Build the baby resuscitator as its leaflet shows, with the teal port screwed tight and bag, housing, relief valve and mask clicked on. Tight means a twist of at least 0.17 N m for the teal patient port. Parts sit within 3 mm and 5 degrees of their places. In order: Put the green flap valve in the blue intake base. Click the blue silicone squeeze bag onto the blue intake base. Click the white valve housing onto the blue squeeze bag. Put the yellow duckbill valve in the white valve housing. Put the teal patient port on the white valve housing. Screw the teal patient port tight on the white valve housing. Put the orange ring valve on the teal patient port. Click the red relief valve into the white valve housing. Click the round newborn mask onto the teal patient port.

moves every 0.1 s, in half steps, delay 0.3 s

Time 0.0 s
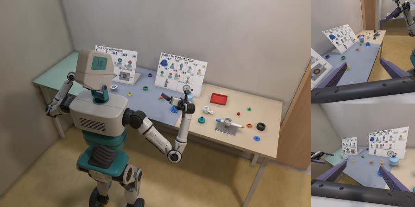C541 R515763578466537586589544516128e518802486 L395782630590543506508498400128e296805588

hold
R500494500 L500494500
R500482500e500482500 L500482500e500482500
R500466500e498466499 L500466500e500464500
R500454500e502454501 L500454500e499454502
R500450500e506452502 L500450500e500454506
R500452500e504456501 L500454500e500456504
R500460500e500460500 L500460500e500460500
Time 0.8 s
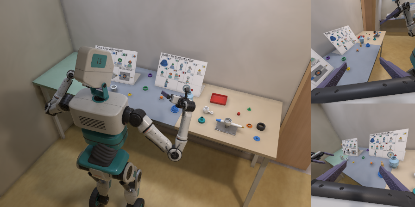C541 R515758578466537586589544516128e518797486 L395776630590543506508498400128e296801588

R500464500e496464499 L500464500e501462498
R500474500e490470498 L500474500e502468490
hold
L500498500
hold
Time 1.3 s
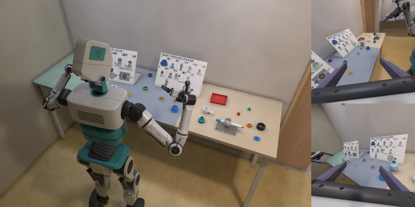C541 R515746578466537586589544516128e519785486 L395765630590543506508498400128e296789589

hold
hold
R522502498490506494460
R547506495476512489460
R560508493471514487460
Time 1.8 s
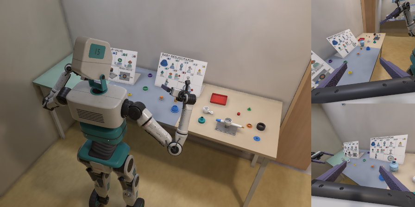C541 R515745578466537586589544516128e518784486 L395764630590543506508498400128e296787588

R567510494471516487500
R571510493473518485460
R578508492473520485460
R585510492473522485478
R589510492475524486500
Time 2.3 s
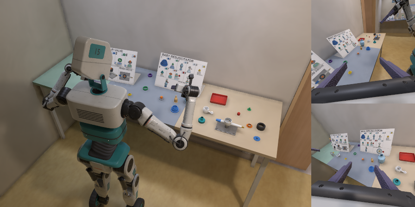C541 R532748577483560578594533494067e527769486 L395764630590543506508498400128e296787588

R596510490478526485500
R603510489481528484500
R607510490482528485500
R609510489484528485500
R607508490488528487500
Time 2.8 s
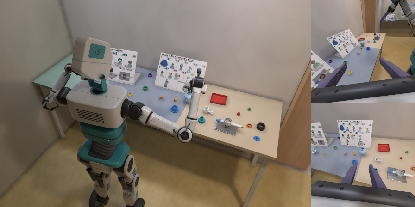C541 R554750575506576565594518470045e532758488 L395764630590543506508498400128e296787588

R600508492489528489500
R580506493491524490500
R558504495495518492500
R532502495
R511502498
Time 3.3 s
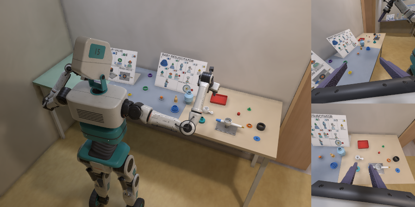C541 R584752573530582549583502444045e535748492 L395764630590543506508498400128e296787588

hold
hold
hold
B501500504
B503500510
B505500517
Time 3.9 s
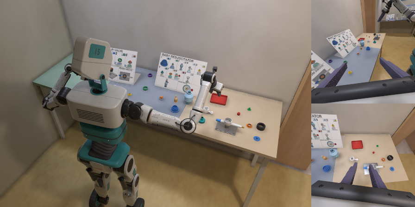C541 R588753572534582547581500441045e536747492 L395764630590543506508498400128e296787588

B507500525
R499500502 B509500532
R499500504 B511500538
L497502501 B513501544
B514501551
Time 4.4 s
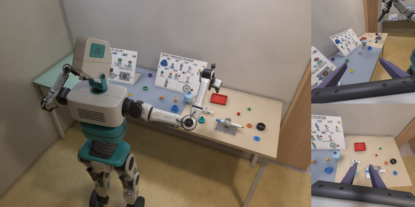C541 R586753583532581549584500445045e537747501 L390764632589543511513498401128e294787585

R499498502 B515501556
B517501561
B519501566
R499500502 B520501570
R497500501 B521501574
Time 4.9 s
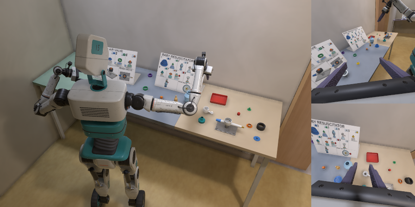C541 R574753623522582553592500461045e541747533 L372764635586543527530498405128e286787571

R498500499500500500500 B521502577
B522502579
L498500499 B523502580
R499498502 B523502582
B523502583
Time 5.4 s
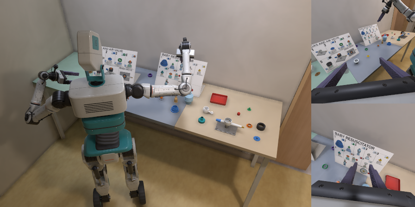C541 R537753683505582557600500491045e532746592 L342764634574543551558498418128e278787544

B523501583
B523501582
B522502580
B522502578
R499498497 B521502576
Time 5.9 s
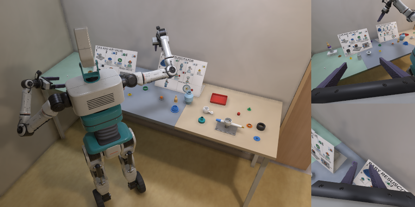C541 R489753726489582556598500519045e512746633 L315764624557543570578498438128e279787522

B521501572
B519501568
B518501564
R503498499 B517501560
B515501555
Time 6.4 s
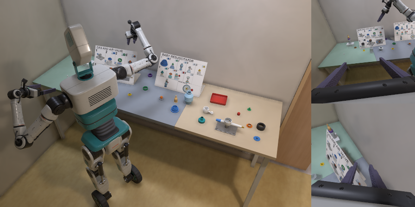C541 R427753755473582551588500547045e476746673 L291764606534543584593498464128e286787498

L501500503 B513501549
R503500499 B512500542
R503500499 B510500535
B508500529
B506500523
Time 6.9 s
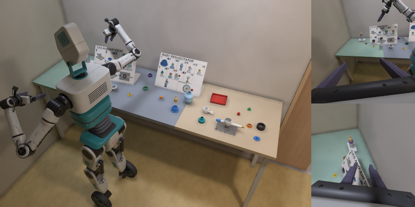C541 R377753763462582543576500565045e443746694 L277764588514543589599498485128e296787482

R503498499 B505500515
R504500501 L501500503 B503500508
hold
hold
hold
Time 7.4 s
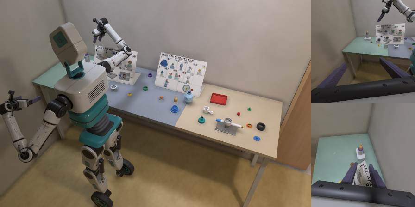C541 R354753764458582540569500573045e426747702 L272764579505543590600498495128e302787476

hold
hold
B499500500
B497500500
B493500500
B489500500
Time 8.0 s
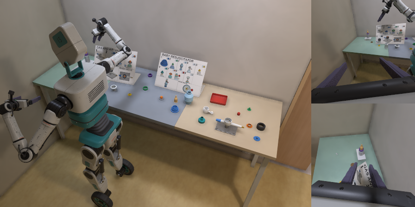C541 R353753764458582539568500573045e426747702 L272764579505543590600498496128e302787476

B486500500
B483500500
B479500500
B475500500
B472500500
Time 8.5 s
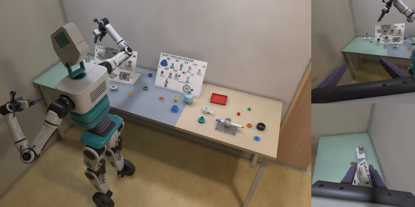C541 R357753762458582539568500573045e430747700 L276764577505543590600498496128e306787474

B469500500
B466500500
B463500501
B460500501
B456500500
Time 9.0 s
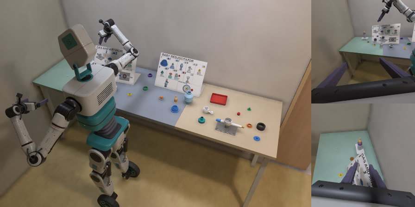C541 R370753756458582539568500573045e443747694 L289764572505543590600498496128e319787468

B453500500
B451500500
B449500500
B446500500
B443500500
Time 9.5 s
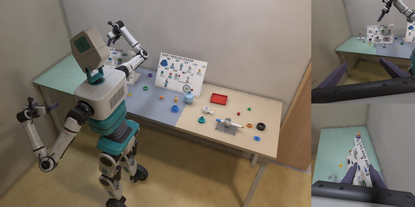C541 R391753747458582539568500573045e464747685 L310764562505543590600498496128e340787459

B441500500
B439500500
B437500501
B435500501
B433500500
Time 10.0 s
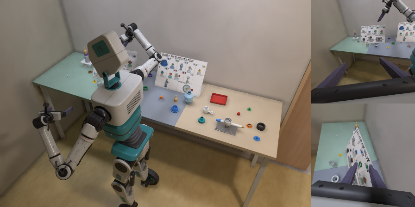C541 R422753733458582539568500573045e498747670 L341764548505543590600498496128e374787443

B431500500
B430500500
B429500500
B428500500
B427500501
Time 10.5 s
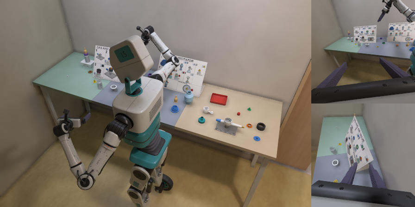C541 R455753718458582539568500573045e532747655 L375764533504543590600498496128e409787428

B426500501
B426500500
B425500500
B425500500
B425500501
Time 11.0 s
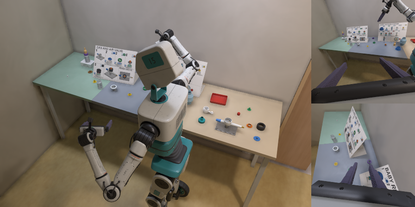C541 R492753702458582539568500573045e569747638 L412764517504543590600498496128e446787411

B425500501
B425500500
B425500500
B426500500
B427500500
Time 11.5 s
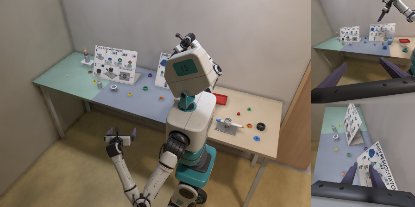C541 R526753686457582539568500574045e599747625 L446764501504543590600498496128e477787398

B428500500
B429500501
B430500501
B431500500
B433500500
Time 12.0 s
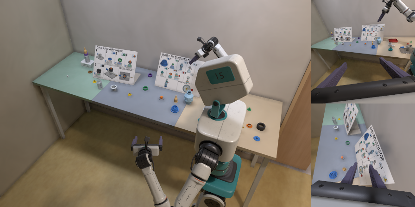C541 R567753668457582539568500574045e643747605 L487764483504543590600498496128e521787378

B435500500
B437500500
B438500500
B440500501
B443500501
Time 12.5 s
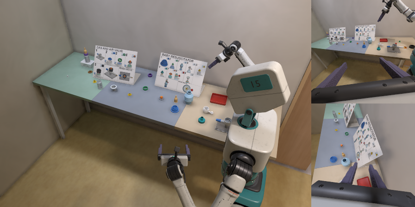C541 R601753653457582539568500574045e677747591 L521764468504543590600498497128e555787363

B446500500
B448500500
B450500500
B453500500
B456500500
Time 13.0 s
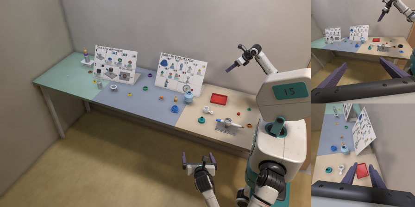C541 R627753642457582539568500574045e700747580 L548764456504543590600498497128e579787353

B459500500
B462500500
B465500500
B469500500
B472500500
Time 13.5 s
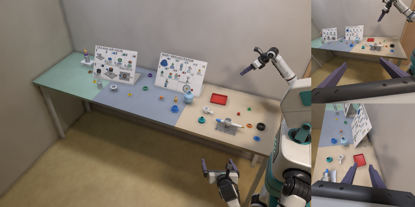C541 R652753631457582539567500574045e727747568 L573764445504543590600498497128e606787341

B475500500
B478500501
B482500501
B486500500
B489500499
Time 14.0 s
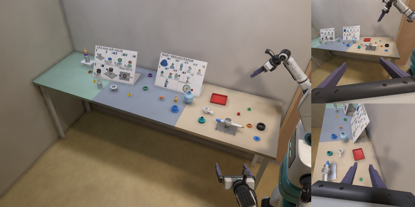C541 R666753625457582539567500574045e739747563 L586764439504543590600498497128e618787336

B492500500
hold
hold
hold
hold
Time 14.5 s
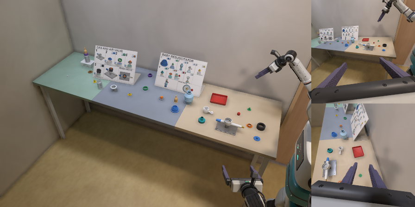C541 R673753621457582539567500574045e746747560 L594764436504543590600498497128e625787333

hold
R500524500498500499500
R500552500497500497500
R502576501
R501590498
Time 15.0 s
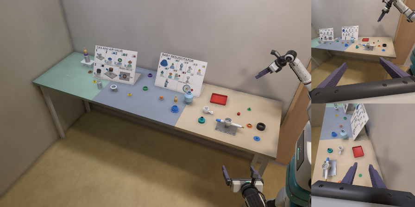C541 R672753622457582539567500574045e746747560 L593764436504543590600498497128e625787333

R501600498498500499500
R502602501497500497500
R502604501495500496500e518524481
R503604499494500493500
R505604498493500491500
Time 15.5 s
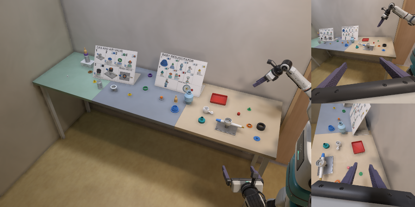C541 R672777621459583537568500574045e751759555 L593764436504543590600498497128e625787333

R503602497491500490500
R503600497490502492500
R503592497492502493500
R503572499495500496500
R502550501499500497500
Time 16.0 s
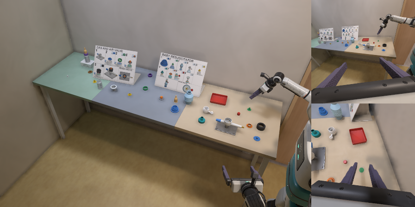C541 R673803621466588532568500574045e753761553 L593764436504543590600498497128e625787333

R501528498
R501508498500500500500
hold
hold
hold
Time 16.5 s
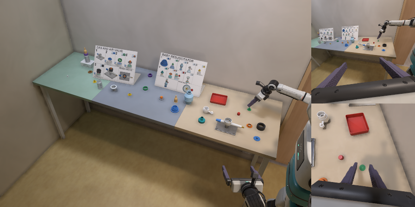C541 R674820621470591529568499573045e752761554 L593764436504543590600498497128e625787333

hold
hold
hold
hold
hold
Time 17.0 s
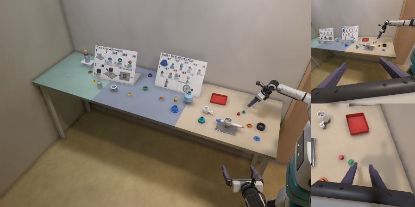C541 R674820621469591529568500573045e752761554 L593764436504543590600498497128e625787333

hold
R488482493
R472468485
R452476475e484470519
R442498467498500499500e481462522
R453518473
R470528484
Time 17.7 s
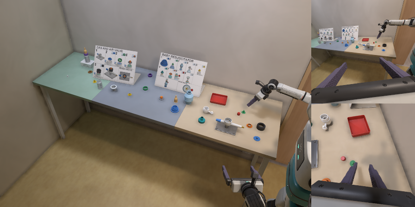C541 R671817619469591529568500573045e752760555 L593764436504543590600498497128e625787333

R486520492
R495506496
hold
hold
hold
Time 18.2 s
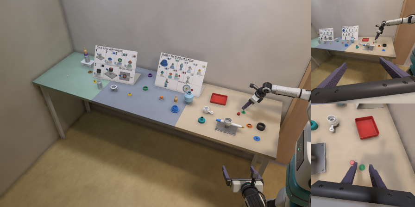C541 R661820613470591528568500573045e747752559 L593764436504543590600498497128e625787333

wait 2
R499522504
R496542505500498500500
R497544503
R499534502502500501500
R502520501
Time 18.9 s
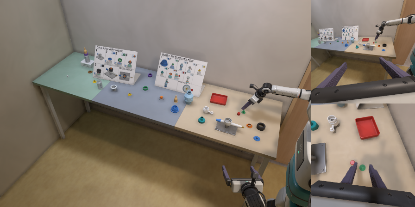C541 R660822613470591528568500573045e747752559 L593764436504543590600498497128e625787333

hold
hold
R500500500500500500460
R500500500500500500460
R500500500500500500460
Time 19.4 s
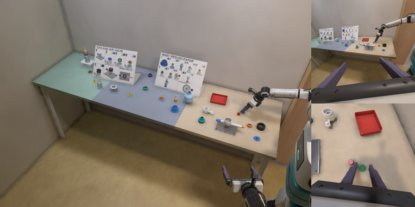C541 R660830614469591529568500573045e745750560 L593764436504543590600498497128e625787333

hold
R500500500500500500467
hold
hold
hold
hold
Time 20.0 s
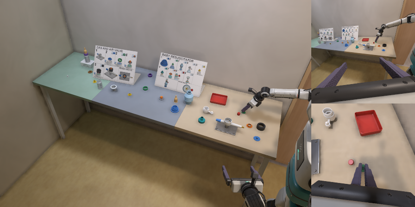C541 R660830614469591529568500573011e745750560 L593764436504543590600498497128e625787333

hold
R495476496500498500500
R490448492500496500500
R482426480498490499500
R472414472498486499500
R463410462500484500500
R457414455500482500500
R449424448500478500500
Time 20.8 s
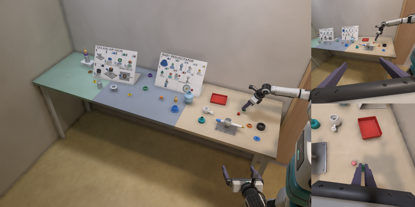C541 R658820611468591527565500576010e746752559 L593764436504543590600498497128e625787333

R440438440498478499500
R432458431498478499500
R428476425500476500500
R428492425499476502500e453436512
R431498428497478501500e451446509
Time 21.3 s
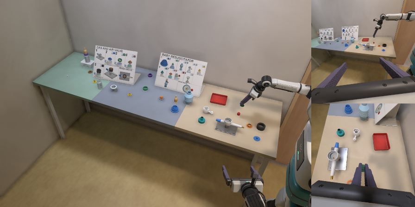C541 R645798598464591521550500586010e741743563 L593764436504543590600498497128e625787333

R443500441497482501500e455458506
R459502456499486502500
R479502477
hold
hold
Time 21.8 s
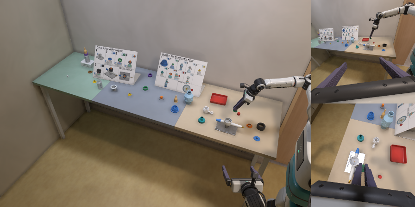C541 R627795579461591513532500595010e728726565 L593764436504543590600498497128e625787333

hold
hold
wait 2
R499498502
hold
hold
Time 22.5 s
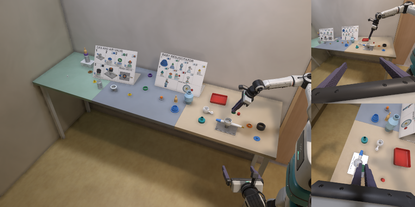C541 R625795576460591512529500596010e726724565 L593764436504543590600498497128e625787333

hold
B502500500
B509500500
B518500500
B527500500
B535500499
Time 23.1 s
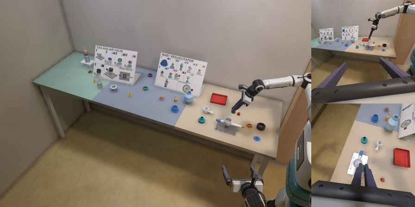C541 R624794576460591512529500596010e725724566 L592764436504543590600498497128e623787333

R499502502 B543500499
B549500500
B555500500
B560500499
B564500499
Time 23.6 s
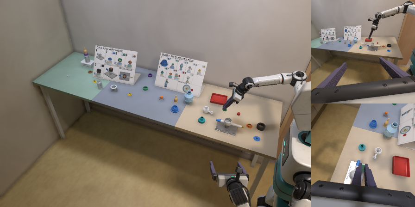C541 R605794585460591512529500596010e706724574 L573764445504543590600498497128e604787342

B567500499
B568500499
B568500499
B567500499
B564500500
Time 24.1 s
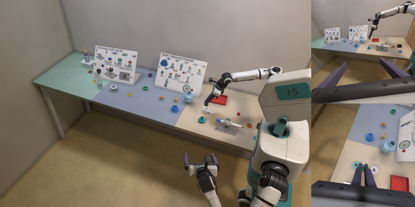C541 R576795598460591512529500596010e681724585 L544764458504543590600498496128e578787353

B561500500
B556500499
B550500499
B543500500
B536500500
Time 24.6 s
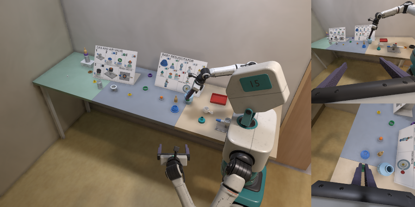C541 R544795612460591512530500596010e648724600 L511764473504543590600498496128e545787368

B528500499
B519500499
B510500500
hold
hold
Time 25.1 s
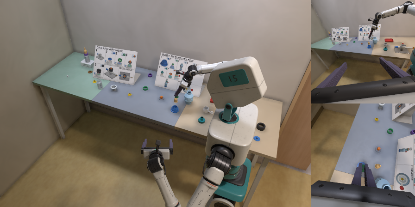C541 R525795621461591512530500595010e628724609 L492764481505543590600498496128e524787377

hold
hold
hold
R500518500
R501538498
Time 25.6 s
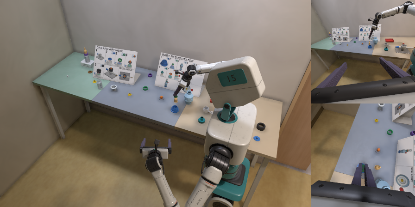C541 R524795621460591512530500595010e626724610 L492764482505543590600498496128e522787378

R500558500
R500568500
R500572500
R500566500
R500554500
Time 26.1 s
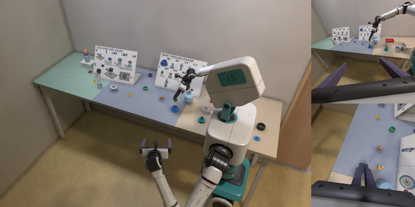C541 R524804621461591512530500595010e624725610 L491764482505543590600498496128e522787378

R500538500
R500520500
R500506500
hold
hold
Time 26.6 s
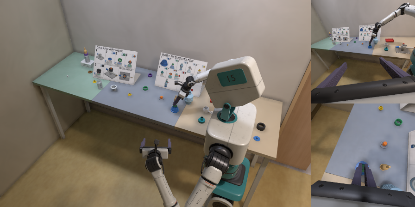C541 R524819621460591512530500595010e619726611 L491764482505543590600498496128e522787378

hold
hold
R501500498
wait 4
R498504499
R498508499
R500510500e494494500
R500510500e492488499
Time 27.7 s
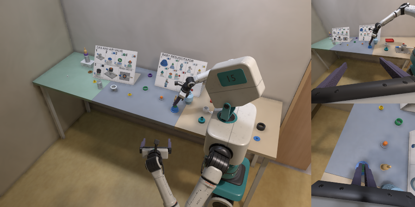C541 R524819621460591512530500595010e619726611 L491764482505543590600498496128e522787378

R500508500e492490499
R500508500e492492499
R500510500e494496500
Re496498500
R502504501
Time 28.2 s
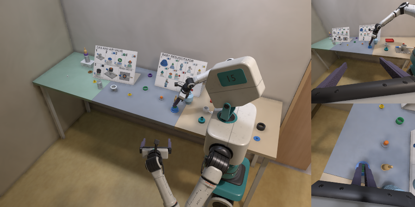C541 R524822621460591512530500595010e617725611 L491764482505543590600498496128e522787378

hold
hold
hold
R500500500500500500518
hold
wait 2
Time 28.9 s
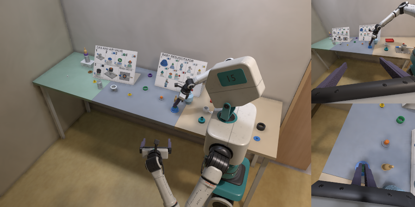C541 R524823621460591512530500595010e616724611 L491764482505543590600498496128e522787378

hold
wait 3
R502478501500500500540
R506454502500504500540
R513434510500514500540
R522424519500522500540
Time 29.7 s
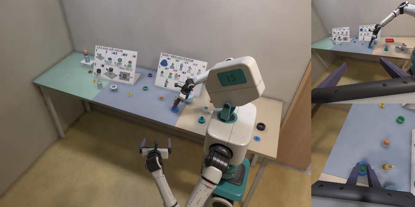C541 R524823621460591512530500595028e616724611 L491764482505543590600498496128e522787378

R531418525500526500540
R540418530500530500540
R551430539501532498536
R561446543501532498500
R562462545501532498500
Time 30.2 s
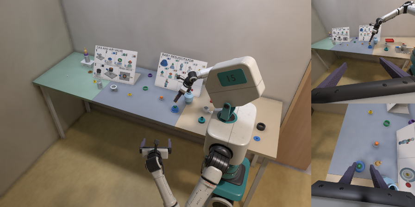C541 R530803625462591519546500589075e630726609 L491764482505543590600498496128e522787378

R559476542500534500500
R557498541501534498500
R554516538501532498500e512550492
R545524533501528498500
R536526525501522498500
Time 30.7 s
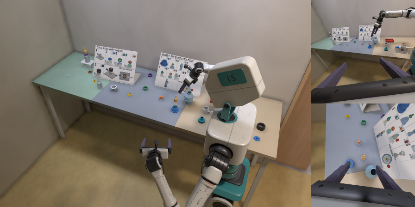C541 R545791637469591529570501571100e640744607 L491764482505543590600498496128e522787378

R518516514501512498500
hold
hold
hold
hold
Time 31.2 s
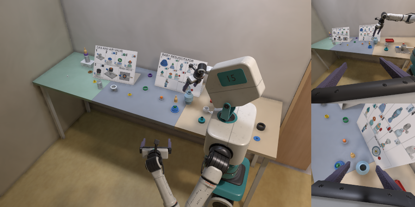C541 R554796643476591534582500557100e642751606 L491764482505543590600498496128e522787378

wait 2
R500524504
R500548506
R500560506499502502500
R499560504
R500560500
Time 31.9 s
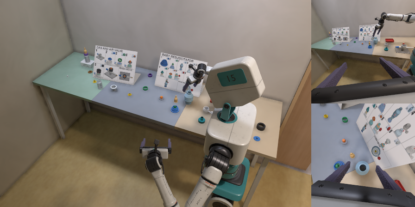C541 R554798644477591534582500557100e642751606 L491764482505543590600498496128e522787378

R500560500
R500556500
R500546500e499494502
R500524500
R501508498
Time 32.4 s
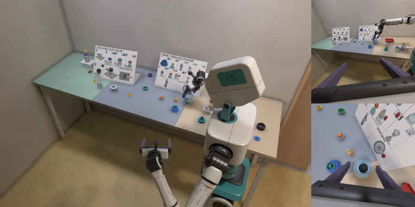C541 R554815645476591534583500556100e643754605 L491764482505543590600498496128e522787378

hold
R498500499500500500462
hold
hold
hold
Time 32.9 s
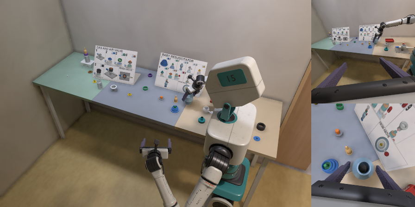C541 R554821644476591534583501556100e643753605 L491764482505543590600498496128e522787378

hold
hold
hold
hold
R498474495500496500500
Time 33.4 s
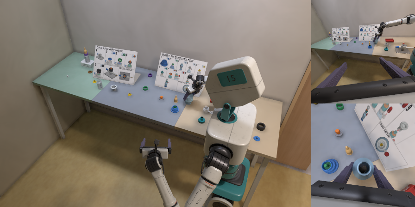C541 R554821644476591534583501556071e643753605 L491764482505543590600498496128e522787378

R492446486500490500500
R483424472501484498500
R472416455501476498500
R461430435500472500500
R454458420500470500500
R451488417500468500500
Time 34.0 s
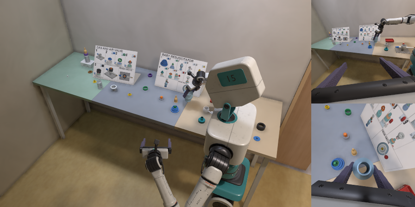C541 R551809640473591533577500564071e643753605 L491764482505543590600498496128e522787378

R452512419498466499500
R461526435498472499500
R472530455497480501500
R486520475
R497508492499496502500
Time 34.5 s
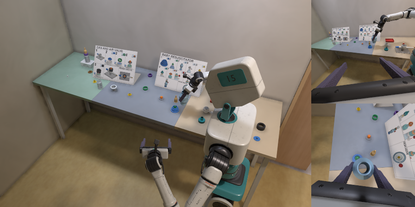C541 R539803619466591524555499583071e638738608 L491764482505543590600498496128e522787378

hold
R500500500500500500500
hold
hold
hold
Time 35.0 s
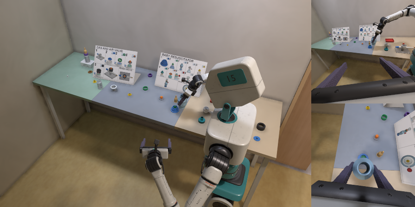C541 R537806614464591521550500587071e635732609 L491764482505543590600498496128e522787378

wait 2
R480500514
R460502525
R448504529
R448506529
R462510520499500502500
R480514512
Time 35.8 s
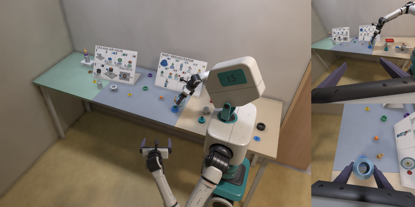C541 R531807618464591521550500587071e624720609 L491764482504543590600498496128e522787378

R493518506
R497518501
R500518500
R500516500
R502514501
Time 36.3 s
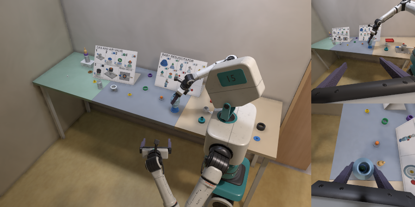C541 R524810621464591521550500587071e616717609 L491764482505543590600498496128e522787378

R500514500
R500516500
R500514500
hold
R502512501
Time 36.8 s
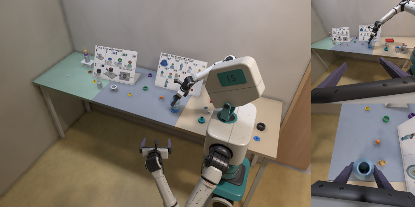C541 R524815621464591521550500587071e615718610 L491764482505543590600498496128e522787378

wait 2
R502506501
R502500501
R500496500
R500492500
hold
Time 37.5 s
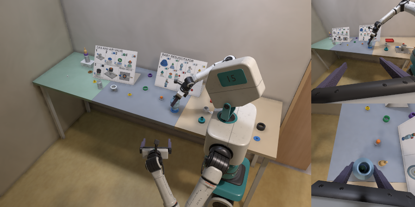C541 R524815621463591521550500587071e615718610 L491764482505543590600498496128e522787378

R501496498
hold
R500498500
hold
R500502500
R500508500500500500518
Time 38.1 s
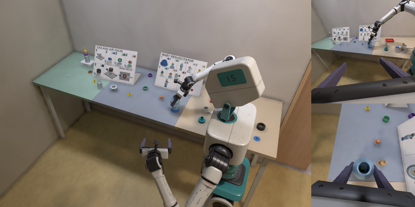C541 R524814621464591521550500587071e615718609 L491764482505543590600498496128e522787378

hold
hold
hold
hold
hold
hold
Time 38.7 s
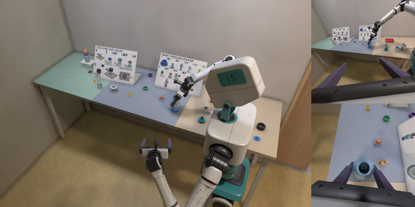C541 R524815621464591521550500587081e614718610 L491764482505543590600498496128e522787378

hold
R500476500
R500450500
R500424500e527492496
R504412500500500500475e534494494
R530420499e554510493
R558440495499500497500e575538495
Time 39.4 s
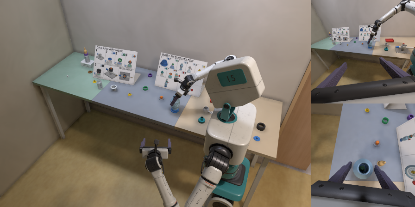C541 R524810621464591521550500587089e617717609 L491764482505543590600498496128e522787378

R574466492e581582497
R576486491e568632496
R575502490500500496500e550670487
R580522493e536672467
R590540494500502496500e538650446
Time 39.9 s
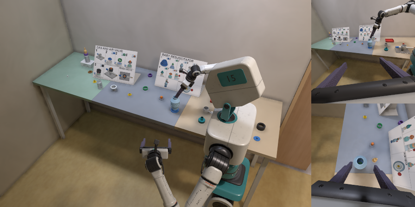C541 R534791621463591520550501587072e634727608 L491764482505543590600498496128e522787378

R595544492500502496500
R597546488
R595550488500502496500e554572416
R592556489e566540414
R586558488500502496500e564526413
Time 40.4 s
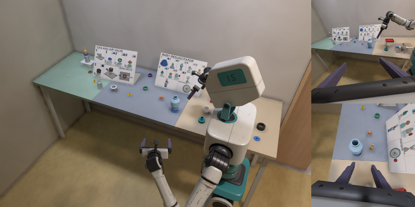C541 R559798618464591519549501587064e649776592 L491764482505543590600498496128e522787378

R576556491
R559546493500500496500
R543534495
R522516500
hold
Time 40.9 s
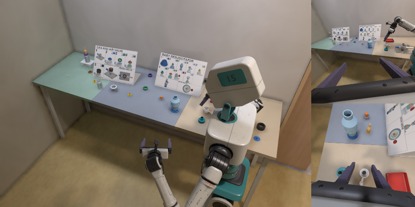C541 R582812615466592519550500586064e664785569 L491764482505543590600498496128e522787378

hold
R500504500
R504520501
R506538502
R504540501
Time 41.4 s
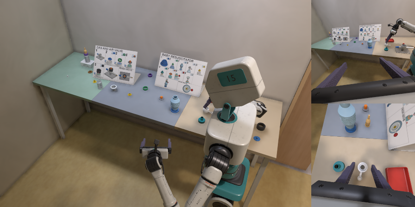C541 R586815615467593519550500587064e666786567 L491764482505543590600498496128e522787378

R502536501
R502532501
R500528500
R500516500
hold
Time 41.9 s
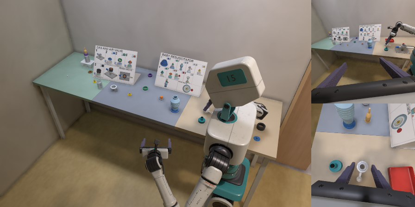C541 R587824616468593519550500586064e666787562 L491764482505543590600498496128e522787378

hold
R500500500499500502475
hold
hold
hold
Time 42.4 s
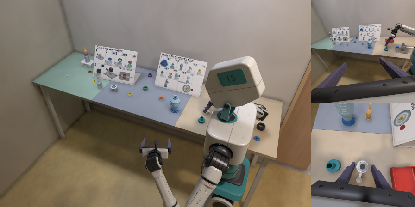C541 R587828616467593519550500587064e667788561 L491764482505543590600498496128e522787378

hold
hold
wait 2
R499474502500502500500
R499444502500504500500
R497420503501508498500
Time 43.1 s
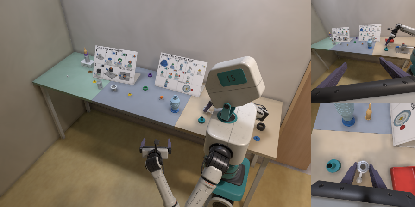C541 R587828616467592519550500587046e667788560 L491764482505543590600498496128e522787378

R495404507499510497500
R488398515498510499500e490448580
R476400523500510500500e480444589
R458416535500510500500e459446594
R438432543500512500500
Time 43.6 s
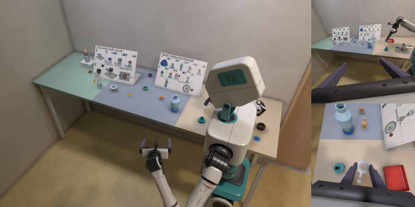C541 R586808617468593521556500583046e665785569 L491764482505543590600498496128e522787378

R419450531500520500500
R408462511502530501500
R408470494504536501500
R411476485501536503500
R415480482500536504500
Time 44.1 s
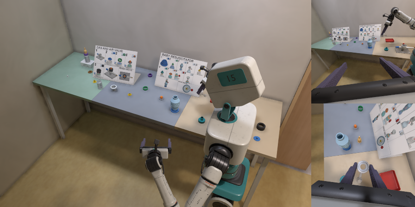C541 R567788625474593526570500571046e651761599 L491764482504543590600498496128e522787378

R418484479501536503500
R419488477499536502500e405376517
R420490475499536502500e395396504
R420498475499536502500e388416495
R421504476499534502500
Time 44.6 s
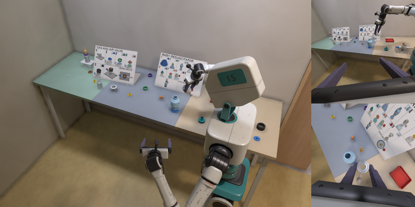C541 R547783620484592535589498545046e634731609 L491764482504543590600498496128e522787378

R440520479499526502500
R461530485499516504500
R483520493499508504500
R496506499
hold
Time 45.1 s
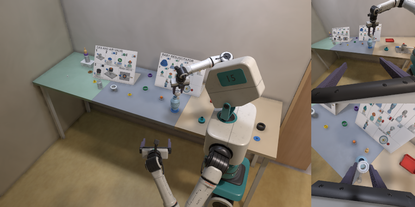C541 R528785614495592538599499517046e605710607 L491764482504543590600498496128e522787378

hold
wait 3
R498508521
R496518537501500498500
R496522537
R496520526
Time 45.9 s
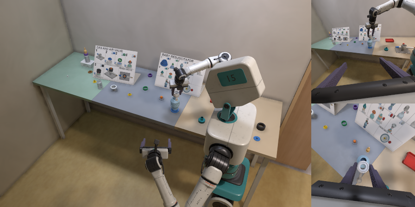C541 R527786613494593537599500515046e602710606 L491764482505543590600498496128e522787378

R499516514
R500516504
R500514500
R498514499
R500514500e497494497
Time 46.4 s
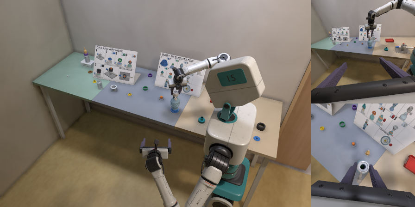C541 R526792621495592538599499515046e601712607 L491764482505543590600498496128e522787378

R500514500e495492496
R500512500e496496499
R501512498
R502512501
hold
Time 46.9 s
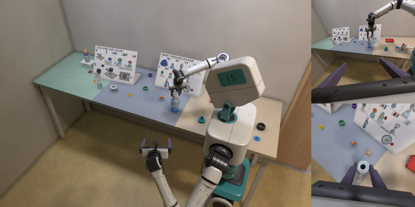C541 R525795621495592538599500515046e600712607 L491764482505543590600498496128e522787378

hold
R500506500
R500500500
R500496500
R502492501
hold
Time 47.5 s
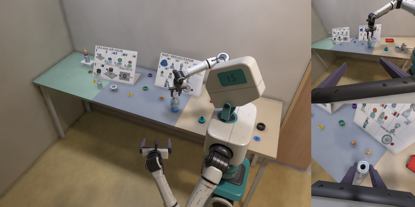C541 R525796621495592538599500515046e600711606 L491764482505543590600498496128e522787378

hold
hold
R500502500
R500506500500500500518
R500506500
hold
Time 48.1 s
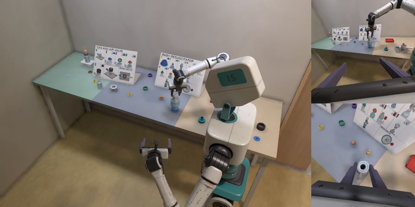C541 R526795621495593538599500515046e600711606 L491764482505543590600498496128e522787378

hold
hold
hold
hold
hold
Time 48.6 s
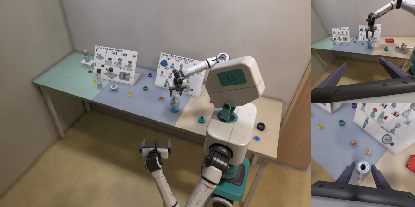C541 R526796621495593538599500515064e600711606 L491764482505543590600498496128e522787378

R500476500
R504452500500498500481
R523436502502492501500
R546434509504488501500
R570444514504484501500e595526509
R584460516503482499500e605554511
R588480517501484498500
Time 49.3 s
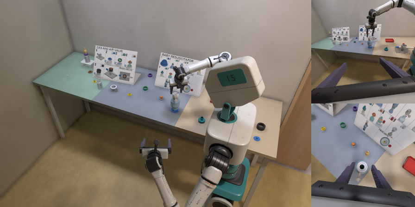C541 R528787621494592538598500517064e605709606 L491764482505543590600498496128e522787378

R584494516501486498500
R570500512501488498500
R553502508501492498500
R528502505
hold
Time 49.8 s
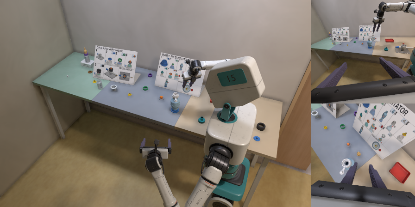C541 R549777626486591538594501533045e632726609 L491764482505543590600498496128e522787378

hold
hold
B502500500
B507500500
B512500500
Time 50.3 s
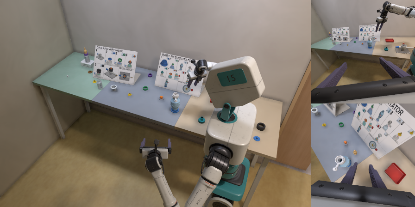C541 R556777627485591538593500536045e638736608 L491764482505543590600498496128e522787378

B518500500
B523500500
B528500500
B532500500
B537500500
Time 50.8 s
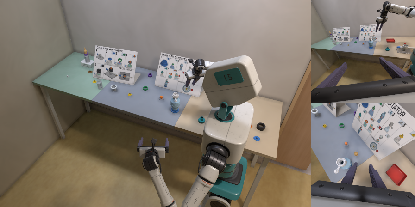C541 R551777629485591538593500536045e633736610 L487764484504543590600498496128e517787380

B541500500
B546500500
B550500500
B553500500
B556500500
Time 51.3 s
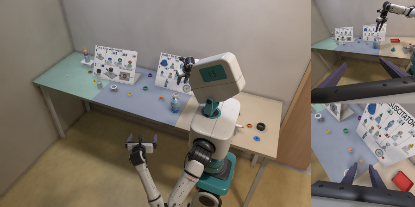C541 R534777637485591538593500536045e616736618 L470764491504543590600498496128e500787388

B559500500
B563500500
B565500501
B567500501
B569500500
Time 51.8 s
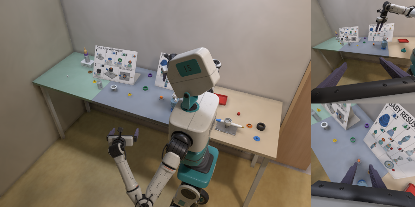C541 R507777649485591538593500536045e589736630 L443764504504543590600498496128e473787400

B571500500
B572500500
B573500500
B574500500
B574500500
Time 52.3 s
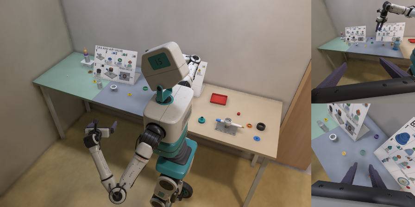C541 R469778666485591538593500536045e547736648 L404764520504543590600498496128e431787419

B573500500
B572500500
B571500500
B570500500
B569500500
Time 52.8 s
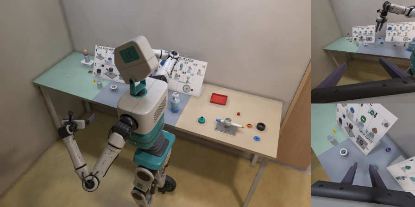C541 R431778682485591538593500536045e510736665 L367764537504543590600498496128e394787435

B567500500
B564500500
B561500501
B558500501
B555500500
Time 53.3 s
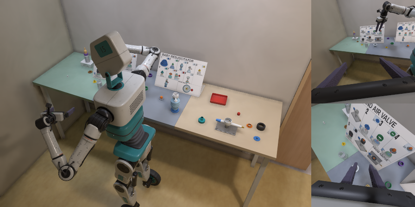C541 R400778696485591538593500536045e482736677 L335764551504543590600498496128e366787447

B552500500
B548500500
B543500500
B539500500
B535500500
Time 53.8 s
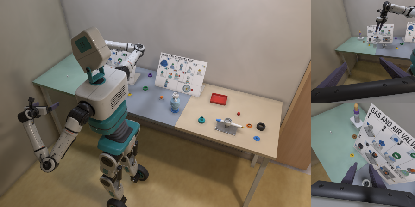C541 R370778709485591538593500536045e453736690 L306764564504543590600498496128e337787460

B530500500
B525500500
B521500500
B516500500
B510500500
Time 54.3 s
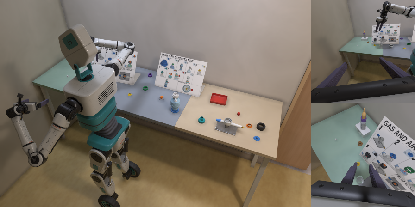C541 R351778718485591538593500536045e434736699 L287764572504543590600498496128e318787469

B505500500
hold
hold
hold
hold
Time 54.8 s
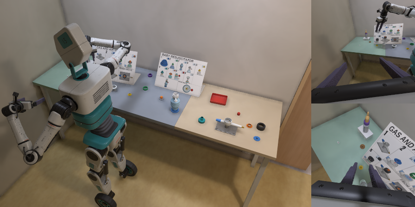C541 R344778721485591538593500536045e426736702 L280764575504543590600498496128e311787472

R500524500
R500550500
R499572502
R497586501
R496596500498500499500
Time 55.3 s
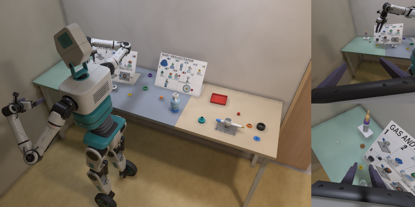C541 R345781720485591538593500536045e427737702 L280764575504543590600498496128e311787472

R496598500
R496594499498500499500
R496586499496498499500
R498568499
R498550499
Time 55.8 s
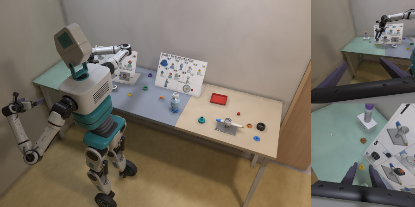C541 R344806721486592537593500536045e428741701 L280764575504543590600498496128e311787472

R498526499
hold
R501500498
hold
R500500500
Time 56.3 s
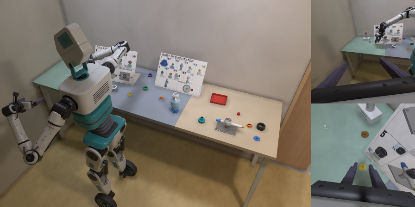C541 R343820721487592536593499537045e424736703 L280764575504543590600498496128e311787472

hold
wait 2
R499516504
R498534506
R499536504
R499532502499502502500e483496504
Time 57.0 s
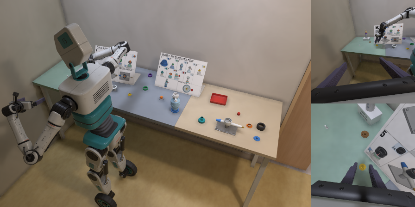C541 R343820721486592535593500537045e424737703 L280764575504543590600498496128e311787472

R499528502
R500526500
R500516500
hold
hold
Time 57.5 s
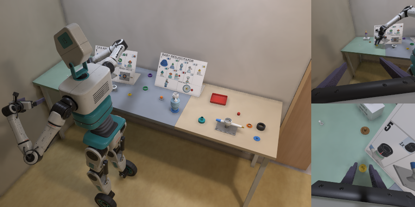C541 R343830721486593535593500536045e418733704 L280764575504543590600498496128e311787472

R500500500500500500463
hold
hold
hold
hold
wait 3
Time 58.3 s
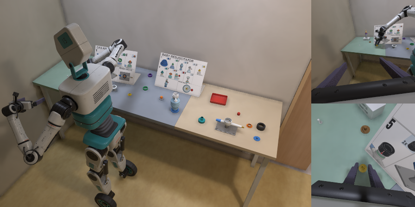C541 R343831721486593535593500536027e418732704 L280764575504543590600498496128e311787472

R500498500500500500493
hold
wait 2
R501476498500498500500
R499448497502496501500
R498424493502494501500
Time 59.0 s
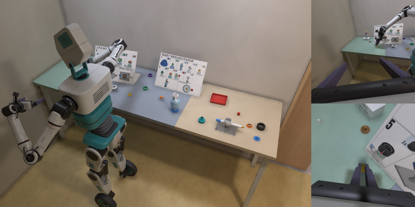C541 R343831721486593535593500536015e418732704 L280764575504543590600498496128e311787472

R499410491503492499500
R500402489503492499500
R501398487503490499500
R499398485502488501500
R498398484502486501500
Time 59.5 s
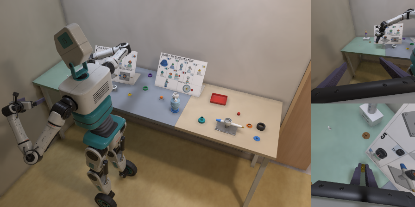C541 R343815720484592536592501540015e427741702 L281764575504543590600498496128e311787472

R496400477503484499500
R495404468503480499500
R496426455502474501500
R495454447500468500500
R494478444500470500500
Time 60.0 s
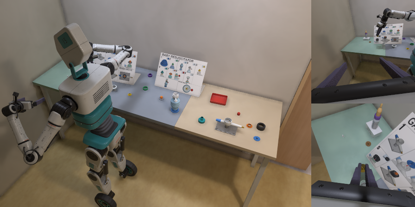C541 R342785714478591535585500553015e429742701 L280764575504543590600498496128e311787472

R495494451500474500500
R496500471498484499500
R499500491
hold
hold
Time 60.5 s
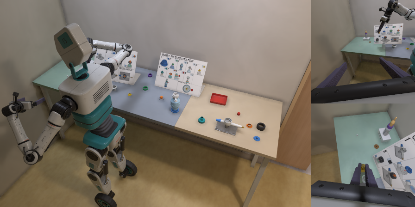C541 R341776702470590530569500572015e429742701 L280764575504543590600498496128e311787472

hold
B497500500
B492500500
B486500500
B480500500
B475500500
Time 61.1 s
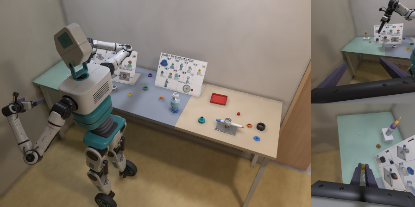C541 R341776700469591528568500573015e429742701 L281764575504543590600498496128e312787472

B470500500
B465500500
B460500500
B455500500
B451500499
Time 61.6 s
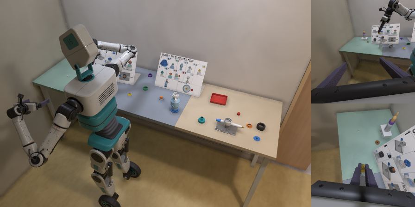C541 R352776696469591528568500573015e440742696 L291764570504543590600498496128e322787467

B447500499
B444500500
B440500500
B437500500
B434500500
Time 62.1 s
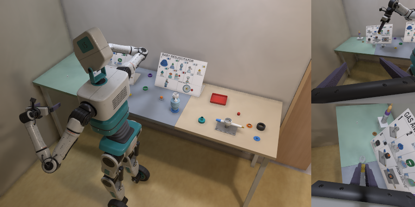C541 R378776684469591528568500573015e469742683 L318764559504543590600498496128e351787454

B432500500
B430500499
B429500499
B428500500
B427500500
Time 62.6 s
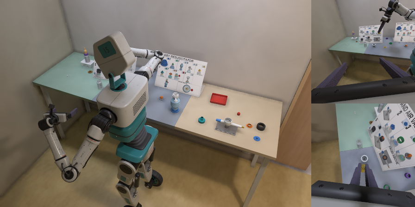C541 R412776670469591528568500573015e503742668 L351764544504543590600498496128e385787439

B427500500
B428500500
B429500500
B430500499
B431500499
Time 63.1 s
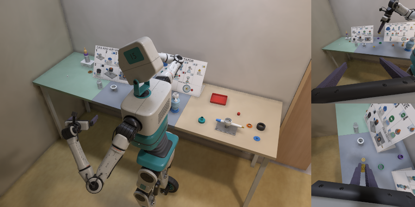C541 R449776653469591528568500573015e540742652 L388764528505543590600498496128e422787423

B433500500
B436500500
B439500500
B442500500
B446500500
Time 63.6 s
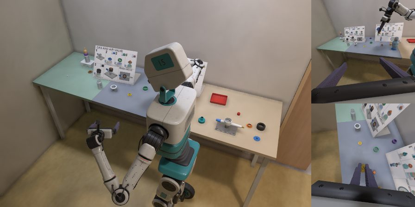C541 R480776639469591529568500573015e568742639 L419764514505543590600498496128e449787411

B450500499
B454500499
B458500500
B463500500
B468500500
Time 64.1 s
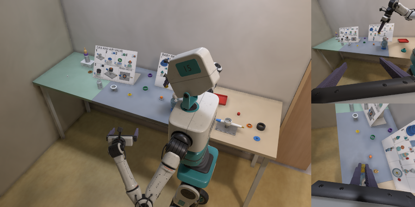C541 R509775626469591529568500573015e597742626 L448764501505543590600498496128e478787398

B473500500
B479500500
B485500500
B490500500
hold
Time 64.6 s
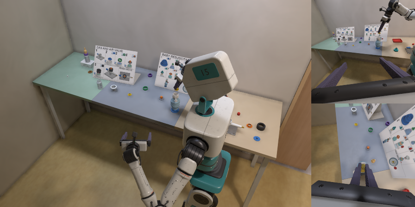C541 R527776618469591529568500573015e614742618 L466764493505543590600498496128e496787390

hold
hold
hold
hold
R497522501498500499500
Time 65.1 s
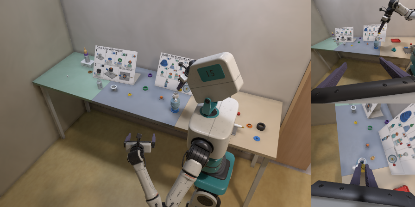C541 R531776617469591529568500573015e619742616 L470764492505543590600498496128e500787388

R493544502497500497500
R492548503497500497500
R495540502497498497500
R497524501
hold
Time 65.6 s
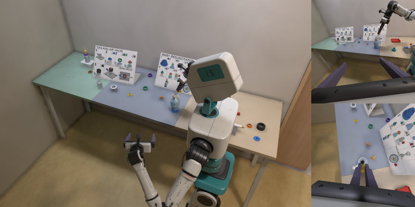C541 R530780617471592527568500573015e619743616 L470764492505543590600498496128e500787388

hold
hold
hold
hold
R497500501
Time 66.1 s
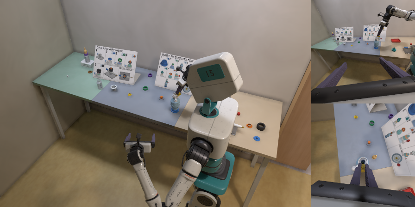C541 R530786617472592526568500574015e619744616 L470764492505543590600498496128e500787388

hold
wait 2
R484500513
R471502525
R473506524
R483510515500502500500
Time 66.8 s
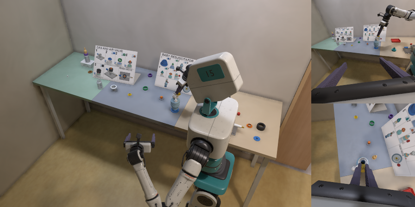C541 R529786617472592526568500573015e619744616 L470764492505543590600498496128e500787388

R493512506
R497512501
R500514500
R500512500
R503512499
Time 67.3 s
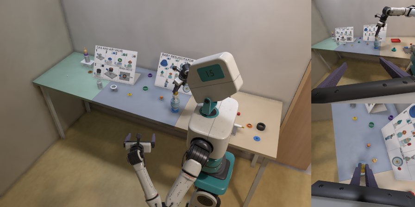C541 R524788622473593526569500573015e616734617 L470764492505543590600498496128e500787388

hold
hold
hold
R502508501
R502502501
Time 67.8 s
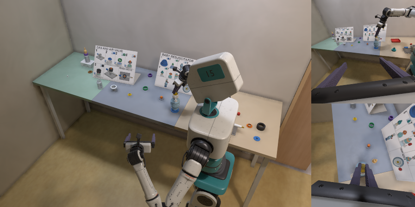C541 R524789622471592527569500573015e616736617 L470764491505543590600498496128e500787388

R502498501
R500492500
R500488500
R500490500
hold
R500498500
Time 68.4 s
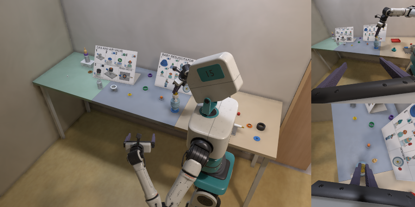C541 R524788622473593526569500573015e616734617 L470764492505543590600498496128e500787388

hold
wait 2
R501504498
R503510499
R503512499
R500510500
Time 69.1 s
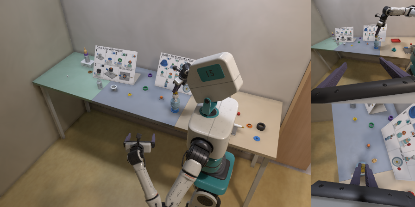C541 R524787622473593526569500573015e616734617 L470764492505543590600498496128e500787388

R500510500
R500510500
hold
hold
hold
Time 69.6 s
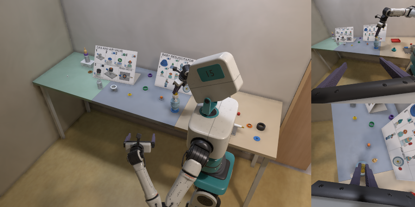C541 R524790622473593526569500573015e616736617 L470764492505543590600498496128e500787388

R500500500500500500514
R500500500500500500508
hold
hold
hold
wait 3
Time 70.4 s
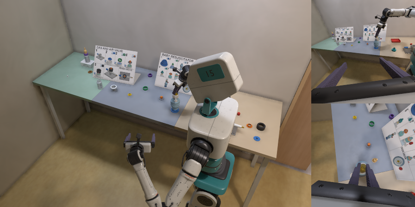C541 R524790622473593526569500573023e616736617 L470764492505543590600498496128e500787388

R501480498498500499540
R500458494496502499540
R506452474492510493540
R509458454486518486540
R510468442482522485532e463422496
R510480435478522485500
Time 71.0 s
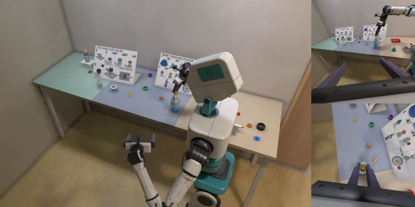C541 R525785620474593525570501572033e616733617 L470764492505543590600498496128e500787388

R511490433478520485500
R512496432478518485500
R509500437481516488500
R506502451484512492500
R504502474491506496500
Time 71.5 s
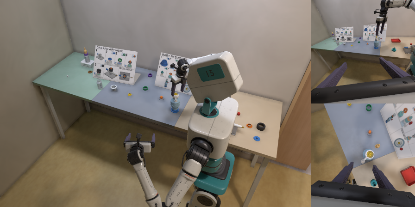C541 R528778602494599509583500555075e605712615 L470764492505543590600498496128e500787388

R501500492496502499500
hold
hold
B501500500
B505500500
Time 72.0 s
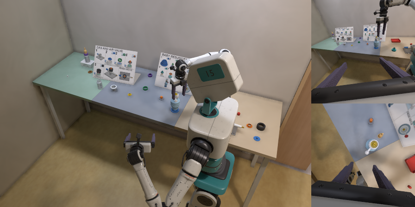C541 R529778595498600502587500550075e602709615 L470764492505543590600498496128e500787388

B512500500
B521500500
B530500500
B538500501
B545500501
B551500500
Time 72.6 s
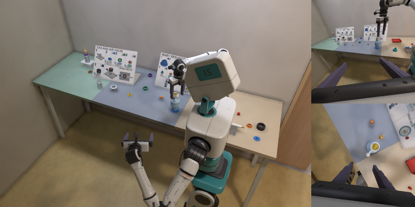C541 R525778597498600502587501550075e598709617 L465764493505543590600498496128e496787390

B556500500
B560500501
B564500501
B567500501
B569500500
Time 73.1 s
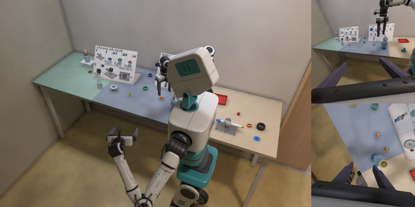C541 R501778607498600502586501550075e574709627 L442764504505543590600498496128e472787400

B569500500
B568500501
B566500501
B563500501
B558500500
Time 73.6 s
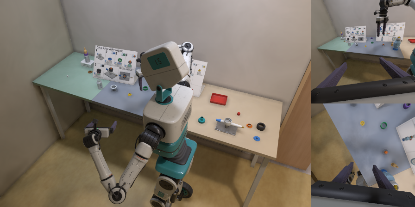C541 R467778622498600502586500550075e540709643 L408764519504543590600498496128e439787415

B553500500
B548500501
B541500501
B534500500
B526500500
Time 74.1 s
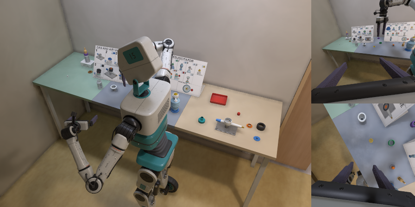C541 R433778637498600502586500551075e504709658 L374764533504543590600498496128e403786431

B517500500
B508500500
B502500498
B500500493
B500500486
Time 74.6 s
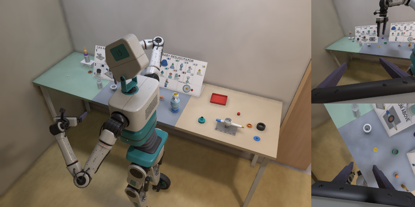C541 R420778643498600502586500551075e493709663 L361764539504543590600498496128e392786436

B500500479
R502500501 B500500472
B500500465
B500500459
L499500502 B501500453
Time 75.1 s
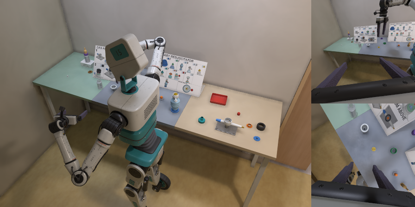C541 R424778645498600502588500547075e498709662 L361764543508543590600498492128e388787439

B501500447
B500500442
R502500501 L502500501 B500500437
B500500433
B500500429
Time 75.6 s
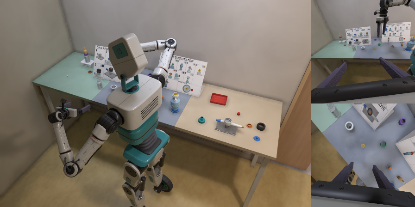C541 R443778651499600503595500532075e519709656 L364764561523543587597498476128e373786454

B500500426
R500500500500502500500 B500500423
B500500420
B500500418
R503500499 B500500417
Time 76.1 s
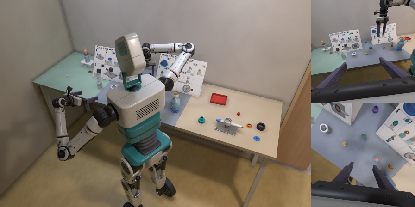C541 R475778653499600503600501506075e549709638 L375764587545543578587498451128e356786481

B500500417
R500500500 B500500417
B500500418
B500500420
B500500422
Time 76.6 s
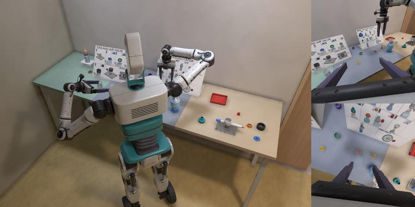C541 R512778645500600503597501474075e578710607 L397764613567543561568498427128e345786518

B500500424
B500500426
B500500430
B500500435
B500500439
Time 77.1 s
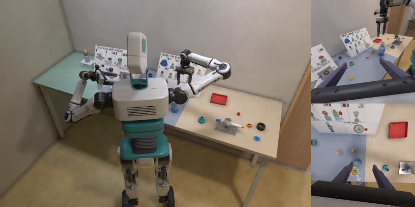C541 R547778624501600503583501444075e598710563 L427764632583543535540498408128e348786563

B500500444
B500500450
B500500456
R499500502 B500500462
B500500468
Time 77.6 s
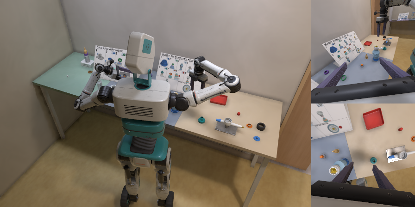C541 R564778605501600503568501427075e601710538 L450764638589543516519498402128e356786585

B500500475
R498500499500498500500 B500500482
L497500501 B500500489
R499500502 B500500495
hold
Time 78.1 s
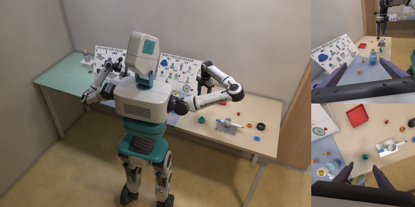C541 R573778591502600502558501418075e600709520 L465764640590543504505498400128e364786600

hold
hold
hold
R502520501499500502500
R503544499
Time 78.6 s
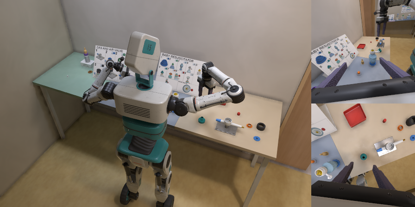C541 R574778589502600502557501418075e600709517 L467764640590543502503498400128e366787602

R504566500497500503500
R504578500
R502586501499502502500
R500590500e509526521
R500586500500500500500
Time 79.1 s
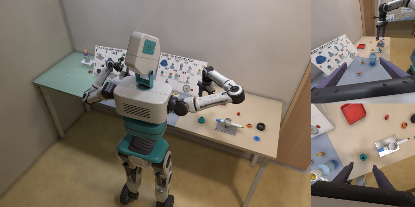C541 R575789589500600500557500418075e601711518 L467764640590543502504498400128e366787602

R500578500
R500560500
R500544500
R500522500
R500506500
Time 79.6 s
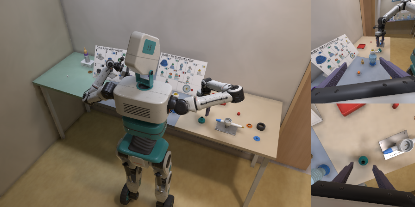C541 R575814589500600499556500417075e603716526 L467764640590543502504498400128e366786602

hold
hold
hold
hold
hold
R500520500
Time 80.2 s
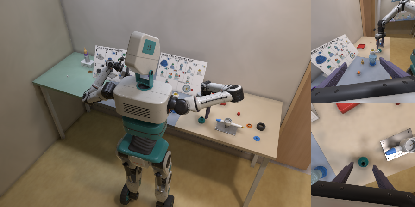C541 R575817589500600500556500417075e603717527 L467764640590543502503498400128e366786602

R501540498
R501544498
R500538500
R500534500501500498500
R500532500
R500532500
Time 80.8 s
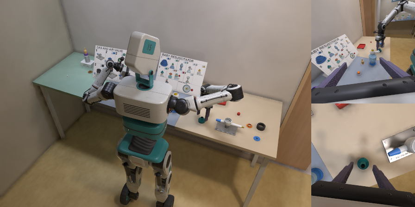C541 R575824589500600500556500417075e603718530 L467764640590543502503498400128e366786602

R500530500e494494526
R500518500
hold
hold
R500500500500500500467
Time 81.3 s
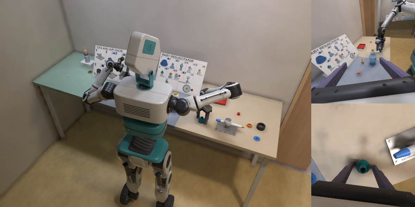C541 R575833588501600500556500417075e603719536 L467764640590543502504498400128e366787602

hold
hold
hold
hold
hold
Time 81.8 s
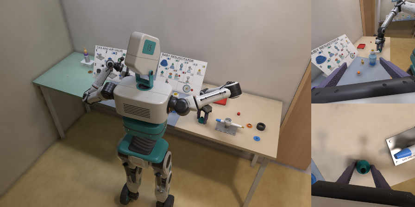C541 R575833589501600500556500417052e602718537 L467764640590543502503498400128e366787602

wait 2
R499478502500496500500
R499452508500490500500
R500430517500482500500
R499416525499474502500
R498412532497468501500
R499414536498466499500
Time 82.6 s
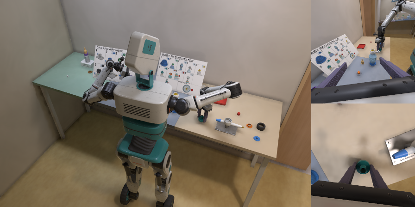C541 R575828589501600500559500419051e602716535 L467764640590543502503498400128e366787602

R499420540500466500500
R499428542500466500500
R498436544500464500500
R499440547503464499500e489484524
R498448549503466499500e489488528
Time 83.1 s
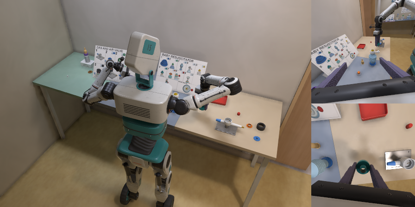C541 R575803599500600500582500443051e598706535 L467764640590543502503498400128e366787602

R499454551502466501500
R499460553502466501500
R499464553503466499500
R498464555503466499500
R499464553503468499500
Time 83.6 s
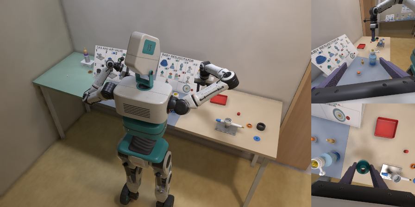C541 R574788613500600501596500473051e594702543 L467764640590543502504498400128e366787602

R496468548502470501500
R497474540502474501500
R499486523
hold
hold
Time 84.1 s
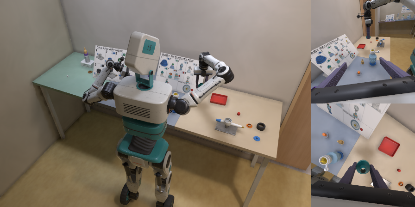C541 R573779626500600503600500501051e590700551 L467764640590543502504498400128e366787602

hold
hold
R500500500500498500500
B500500504
B500500510
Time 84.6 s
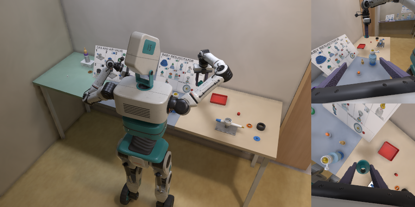C541 R573777628499600503600500507051e589700553 L467764640590543502503498400128e366787602

B500500517
B500500524
B500500530
L498500499 B500500537
R497500501 B500500543
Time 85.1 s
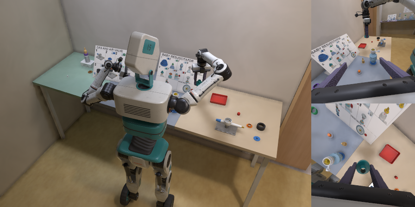C541 R569777632499600503599500512051e588700557 L463764640590543506507498400128e364787599

B500500549
B500500555
B500500560
B500500564
L498500499 B500500568
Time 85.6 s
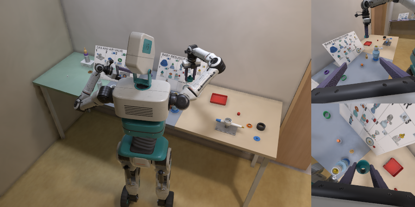C541 R552777648499600503596500527051e583700575 L445764638588543520523498403128e355787582

B500500572
B500500576
B500500578
R497500501 B500500580
B500500582
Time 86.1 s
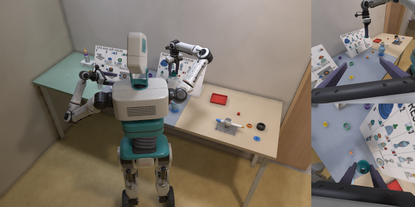C541 R519777665498600503586500551051e569700603 L419764628580543542548498412128e346787552

B500500583
B500500583
L500500500 B500500582
B501500582
B501500580
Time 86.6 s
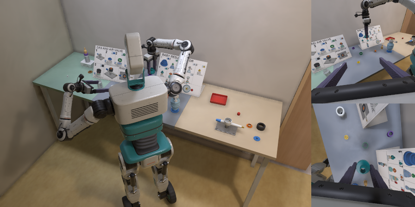C541 R475777675497600502566500575051e542700630 L392764608563543565573498431128e346787514

B500500578
B500500576
B500500573
R502500501 B500500569
B500500564
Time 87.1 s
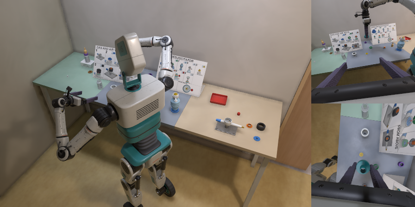C541 R427777669497600501537500593051e502700651 L371764579538543582591498459128e361787471

B500500560
B500500555
B500500549
L499500502 B500500543
L501500503 B500500537
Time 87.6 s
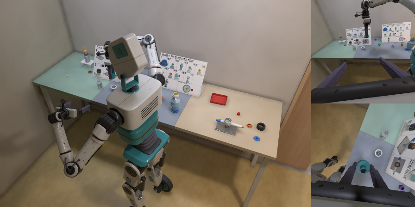C541 R398777657497600500515500599051e478700655 L363764556518543588598498480128e376787451

R502500501 B500500531
B500500525
B500500518
R501500503 L499500502 B500500510
hold
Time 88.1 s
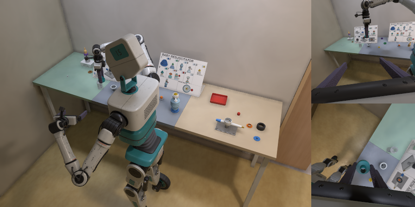C541 R381777646497600500501500600051e458700655 L361764541505543590600498495128e390787438

hold
hold
hold
hold
B498500500
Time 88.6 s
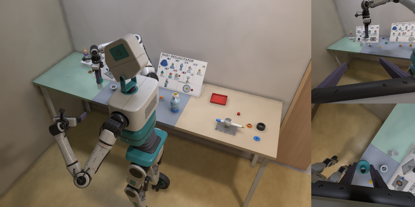C541 R378777644497600500498500600051e454700655 L360764538503543590600498498128e393787435

B492500500
B485500500
B477500500
B470500499
B463500499
B456500499
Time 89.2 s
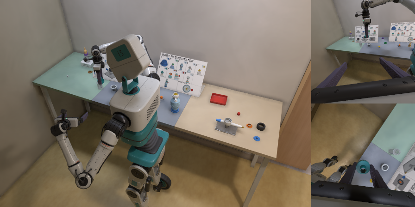C541 R382777642497600499498500600051e457700654 L364764537503543590600498497128e396786434

B450500500
B446500499
B442500499
B438500499
B434500499
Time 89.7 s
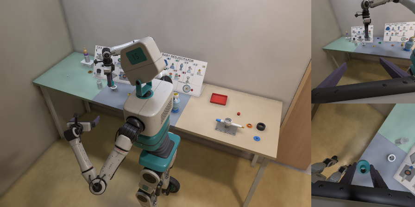C541 R404777633497600500498500600051e477700645 L386764528503543590600498497128e415786426

B432500499
B430500499
B430500499
B430500499
B431500499
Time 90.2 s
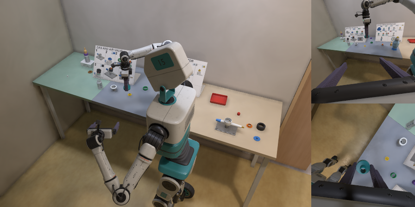C541 R441777618497600500499500600051e517700629 L423764512504543590600498497128e454787409

B432500499
B435500499
B439500499
B443500499
B448500499
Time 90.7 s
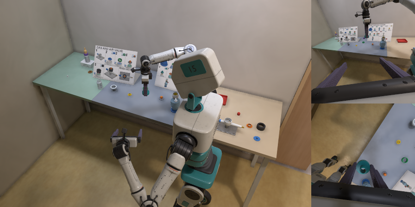C541 R473777604497600500499500600051e546700616 L454764499504543590600498496128e482787397

B453500499
B459500500
B466500500
B473500500
B480500499
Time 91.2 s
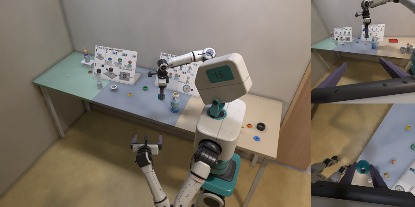C541 R501777593496600500500500600051e574700604 L481764487504543590600498496128e510787385

B487500499
hold
B503500492
B511500476
R499502504 B519500459
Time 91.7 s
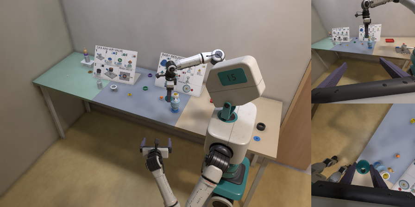C541 R512777588496600500500500600051e587700599 L492764483504543590600498496128e522787379

R500502504 L500500504 B524499446
R501502503 B527498439
B528498438
B526499444
B520499455
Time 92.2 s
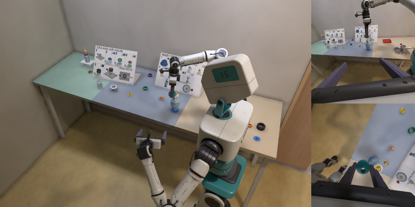C541 R520777603497600500513500599051e595700602 L486764502517543589598498482128e505786392

B513499470
hold
R499498497 L500500496
hold
hold
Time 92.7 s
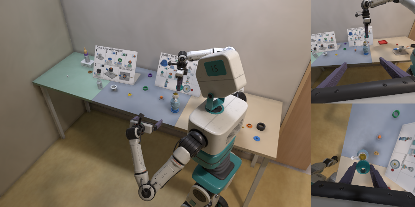C541 R533778621496600500530501595051e609700607 L482764526532544584594498466128e480786418

hold
R496516499499500497500 L503500525500498500460
R493530497500500496500 L508500552500494500460
R492536499500500496500 L511502577500492500460
R494530500499500497500 L516504592502490501460
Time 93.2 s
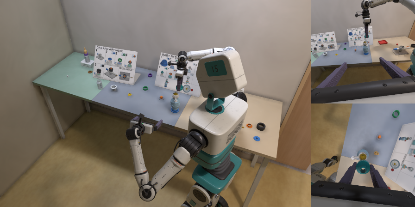C541 R532778620497600501530500595051e608700607 L482764526531543585594498467128e481787417

R498518499 L519508600504490500480e487518583
L523510601504490500500e497524589
L527514601506488500500e508526585
L532520598509488499500
L538526594511490498500
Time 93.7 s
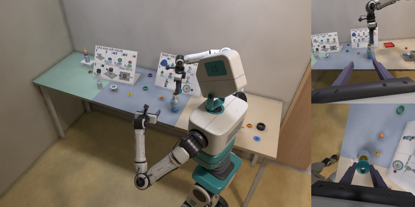C541 R531785619500600500530500595051e603702607 L486766549525542587596498473072e474787433

L542530589511492498500
L549538583513492499500
L554542577516492498500
L558548572516494498500
L560552566518496498500
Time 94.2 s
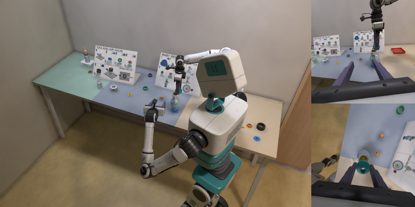C541 R531785619500600500530500595051e604702608 L497774578517533593598499482072e483798456

L561554563520496497500
L563556559520496497500
L561556554518496498500
L558552548516496498500
L548542538514496497500e562518511
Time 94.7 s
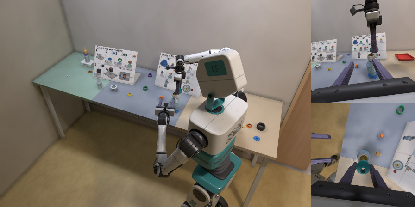C541 R531785619500600500530500595051e604702607 L511786595514518597599499486072e499808462

L535532526511498498500e550512509
L518518514e530506505
L505506504
hold
hold
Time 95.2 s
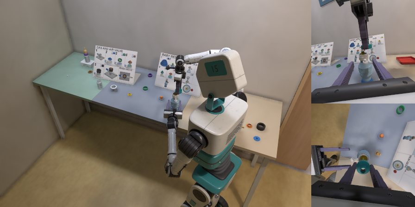C541 R531785619500600500530500595051e604702607 L524797605512505599599500488072e516813466

hold
hold
hold
R501500498
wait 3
L503500520
L506502541502500501500e522494538
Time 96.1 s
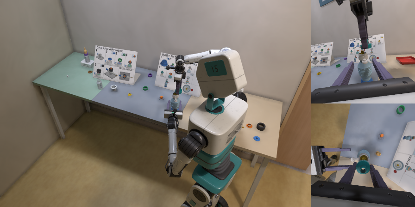C541 R531785619500600500530500596051e604702607 L524797606512505599599500488072e517814466

L509502549e524492544
L509502544500498500500e512490541
R498500499 L506500541e504488538
L504502538e504486534
L506502534
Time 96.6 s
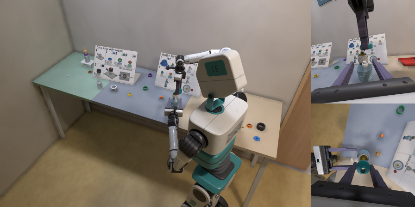C541 R531785619500600500530500595051e604702607 L525798614512504599599500488072e520812473

L505502532
L504502519
hold
hold
L498500499500500500460
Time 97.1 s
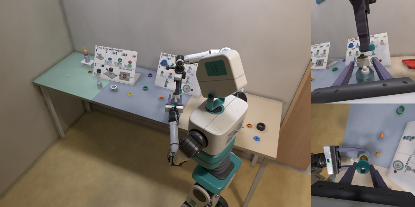C541 R531785619500600500530500595051e604702607 L526798624511505599599500489072e520808483

L497500501500500500460
L500500500500500500460
hold
L500500500
L500500500500500500460
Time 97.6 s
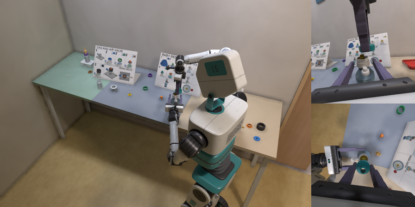C541 R531785619500600500530500595051e604702607 L526798624511505599599500489072e520808483

L500500500500500500490
L500500500500500500490
L500500500500500500490
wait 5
R485502505
R470504510
R474510507
R486518503500498500500
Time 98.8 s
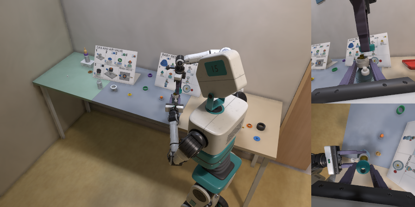C541 R531785619500600500530500595051e604702607 L526798624511505599599500489047e520808483

R495520502
R499520502500500500500
R500516500
R500514500
R500514500
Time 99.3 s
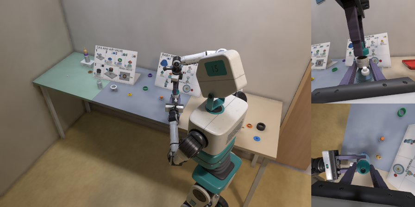C541 R526788620500600500529500596051e598704607 L526798624511505599599500489047e521808483

R500512500
R500508500
R500502500
hold
hold
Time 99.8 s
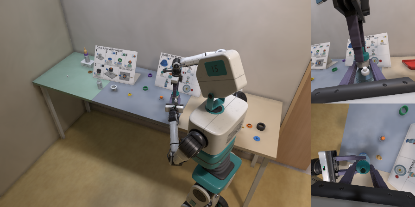C541 R526792621500600500529500596051e597705608 L526798624511505599599500489047e520808483

R500502500500542500500e498500499
R500502500500584500500
R500502500500598500500e496492494
R500502500500600500500e498498499
R500502500500600500500e500500500
R500502500500598500500e500500500
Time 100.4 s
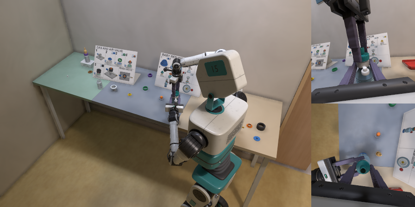C541 R526792621500600500557500582051e597704607 L526798624511505599599500489047e520809483

R500502500500598500500e500500500
R500502500501598498500e499502502
R500502500501598498500e497502501
R500502500500600500500e498500499
R500502500502600501500e498500499 L500500500499500502500
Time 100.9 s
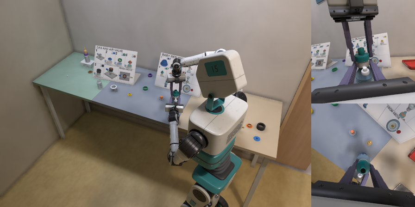C541 R526793621500600499600500493051e597704607 L526798624511505599599500489047e520808483

R500502500501598498500e498500499
R500502500500598500500e498500499
R500502500500592500500e498500499
R500502500500558500500
hold
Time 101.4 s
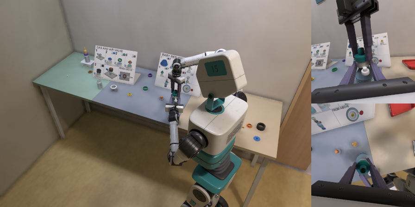C541 R526793621500600500560500420051e597704607 L526798624511505599599500489047e520808483

hold
R500502500500500500500
hold
R500502500500500500515
R500502500500500500510
hold
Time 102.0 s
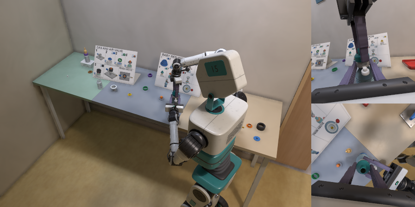C541 R526793620500600500520500402051e597703607 L526798624511505599599500489047e520809483

hold
R498500499500492500500
R498500499500454500500e502512507
R499500502500414500500
R501500503500398500500
R500500500502396501500e508520512
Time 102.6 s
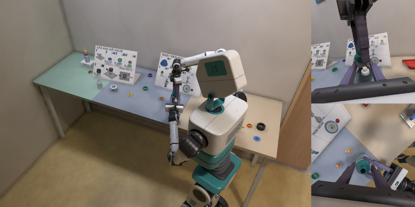C541 R526793620500600500522500402061e597704607 L526798624511505599599500489047e521809483

R499500497500394500500
R500500500500394500500
R499498502500396500500e508516507
R501500498500396500500
R500502500500394500500
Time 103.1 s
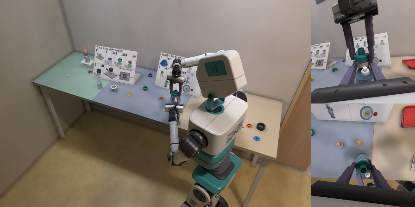C541 R526793620500600500591500458061e598708610 L526798624511505599599500489047e521808483

R500500500500394500500e506516507
R500500500500396500500
R500500500500396500500e502500501
R500500500500394500500
R500500500500394500500
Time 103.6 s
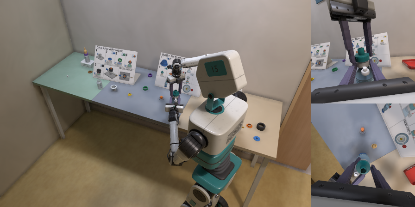C541 R526793620500600500584500554061e599712612 L526798624511505599599500489047e521809483

R500502500500396500500
R500500500500396500500e501496498
R500500500500394500500
R500498500500394500500
R500500500498394499500e498498499
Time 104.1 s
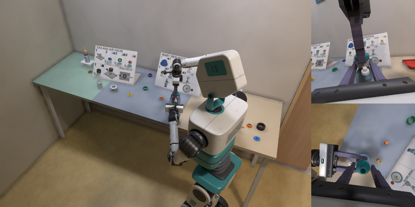C541 R526793620500600500500500600061e600713612 L526798624511505599599500489047e520808483

R500500500498396499500
R500500500500396500500
R500500500500394500500e499496497
R500500500500394500500
R500500500500394500500
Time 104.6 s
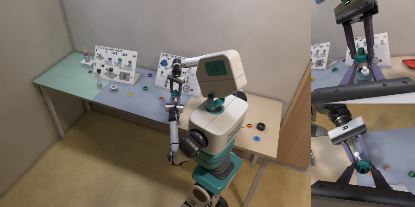C541 R526793620500600499411500545061e599713612 L526798624511505599599500489047e520808483

R502502501500396500500e500498500
R500500500500396500500
R498498499500394500500
R500500500500402500500
R502500501500440500500
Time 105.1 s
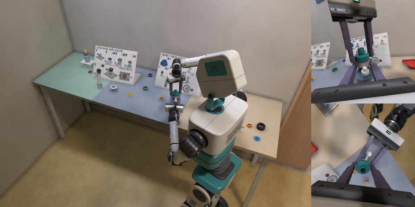C541 R526793621500600499410500457061e599713612 L526798624511505599599500489047e520808483

R500500500500478500500
hold
R500500500500502500460
R500500500500502500460
R500500500500500500460
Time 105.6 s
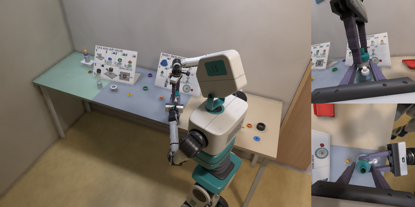C541 R526793620500600499457500410061e599714612 L526798624511505599599500489047e520808483

hold
R500500500500500500460
R500500500500500500490
R500500500500500500490
R500500500500500500490
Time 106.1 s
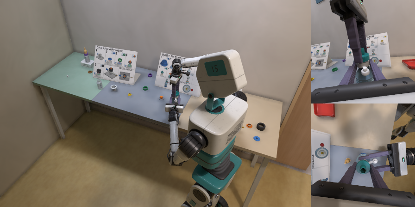C541 R526793620500600500456500410051e599714612 L526798624511505599599500489047e520808483

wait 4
R500500500500544500500
R500500500500588500500e499494497
R500500500500604500500
R500500500500604500500
R500500500503604499500e496488494
R500500500503604499500
R500500500500604500500
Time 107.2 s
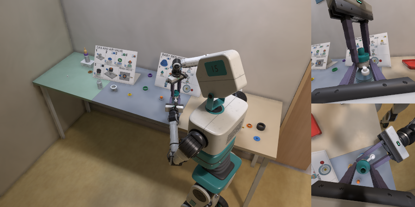C541 R526793620500600499412500453051e599711611 L526798624511505599599500489047e520808483

R500500500500604500500
R500500500501604498500
R500500500501604498500e492486493
R500500500501604498500
R500500500500604500500
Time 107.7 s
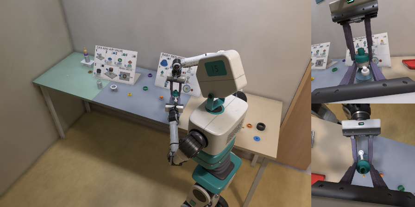C541 R526793621500600500408500539051e598708609 L526798624511505599599500489047e520808483

R500500500500604500500e498492495
R500500500500604500500e500500500
R500500500500604500500e500500500
R500500500501604498500e500502500
R500500500501604498500e498500499
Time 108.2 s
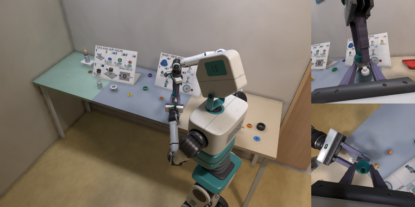C541 R526793620500600499482501598051e596704607 L526798624511505599599500489047e520808483

R500500500503606499500e498498499
R500500500503606499500e501498498
R500500500500604500500e498500499
R500500500500604500500e498500499
R500500500501604498500e498500499
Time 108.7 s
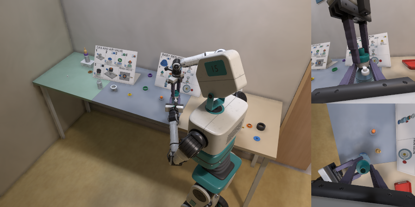C541 R526793620500600499573500568051e596704607 L526798624511505599599500489047e520808483

R500500500501604498500e496500499
R500500500501604498500e496498499
R500500500501604498500e496498499
R500500500501604498500e496500500
R500500500501604498500e497502501
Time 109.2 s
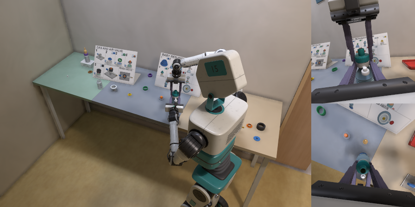C541 R526793620499600500594500466051e597704607 L526798624511505599599500489047e521809483

R500500500498598499500e498502499
R500500500498560499500
R500500500500520500500
hold
hold
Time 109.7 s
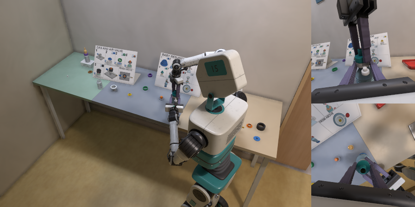C541 R526794621500600500530500404051e596704607 L526798624511505599599500489047e521809483

R500500500498500499515
R500500500498500499510
R500500500500500500500
hold
R500500500500492500500
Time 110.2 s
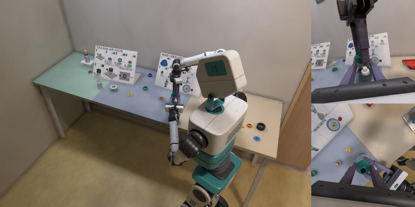C541 R526794621500600500526500404051e596704607 L526798624511505599599500489047e521809483

R500500500500456500500
R501500498498418499500e506518511
R501500498498400499500
R502502501500396500500
R500500500500396500500e505516508
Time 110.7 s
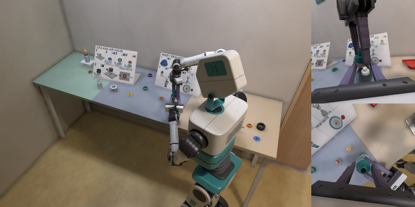C541 R526793621500600500540500408061e596704607 L526798624511505599599500489047e521809483

R500500500501396498500
R499500502500396500500e505518508
R500502500500396500500
R500500500500396500500
R500500500500396500500e506516507
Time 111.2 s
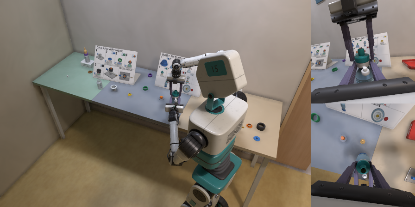C541 R526793620501600500598499482061e598709610 L526798624511505599599500489047e521808483

R500500500500396500500
R500500500500396500500
R500500500500396500500e500498500
R500500500500396500500
R498500499500396500500
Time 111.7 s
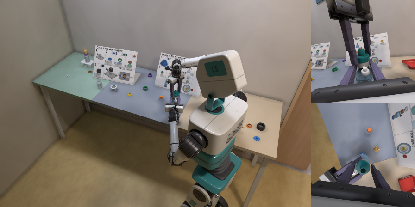C541 R526794621500600501569499572061e599713612 L526798624511505599599500489047e521809483

R500500500498396499500e498498499
R500500500498396499500
R500500500500396500500
R500502500500396500500e500498500
R500500500500396500500
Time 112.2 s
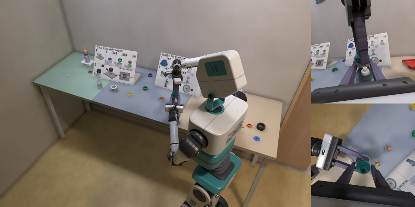C541 R526793621500600500467500594061e599713612 L526798624511505599599500489047e521809483

R498498499500396500500
R500500500501396498500
R499500502500396500500e499496497
R500500500500396500500
R500500500500396500500
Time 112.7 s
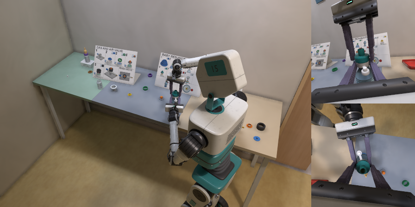C541 R526794620499600500406499534061e600713612 L526798624511505599599500489047e520808483

R502502501501396498500e498498499
R500500500501396498500
R498498499500404500500
R500500500500440500500
hold
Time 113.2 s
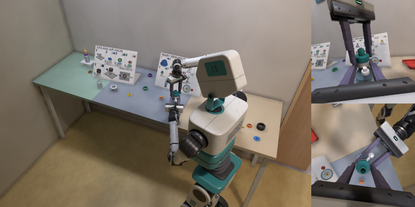C541 R526794621499600500420500439061e600713612 L526798624511505599599500489047e521808483

hold
R500500500500500500460
R500500500500500500460
R500500500500500500460
hold
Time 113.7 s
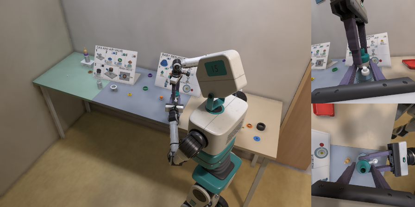C541 R526794621499600500456500410061e600714612 L526798624511505599599500489047e521808483

R500500500500500500460
R500500500500500500490
R500500500500500500490
R500500500500500500490
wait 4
R500500500500544500500
R500500500498588499500e497492497
R500500500500602500500
R500500500500602500500
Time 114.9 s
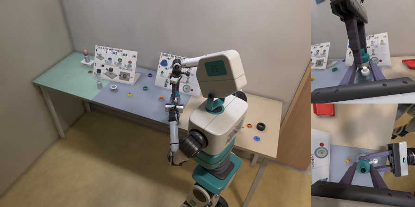C541 R526794621500600500456500410050e600714612 L526798624511505599599500489047e521808483

R501500498500602500500e498490495
R500500500499602502500
R500500500499604502500
R498500499500604500500
R498500499500602500500
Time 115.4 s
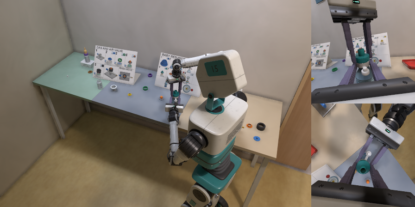C541 R526794621500600500401500489050e599710610 L526798624511505599599500489047e520809483

R498500499499602502500e498488495
R500500500499604502500
R500500500500604500500
R500500500500602500500e497488492
R500500500500602500500e501498498
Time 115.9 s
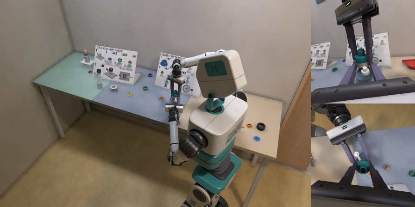C541 R526794621499600500436500577050e597705608 L526798624511505599599500489047e520808483

R500500500500602500500e502500501
R499500502500604500500e500500500
R499500502502604501500e500500500
R499500502502602501500e500502500
R499500502500602500500e500502500
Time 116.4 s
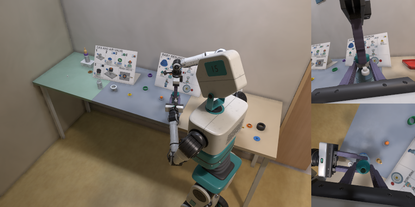C541 R526794620499600500528500596050e597704607 L526798624511505599599500489047e520808483

R499500502500604500500e498500499
R500500500500604500500e497500501
R500500500500602500500e498498499
R500500500500604500500e498500499
R500500500500598500500e497502501
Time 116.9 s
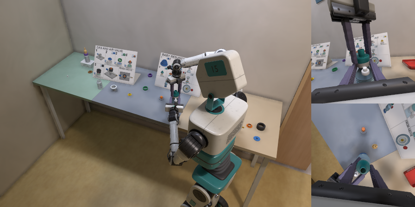C541 R526794621499600500592501539050e597704607 L526798624511505599599500489047e521809483

R497500501500562500500 L498500499500498500490
R499500502500524500500 L497500501500496500490
R499500502 L500500500502498501490
hold
L498500499500496500500
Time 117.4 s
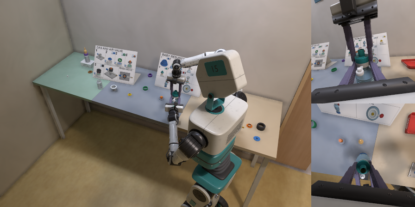C541 R526794620500600500591500459050e596704607 L526798624512505599599500487047e519808483

hold
hold
R499500502502506501514
hold
R499500502500504500500
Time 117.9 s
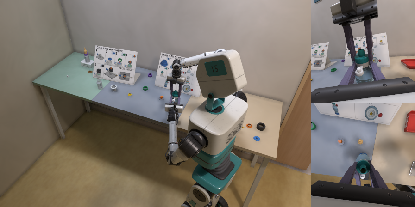C541 R526794620500600500591500458050e596704607 L526798624513505599599500487046e518808483

hold
R502500501500494500500 L502500501500498500524
R500500500500458500500
R501500498500418500500e509518510
R500502500500400500500
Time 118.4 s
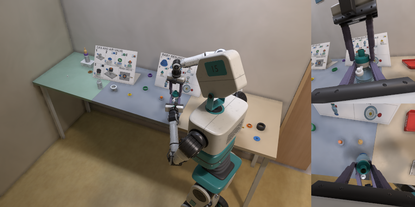C541 R526794621500600500590500457064e596704607 L526798624511505599599500489046e520808483

R500502500500398500500
R500500500502398501500e509516510
R501500498500406500500
R500500500500442500500
R499500502500480500500
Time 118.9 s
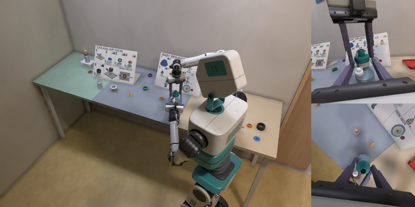C541 R526794621499600500594501535064e598707609 L526798624511505599599500489070e521809483

hold
R500500500
R500496500 L499500497
R500476500 L495498479
R502454501502500501491 L493494457
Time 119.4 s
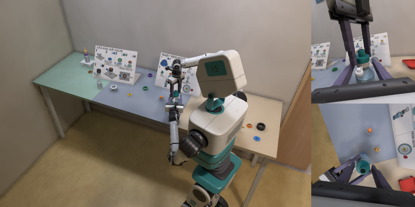C541 R526794621499600500575500566064e598709610 L526798624511505599599500489070e521809483

R510436502503502503500e526480495 L491490434
R525430508506504507500 L491486419
R554444521513508510500 L487486411
R581464529520510514500 L479484410
R593478532520510514500e626516495 L464484415498496499500
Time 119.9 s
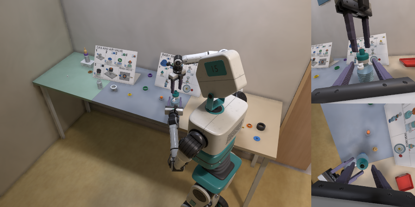C541 R527783621497600502576501565064e601706609 L525797613511505599599500489070e522812475

R595486533517510511500 L449484420496492500500
R595496533515510510500 L442486424496488500500
R595502533514510508500 L438486427496488500500e489498435
R599506532511510504500 L441486430496490500500
R597508531511508504500 L446488436496490500500
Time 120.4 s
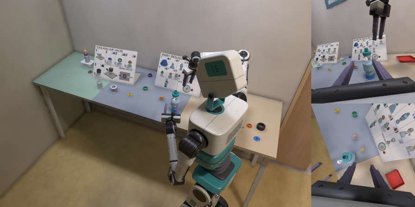C541 R550775630485597519581501558055e631707608 L516793589507508599600500493070e521816455

R594510530511508504500 L457492451496492499500
R588510528509508504500 L470492467498494499500
R572508524508506501500 L483496483
R553506518506506500500
R530504512
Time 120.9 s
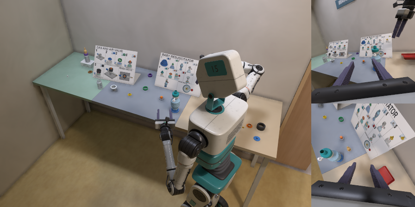C541 R575777638479593531586501552055e658731603 L503789572498512599600500502070e518815439

hold
R502500501
hold
B499500501
B494500510
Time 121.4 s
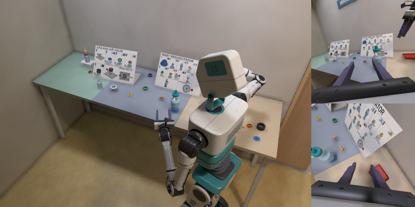C541 R584778642479591535587501549055e663748598 L501789570497512599600500503070e518815437

B486500526
L500498496 B477499543
R499498497 B470498555
B466498561
B466498562
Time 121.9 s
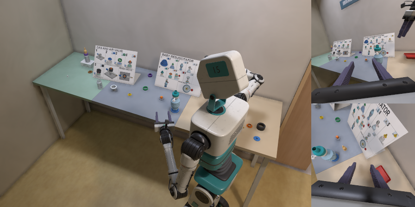C541 R577778638477591534583500555055e659748600 L500789561490512599599500510070e526815429

L500500500 B469499556
B476499544
B485499528
L499502504 B494500511
R501502503 L500502506 B495500501
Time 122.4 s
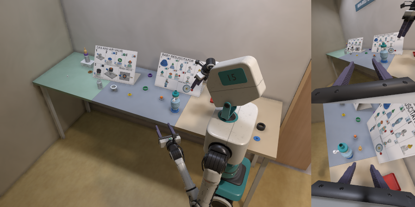C541 R560778624471591529571500571055e649747604 L500789533470512595595500530070e549814411

B488500498
L503498499 B478500499
B468500500
B460500501
B453500501
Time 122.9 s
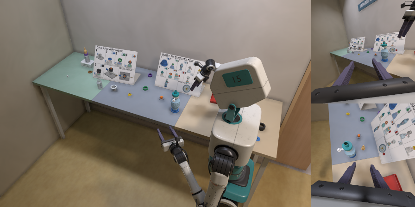C541 R561778621470591527568500573055e648748604 L503789528467512594594500533070e558815407

B447500500
B442500500
B437500500
B434500500
B432500500
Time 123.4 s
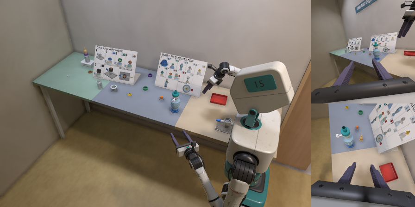C541 R584778610470591528568500573055e669748595 L526789517467512594594500533070e579815397

B432500500
B432500500
B433500501
B436500501
B440500500
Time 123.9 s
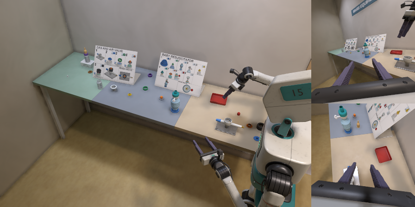C541 R618778595470591528568500573055e702748580 L560789502467512594594500533070e613815382

B445500500
B451500500
B458500500
B466500500
B474500500
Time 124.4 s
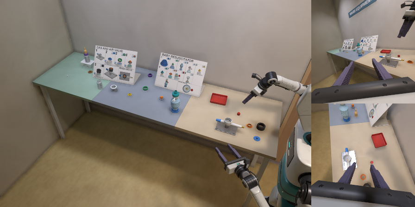C541 R648778582470591528568500573055e734748566 L591789489467511594594500533070e645815368

B482500500
B491500500
hold
hold
R500526500
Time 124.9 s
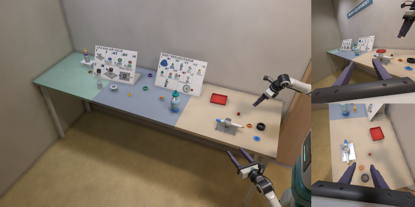C541 R662778576470591528568500573055e750748559 L605789482467511594594500533070e661815361

R503552499498500499500
R503578497
R503594497499500497500
R503602497
R503602497
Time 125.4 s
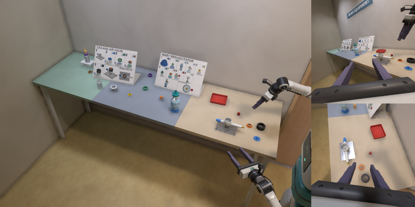C541 R662785576470592527568501573055e751751558 L605789483467512594594500533070e661815361

R501600496498500499500e517520485
R501594498
R503576499
R503554499
R500528500
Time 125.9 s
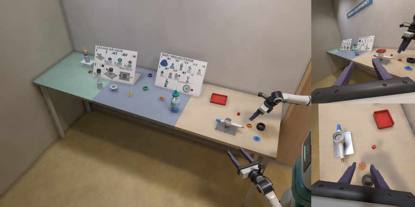C541 R663813575472593526568500573055e756761553 L605789483467512594594500533070e661815361

hold
hold
hold
hold
hold
hold
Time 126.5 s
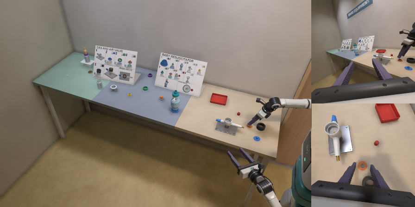C541 R663823575472592526568500573055e757763552 L605789483467512594594500533070e661815361

R494520504
R490538509
R493540508501500498500
R497532503e493490508
R497518501
hold
R500500500
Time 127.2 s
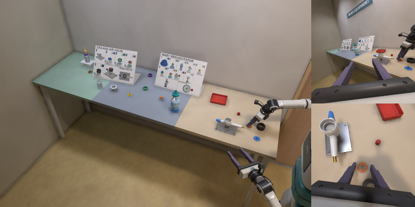C541 R662830576473593526568500573055e755762553 L605789483467512594594500533070e661815361

R500500500500500500465
hold
hold
hold
hold
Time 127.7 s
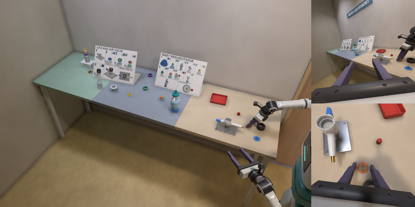C541 R662832576473593526568499573055e754761554 L605789483467512594594500533070e661815361

hold
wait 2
R500472500
R498442499500498500500
R493420495
R486404497500496500500
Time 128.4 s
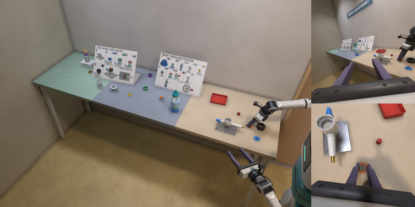C541 R662831576473593526568499573029e754761554 L605789483467512594594500533070e661815361

R475398497500494500500
R463400496500494500500
R448404495500492500500
R436412492499492502500e448354523
R425424490499490502500e439354508
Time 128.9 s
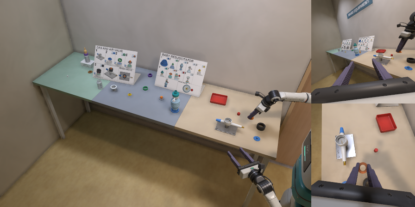C541 R657807575471592525565500576029e752755557 L605789483467512594594500533070e661815361

R414434488499488502500e422374497
R406442487501488503500e416400491
R402448488501488503500e413426487
R402452488501488503500
R408456488500488504500
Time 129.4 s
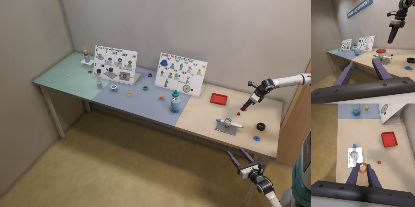C541 R638785572469592523559500581029e735718561 L605789483467512594594500533070e661815361

R426464491500492504500
R449474493501494503500
R474486496
hold
R499500502
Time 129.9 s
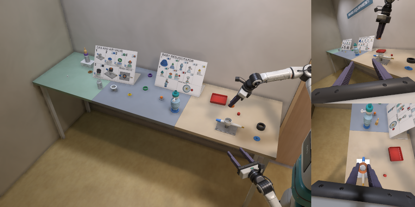C541 R613773568466592520550500586029e711702555 L605789483467512594594500533070e661815361

hold
hold
B505500500
B514500500
B525500500
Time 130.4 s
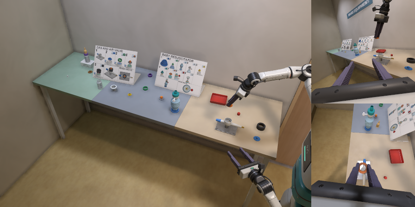C541 R612772568465591520550500587029e710702555 L605789483467512594594500533070e661815361

B535500500
B544500500
B551500500
B557500500
B561500500
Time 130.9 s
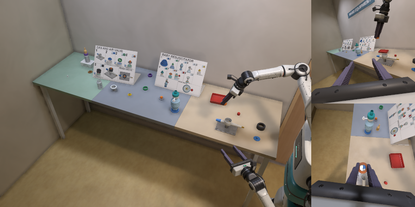C541 R601772573465591520550500587029e701702559 L594789487467512594594500533070e652815365

B565500500
B567500500
B566500500
B564500500
B561500500
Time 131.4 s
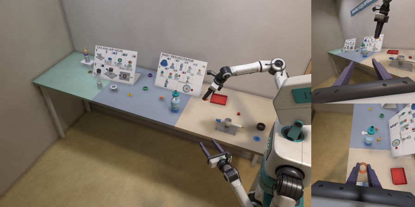C541 R570772586465591520550500587029e672702572 L563789501467512594594500533070e623815378

B557500500
B550500500
B542500500
B534500500
B525500500
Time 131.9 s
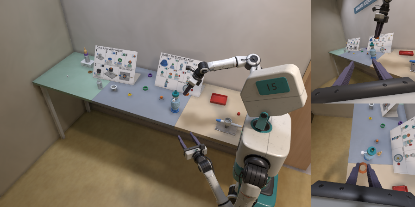C541 R539772600465592520550500587029e640702586 L532789515467512594594500533070e591815392

B514500500
hold
hold
hold
hold
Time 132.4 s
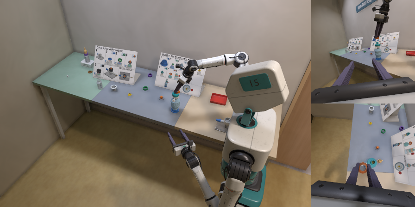C541 R526773606465592520550500587029e624702593 L518789520467512594594500533070e575815399

hold
hold
R507504516
R513510533501500503500
R518522541500500500500
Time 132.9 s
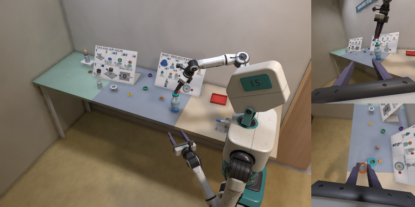C541 R526772606465591520550500587029e625702592 L519789520467512594594500533070e575815399

R518530541499500497500
R516530536
R513524527499500497500
R507512516499502497500
hold
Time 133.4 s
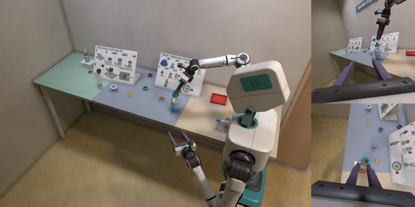C541 R530778615466592520550500587029e627705595 L519789520467512594594500533070e575815399

hold
R501500498
hold
R500500500
hold
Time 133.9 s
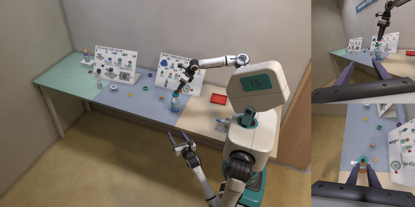C541 R531780618467592519551500586029e627707595 L519789520467512594594500533070e575815399

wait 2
R480500512500498500500
R462502522
R465506519
R479512511500500500500
R492512503
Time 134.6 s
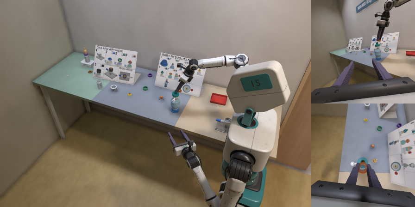C541 R529780619467592519550500587029e626707595 L519789520467512594594500533070e575815399

R497514501
R500516500
R500516500
R500516500
R502520501
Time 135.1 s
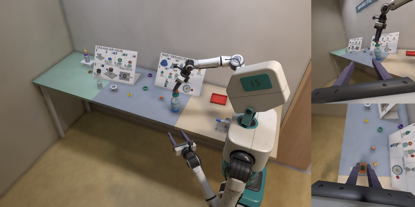C541 R524783621467592519550500587029e619708595 L519789520467512594594500533070e575815399

R502526501
R502530501
hold
hold
R500500500
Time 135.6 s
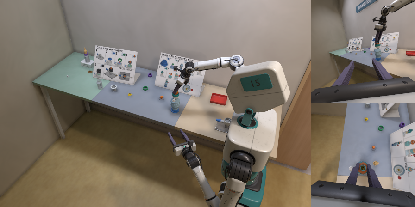C541 R524788621467593519550500587029e619709595 L519789520467512594594500533070e575815399

hold
R500500500500500500518
hold
hold
hold
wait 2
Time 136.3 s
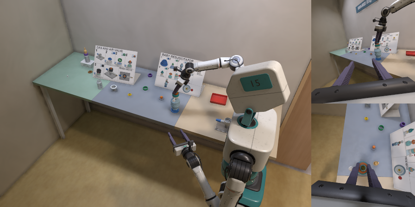C541 R524788621467592519550500587029e619709595 L519789520467512594594500533070e575815399

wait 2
R500474500e503496499
R502448501500502500504e506488496
R512436502502516501500e512478492
R522440504501528503500
R536450506501534503500
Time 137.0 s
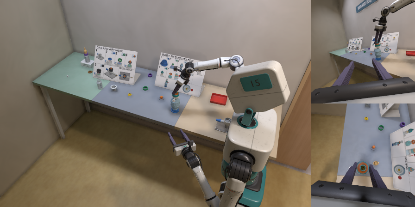C541 R524786621467592519550500587047e619709595 L519789520467512594594500533070e575815399

R550462509502538501497
R563470509502538501500
R567476509502538501500
R574482509502538501500
R578486509501538498500
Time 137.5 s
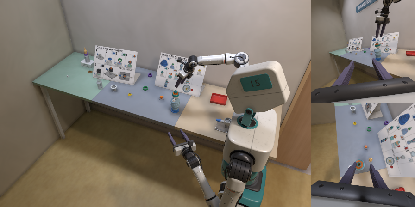C541 R534771623472591529573500569051e628701593 L519789520467512594594500533070e575815399

R581488508501536498500e547506501
R583490509501536498500
R586494510501538498500
R589496509501538498500
R591496508498538499500
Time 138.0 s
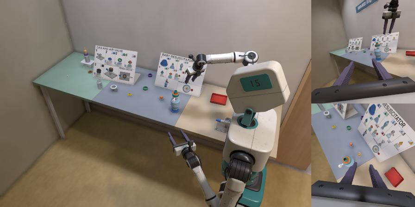C541 R553766625482591538590500543048e639701592 L519789520467512594594500533070e575815399

R593498508498538499500
R594500507501538498500e548540504
R596500507501538496500
R597500505499538497500e545534496
R595500503499538497500e547498478
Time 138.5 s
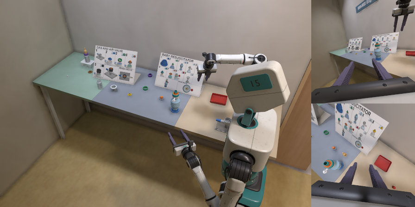C541 R577765628495591541600501508048e655707593 L519789520467512594594500533070e575815399

R596500501499538497500e546472464
R597500499499540497500e548472461
R597500495499540497500
R597500493499538497500
R595498488501538498500
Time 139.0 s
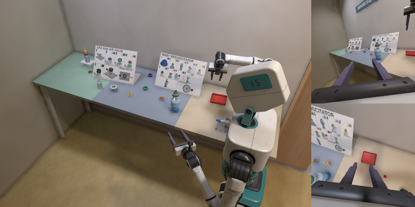C541 R605765630512591540595501469048e672711587 L519789520467512594594500533070e575815399

R593498482501538498500
R590500473499538497500
R587504459498536499500
R574514441498532499500
R561530427498528499500e537498448
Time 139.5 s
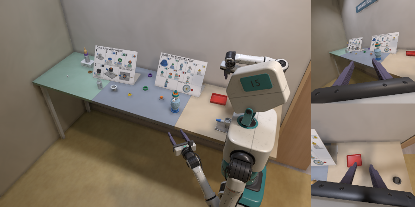C541 R631765627526591533578501437048e684705574 L519789520467512594594500533070e575815399

R540562436498520499500e531516469
R524588456498512499500e522520487
R515602472497508501500
R510606480
R506608485497502501500
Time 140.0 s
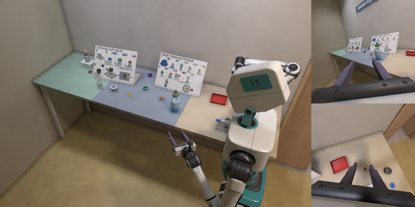C541 R648775612533591525560500420048e694706563 L519789520467511594594500533070e575815399

R504606491497502503500
R502604494499502504500
R500596496
R499578497499500502500
R501556498
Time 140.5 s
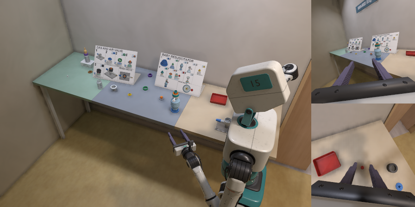C541 R650805607532592521556499417048e691710570 L519789520467512594594500533070e575815399

R501528498
hold
hold
hold
R499500502
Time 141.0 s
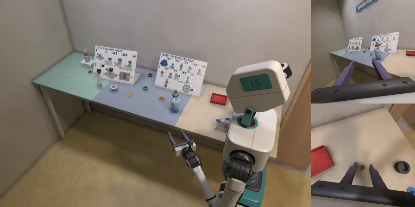C541 R650821607532593521556500417048e687713576 L519789520467512594594500533070e575815399

Re504508500
hold
R500500500
R500510500
R502526501
R502536501
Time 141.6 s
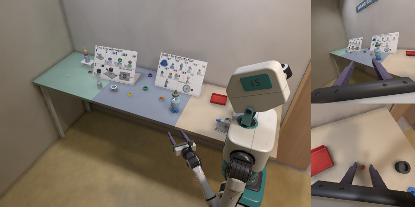C541 R650821607531593521556500417048e688714576 L519789520467512594594500533070e575814399

R502536501
R500532500
R500528500
R501520498
R500510500
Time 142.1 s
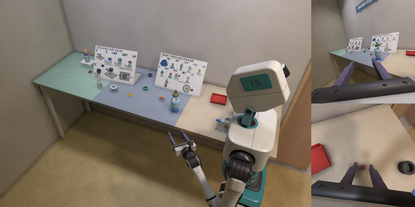C541 R651828607532593521556500417048e685717580 L519789520467512594594500533070e575814399

hold
hold
R500498500500500500465
hold
R500500500
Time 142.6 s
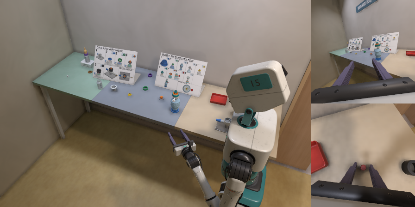C541 R651832607532593521556500417048e684718582 L519789520467512594594500533070e575814399

hold
hold
hold
hold
hold
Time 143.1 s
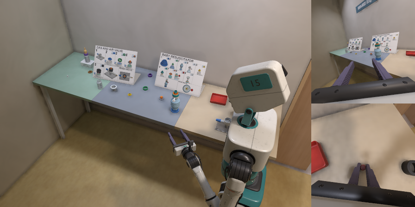C541 R651832607531593521556500417021e684718582 L519789520467512594594500533070e575814399

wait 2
R489478500500496500500
R477454499500492500500
R457436500502484501500
R437428501500476500500
R426426501500474500500
R420426501500474500500
R416430502500474500500
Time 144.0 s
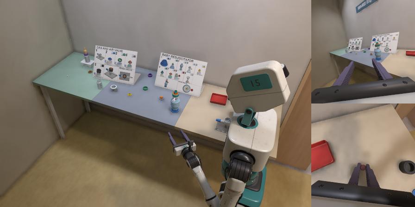C541 R645823607530593524562500421021e685716579 L519789520467512594594500533070e575814399

R414434505500474500500e468540539
R410438506500476500500e455554549
R405444506500478500500
R398456508500480500500
R398468510500482500500
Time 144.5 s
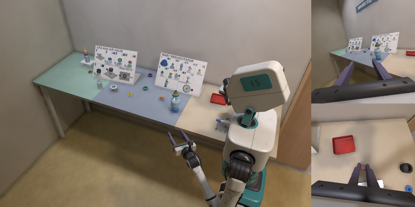C541 R621801607522593531581500441021e678725588 L519789520467512594594500533070e575815399

R412478506500484500500
R426486503500488500500
R435488502502490501500e431522523
R425486501502486501500e426498519
R404478499502480501500e412488517
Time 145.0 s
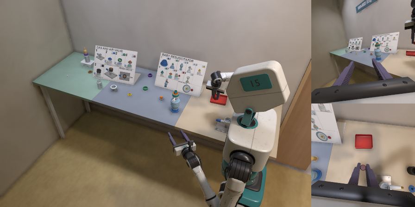C541 R598792608517593533589500455021e660740599 L519789520467512594594500533070e575815399

R393478495502476501500e405484512
R390478490501474503500e414478507
R392482486499472502500e417468498
R392490486499470502500e421464493
R388498489501470503500e427470489
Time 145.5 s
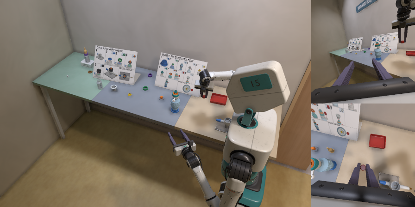C541 R574787607512592536595499469021e637741603 L519789520467512594594500533070e576815399

R390506491501470503500e427482484
R393514495499472502500
R395518494499472504500
R412520494499476504500
R432518497501482503500
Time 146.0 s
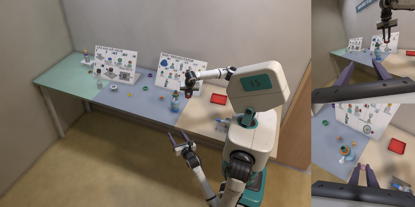C541 R545785603502592538600499496021e614733600 L519789520467512594594500533070e576815399

R460512499501490503500
R484506498
R498502499499498502500
hold
hold
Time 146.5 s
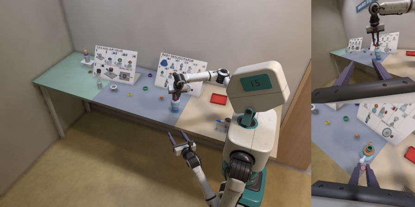C541 R524789602495592538599500514021e600734595 L519789520467512594594500533070e576815399

hold
hold
hold
R496502522
R491506539499502497500
R491510535
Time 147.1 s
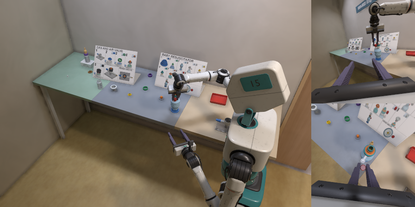C541 R523789602494592538599501515021e600734595 L519789520467512594594500533070e575815399

R493514523
R498514510
R499514504
R500514500
R500516500
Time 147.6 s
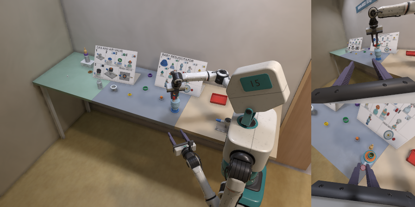C541 R522792609495593537599499514021e599735594 L519789520467512594594500533070e575815399

R500518500
R501520503500500500500
R501518503
hold
hold
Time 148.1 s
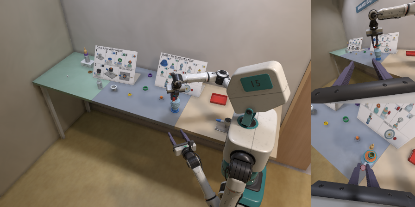C541 R521794609494593538599500514021e599736595 L519789520467511594594500533070e575815399

R502506501
R502502501498500499518
R499500502
hold
hold
hold
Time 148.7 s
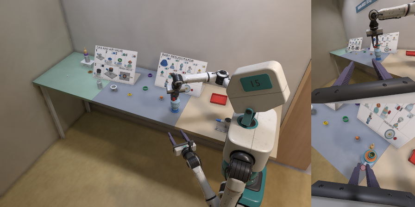C541 R521795609494593537599500514021e600737595 L519789520467512594594500533070e575815399

hold
R500476500
R500448500502498501540
R499424508508492501540
R497410518514484501540
R497400525516478502535
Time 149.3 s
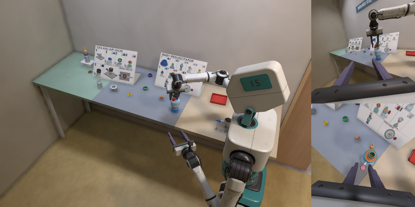C541 R521793609495593537599500514039e599736595 L519789520467512594594500533070e575815399

R495400528516474504500
R493408534517472505500e530464505
R492418538515470506500
R493438540513468505500
R493458545510466506500
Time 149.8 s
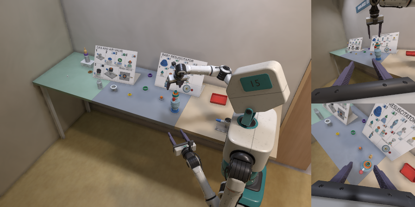C541 R520768614485587546595500530082e603727595 L519789520467512594594500533070e575815399

R492478548507466505500
R492490548503466503500
R493498545503468503500
R495500541505472504500
R497500525504482501500
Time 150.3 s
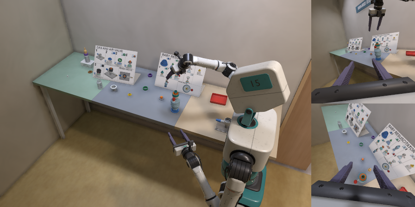C541 R518753627464581547579500561082e614724599 L519789520467512594594500533070e575815399

hold
hold
hold
hold
B503500500
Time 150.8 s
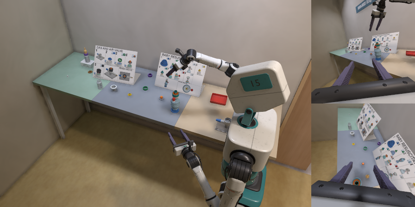C541 R517753634455579542568499574082e617726600 L519789520467512594594500533070e575815399

B510500500
B519500500
B527500500
B535500500
B541500500
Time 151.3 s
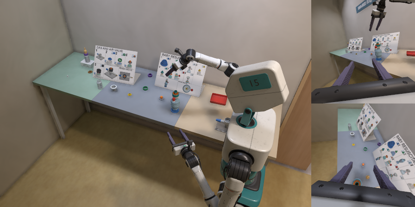C541 R513752635455579542568500573082e613726602 L516789522467511594594500533070e572815401

B547500500
B552500499
B557500499
B561500500
B565500500
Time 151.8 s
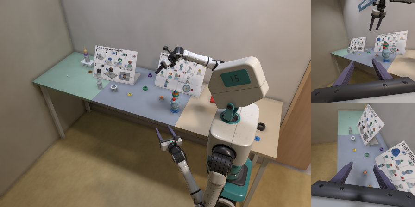C541 R494752643455579542568500573082e597726609 L497789530467512594594500533070e556815408

B568500500
B569500499
B570500499
B570500500
B569500500
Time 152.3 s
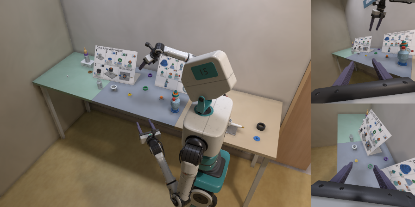C541 R462753658455579542568500573082e566726622 L464789545467512594594500533070e524815422

B566500500
B564500499
B561500499
B557500500
R500500500 B551500500
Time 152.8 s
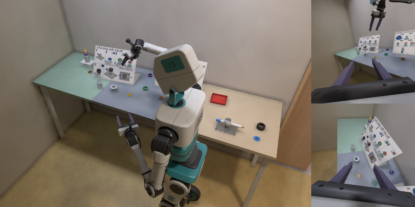C541 R425753675456579542568499573082e525726641 L426789562467512594594500533070e482815440

B545500500
B539500500
B533500500
B526500500
B518500500
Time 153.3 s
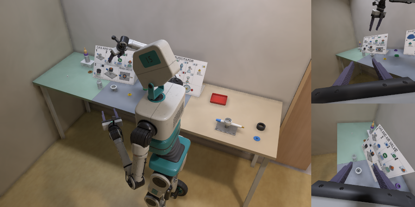C541 R401753685456579542568499573082e504726650 L403789572468512594595500533070e461815449

B510500500
hold
hold
R503522499498500499500
R500548500497500497500
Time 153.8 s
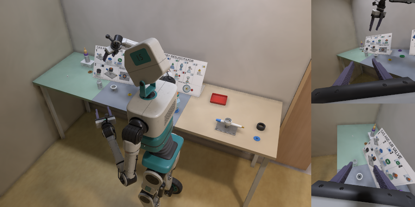C541 R391753690456579542568499573082e492726655 L393789576468512594595500533070e449815455

R497572501
R500584500
R503592499498500499500
R501596498
R501596498497500497500
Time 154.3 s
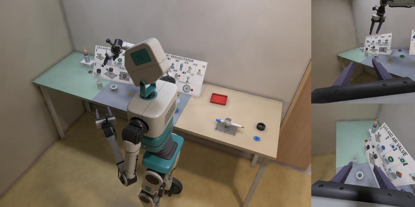C541 R392767690457580541568499573082e494731656 L394789576467512594594500533070e450815454

R501596498493500495500
R500598496492500493500
R500598496493500491500e482520497
R500592496491500490500
R500582496490500492500
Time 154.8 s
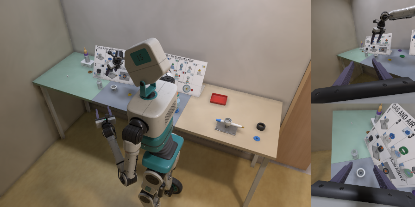C541 R392791689460583538568500573082e494738657 L394789576467512594594500533070e449815455

R501568496493498495500
R501550496495498496500
R501524498
R498506499
hold
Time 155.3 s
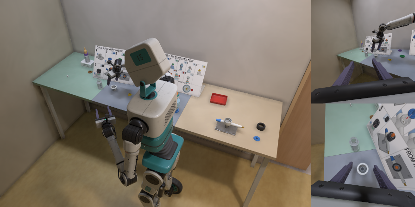C541 R392813688466589531568500573082e489744656 L394789576467512594594500533070e449815455

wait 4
R497498501
hold
hold
hold
R504520501
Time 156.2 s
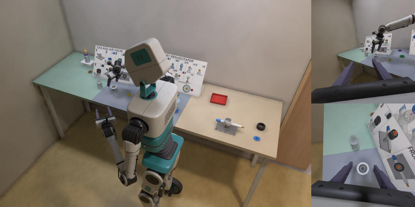C541 R391815688466589531568500573082e488745655 L394789576467512594594500533070e449815455

R506538502500502500500
R506542502
R502534501
R502530501
R500526500
R500518500
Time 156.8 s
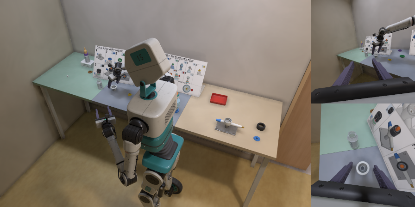C541 R392821688467589531568500573082e488748655 L394789576467512594594500533070e449815455

hold
hold
R500500500500500500465
R500500500
hold
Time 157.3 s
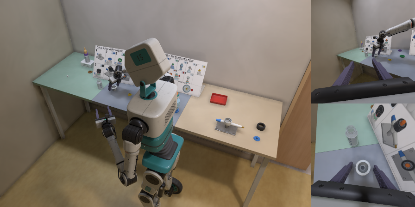C541 R392827688467589531568500573082e487750655 L394789576467512594594500533070e449815455

hold
hold
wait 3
R501476498
R504452495500498500500
R513430490501496498500
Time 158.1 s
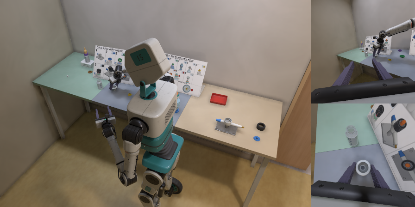C541 R392827688467589531569500573056e487750655 L394789576467512594594500533070e449815455

R518420486500494500500
R522412481500494500500
R526410478500492500500e538464508
R528410477500492500500e538466508
R532414474500492500500e542472503
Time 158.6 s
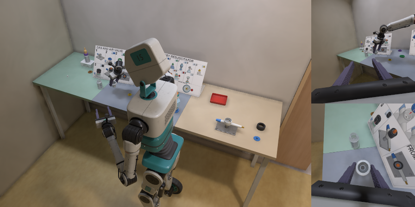C541 R395810686465589531566500575056e494743657 L394789576468512594595500533070e449815455

R536416469501490503500
R541418467501490503500
R546424464503490503500
R548430459503490503500
R548434459502490505500
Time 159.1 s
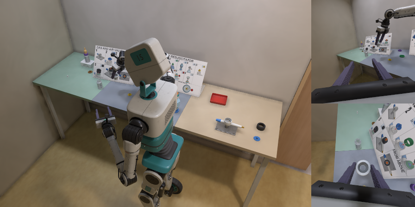C541 R403788679462588529560500580056e504737658 L394789576468512594595500533070e449815454

R545440462502490505500
R538452470503492503500
R527466476501494503500
R513482488
hold
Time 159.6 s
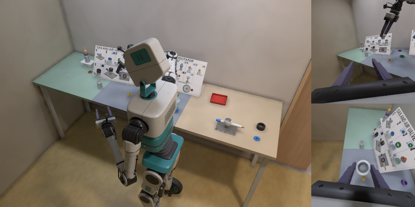C541 R416769669455585528552500585056e518735658 L394789576468512594595500533070e449815454

hold
hold
hold
B496500500
B489500500
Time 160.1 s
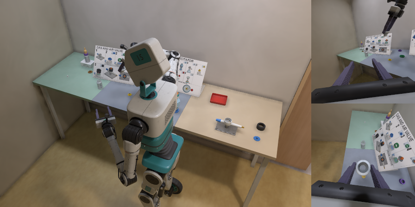C541 R420764666453584527550500586056e522734657 L394789576467512594594500533070e449815455

B480500500
R503498497 B471500500
B463500500
B456500500
B450500501
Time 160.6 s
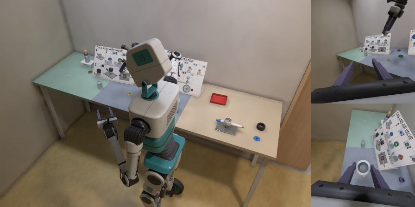C541 R424765665453584527550500586056e526734655 L398789574468512594595500533070e454815453

B445500501
B440500500
B436500500
B433500500
B432500500
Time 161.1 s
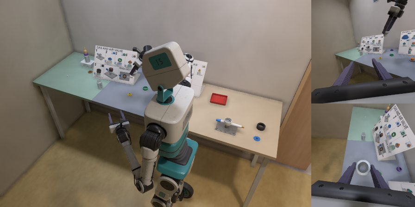C541 R447765654453584527550500587056e548734645 L421789564467512594594500533070e477815442

B431500501
B431500501
B432500500
B435500500
B439500500
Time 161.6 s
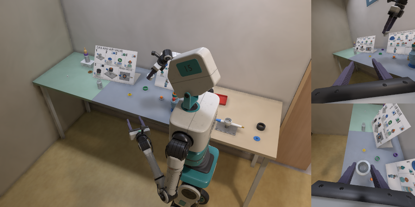C541 R484765637453584527550500587056e589734627 L458789547467512594594500533070e518815424

B443500500
B448500501
B454500501
B460500500
B468500500
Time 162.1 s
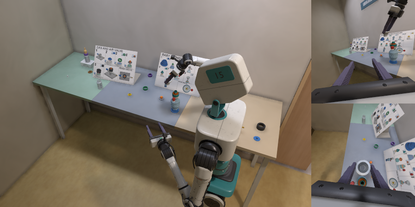C541 R513764625453584527550500587056e614734616 L487789535467512594594500533070e543815413

B476500500
B484500500
B492500500
hold
hold
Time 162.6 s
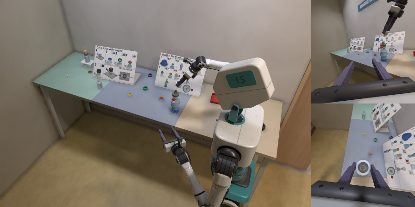C541 R531764616453584527550500587056e633734608 L506789526467511594594500533070e562815405

hold
hold
R503516499498500495500
R505532498494500489500
R507538498492500488500
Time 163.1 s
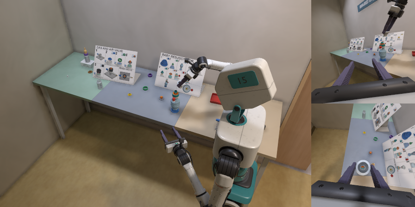C541 R533765616453584527550500587056e635734607 L507789526467512594594500533070e563815404

R507532498494500489500
R503518497
R501506498
hold
hold
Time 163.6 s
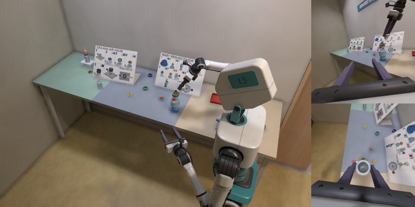C541 R534772615460589523550500587056e633735607 L507789525467512594594500533070e563815404

hold
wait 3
R480504512
R463510522
R456512526498502499500
R458510525
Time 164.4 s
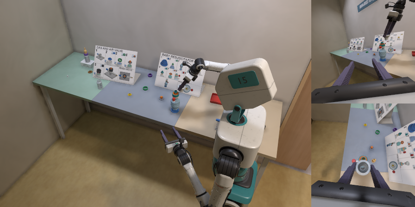C541 R534772615461589523550500587056e632735607 L507789525467512594594500533070e563815404

R475512516
R491516507
R497516501
R500514500
R500514500
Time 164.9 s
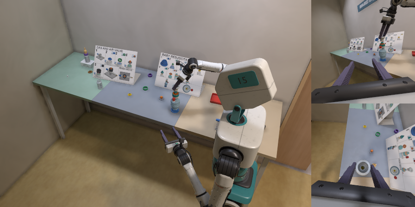C541 R524776621461589522550500586056e623735608 L507789525467512594594500533070e563815404

R500516500
R500516500
R502512501
R502510501
R500508500
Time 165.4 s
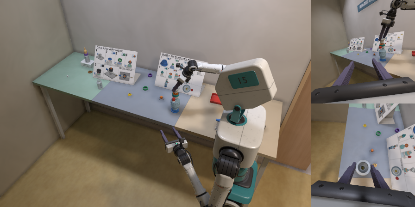C541 R524780621461589522550500586056e624736608 L507789525467512594594500533070e563815404

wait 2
R500504500
R500500500
R500496500
R500492500
hold
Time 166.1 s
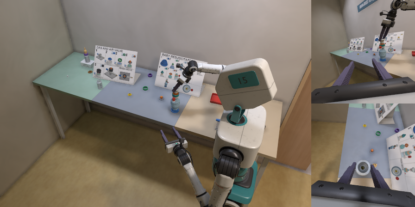C541 R524780621461589523551500586056e625736608 L507789525467512594594500533070e563815404

hold
hold
R500502500
R500506500500500500517
hold
hold
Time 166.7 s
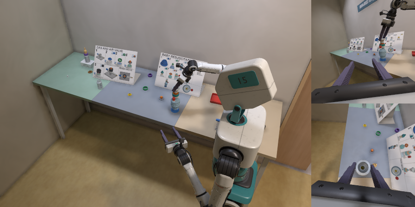C541 R524780621461589522550500586056e624736608 L507789525467512594594500533070e563815404

hold
hold
hold
hold
hold
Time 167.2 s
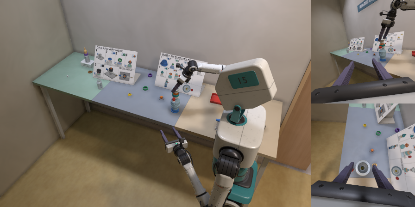C541 R524780621461589522550500586073e624736608 L507789525467512594594500533070e563815404

hold
hold
R500502500
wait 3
R501474498
R503446497
R514424486
R525416473e505474498
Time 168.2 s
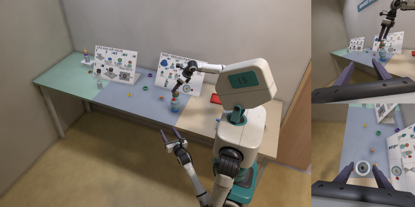C541 R525780621461589522551500586073e624736608 L507789525467512594594500533070e563815404

R535416466e510474497
R539424461e510480497
R535448466e511486498
R525474475
R513492488
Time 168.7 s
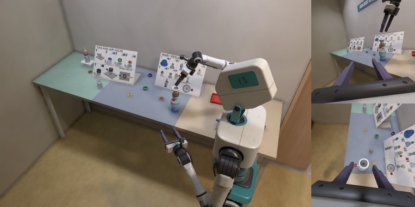C541 R531759615461589523550500586073e625731608 L507789525467512594594500533070e563815404

hold
hold
R498500499
hold
hold
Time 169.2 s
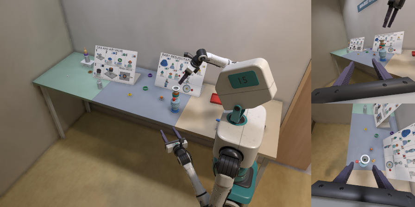C541 R536754611461589523551500586073e627729608 L507789525467512594594500533070e563814404

hold
hold
hold
hold
hold
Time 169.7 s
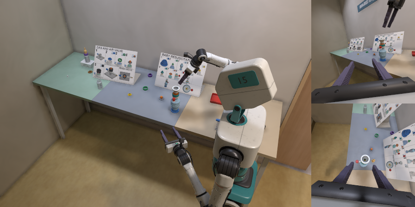C541 R535754611461589522550500586073e627729608 L507789525467512594594500533070e563814404

hold
hold
hold
hold
hold
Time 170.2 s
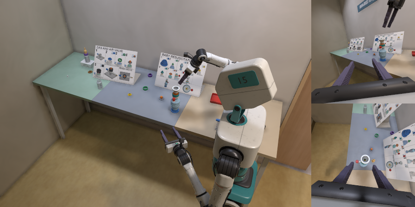C541 R535754611461589522550500586073e627729608 L507789525467512594594500533070e563814404

done
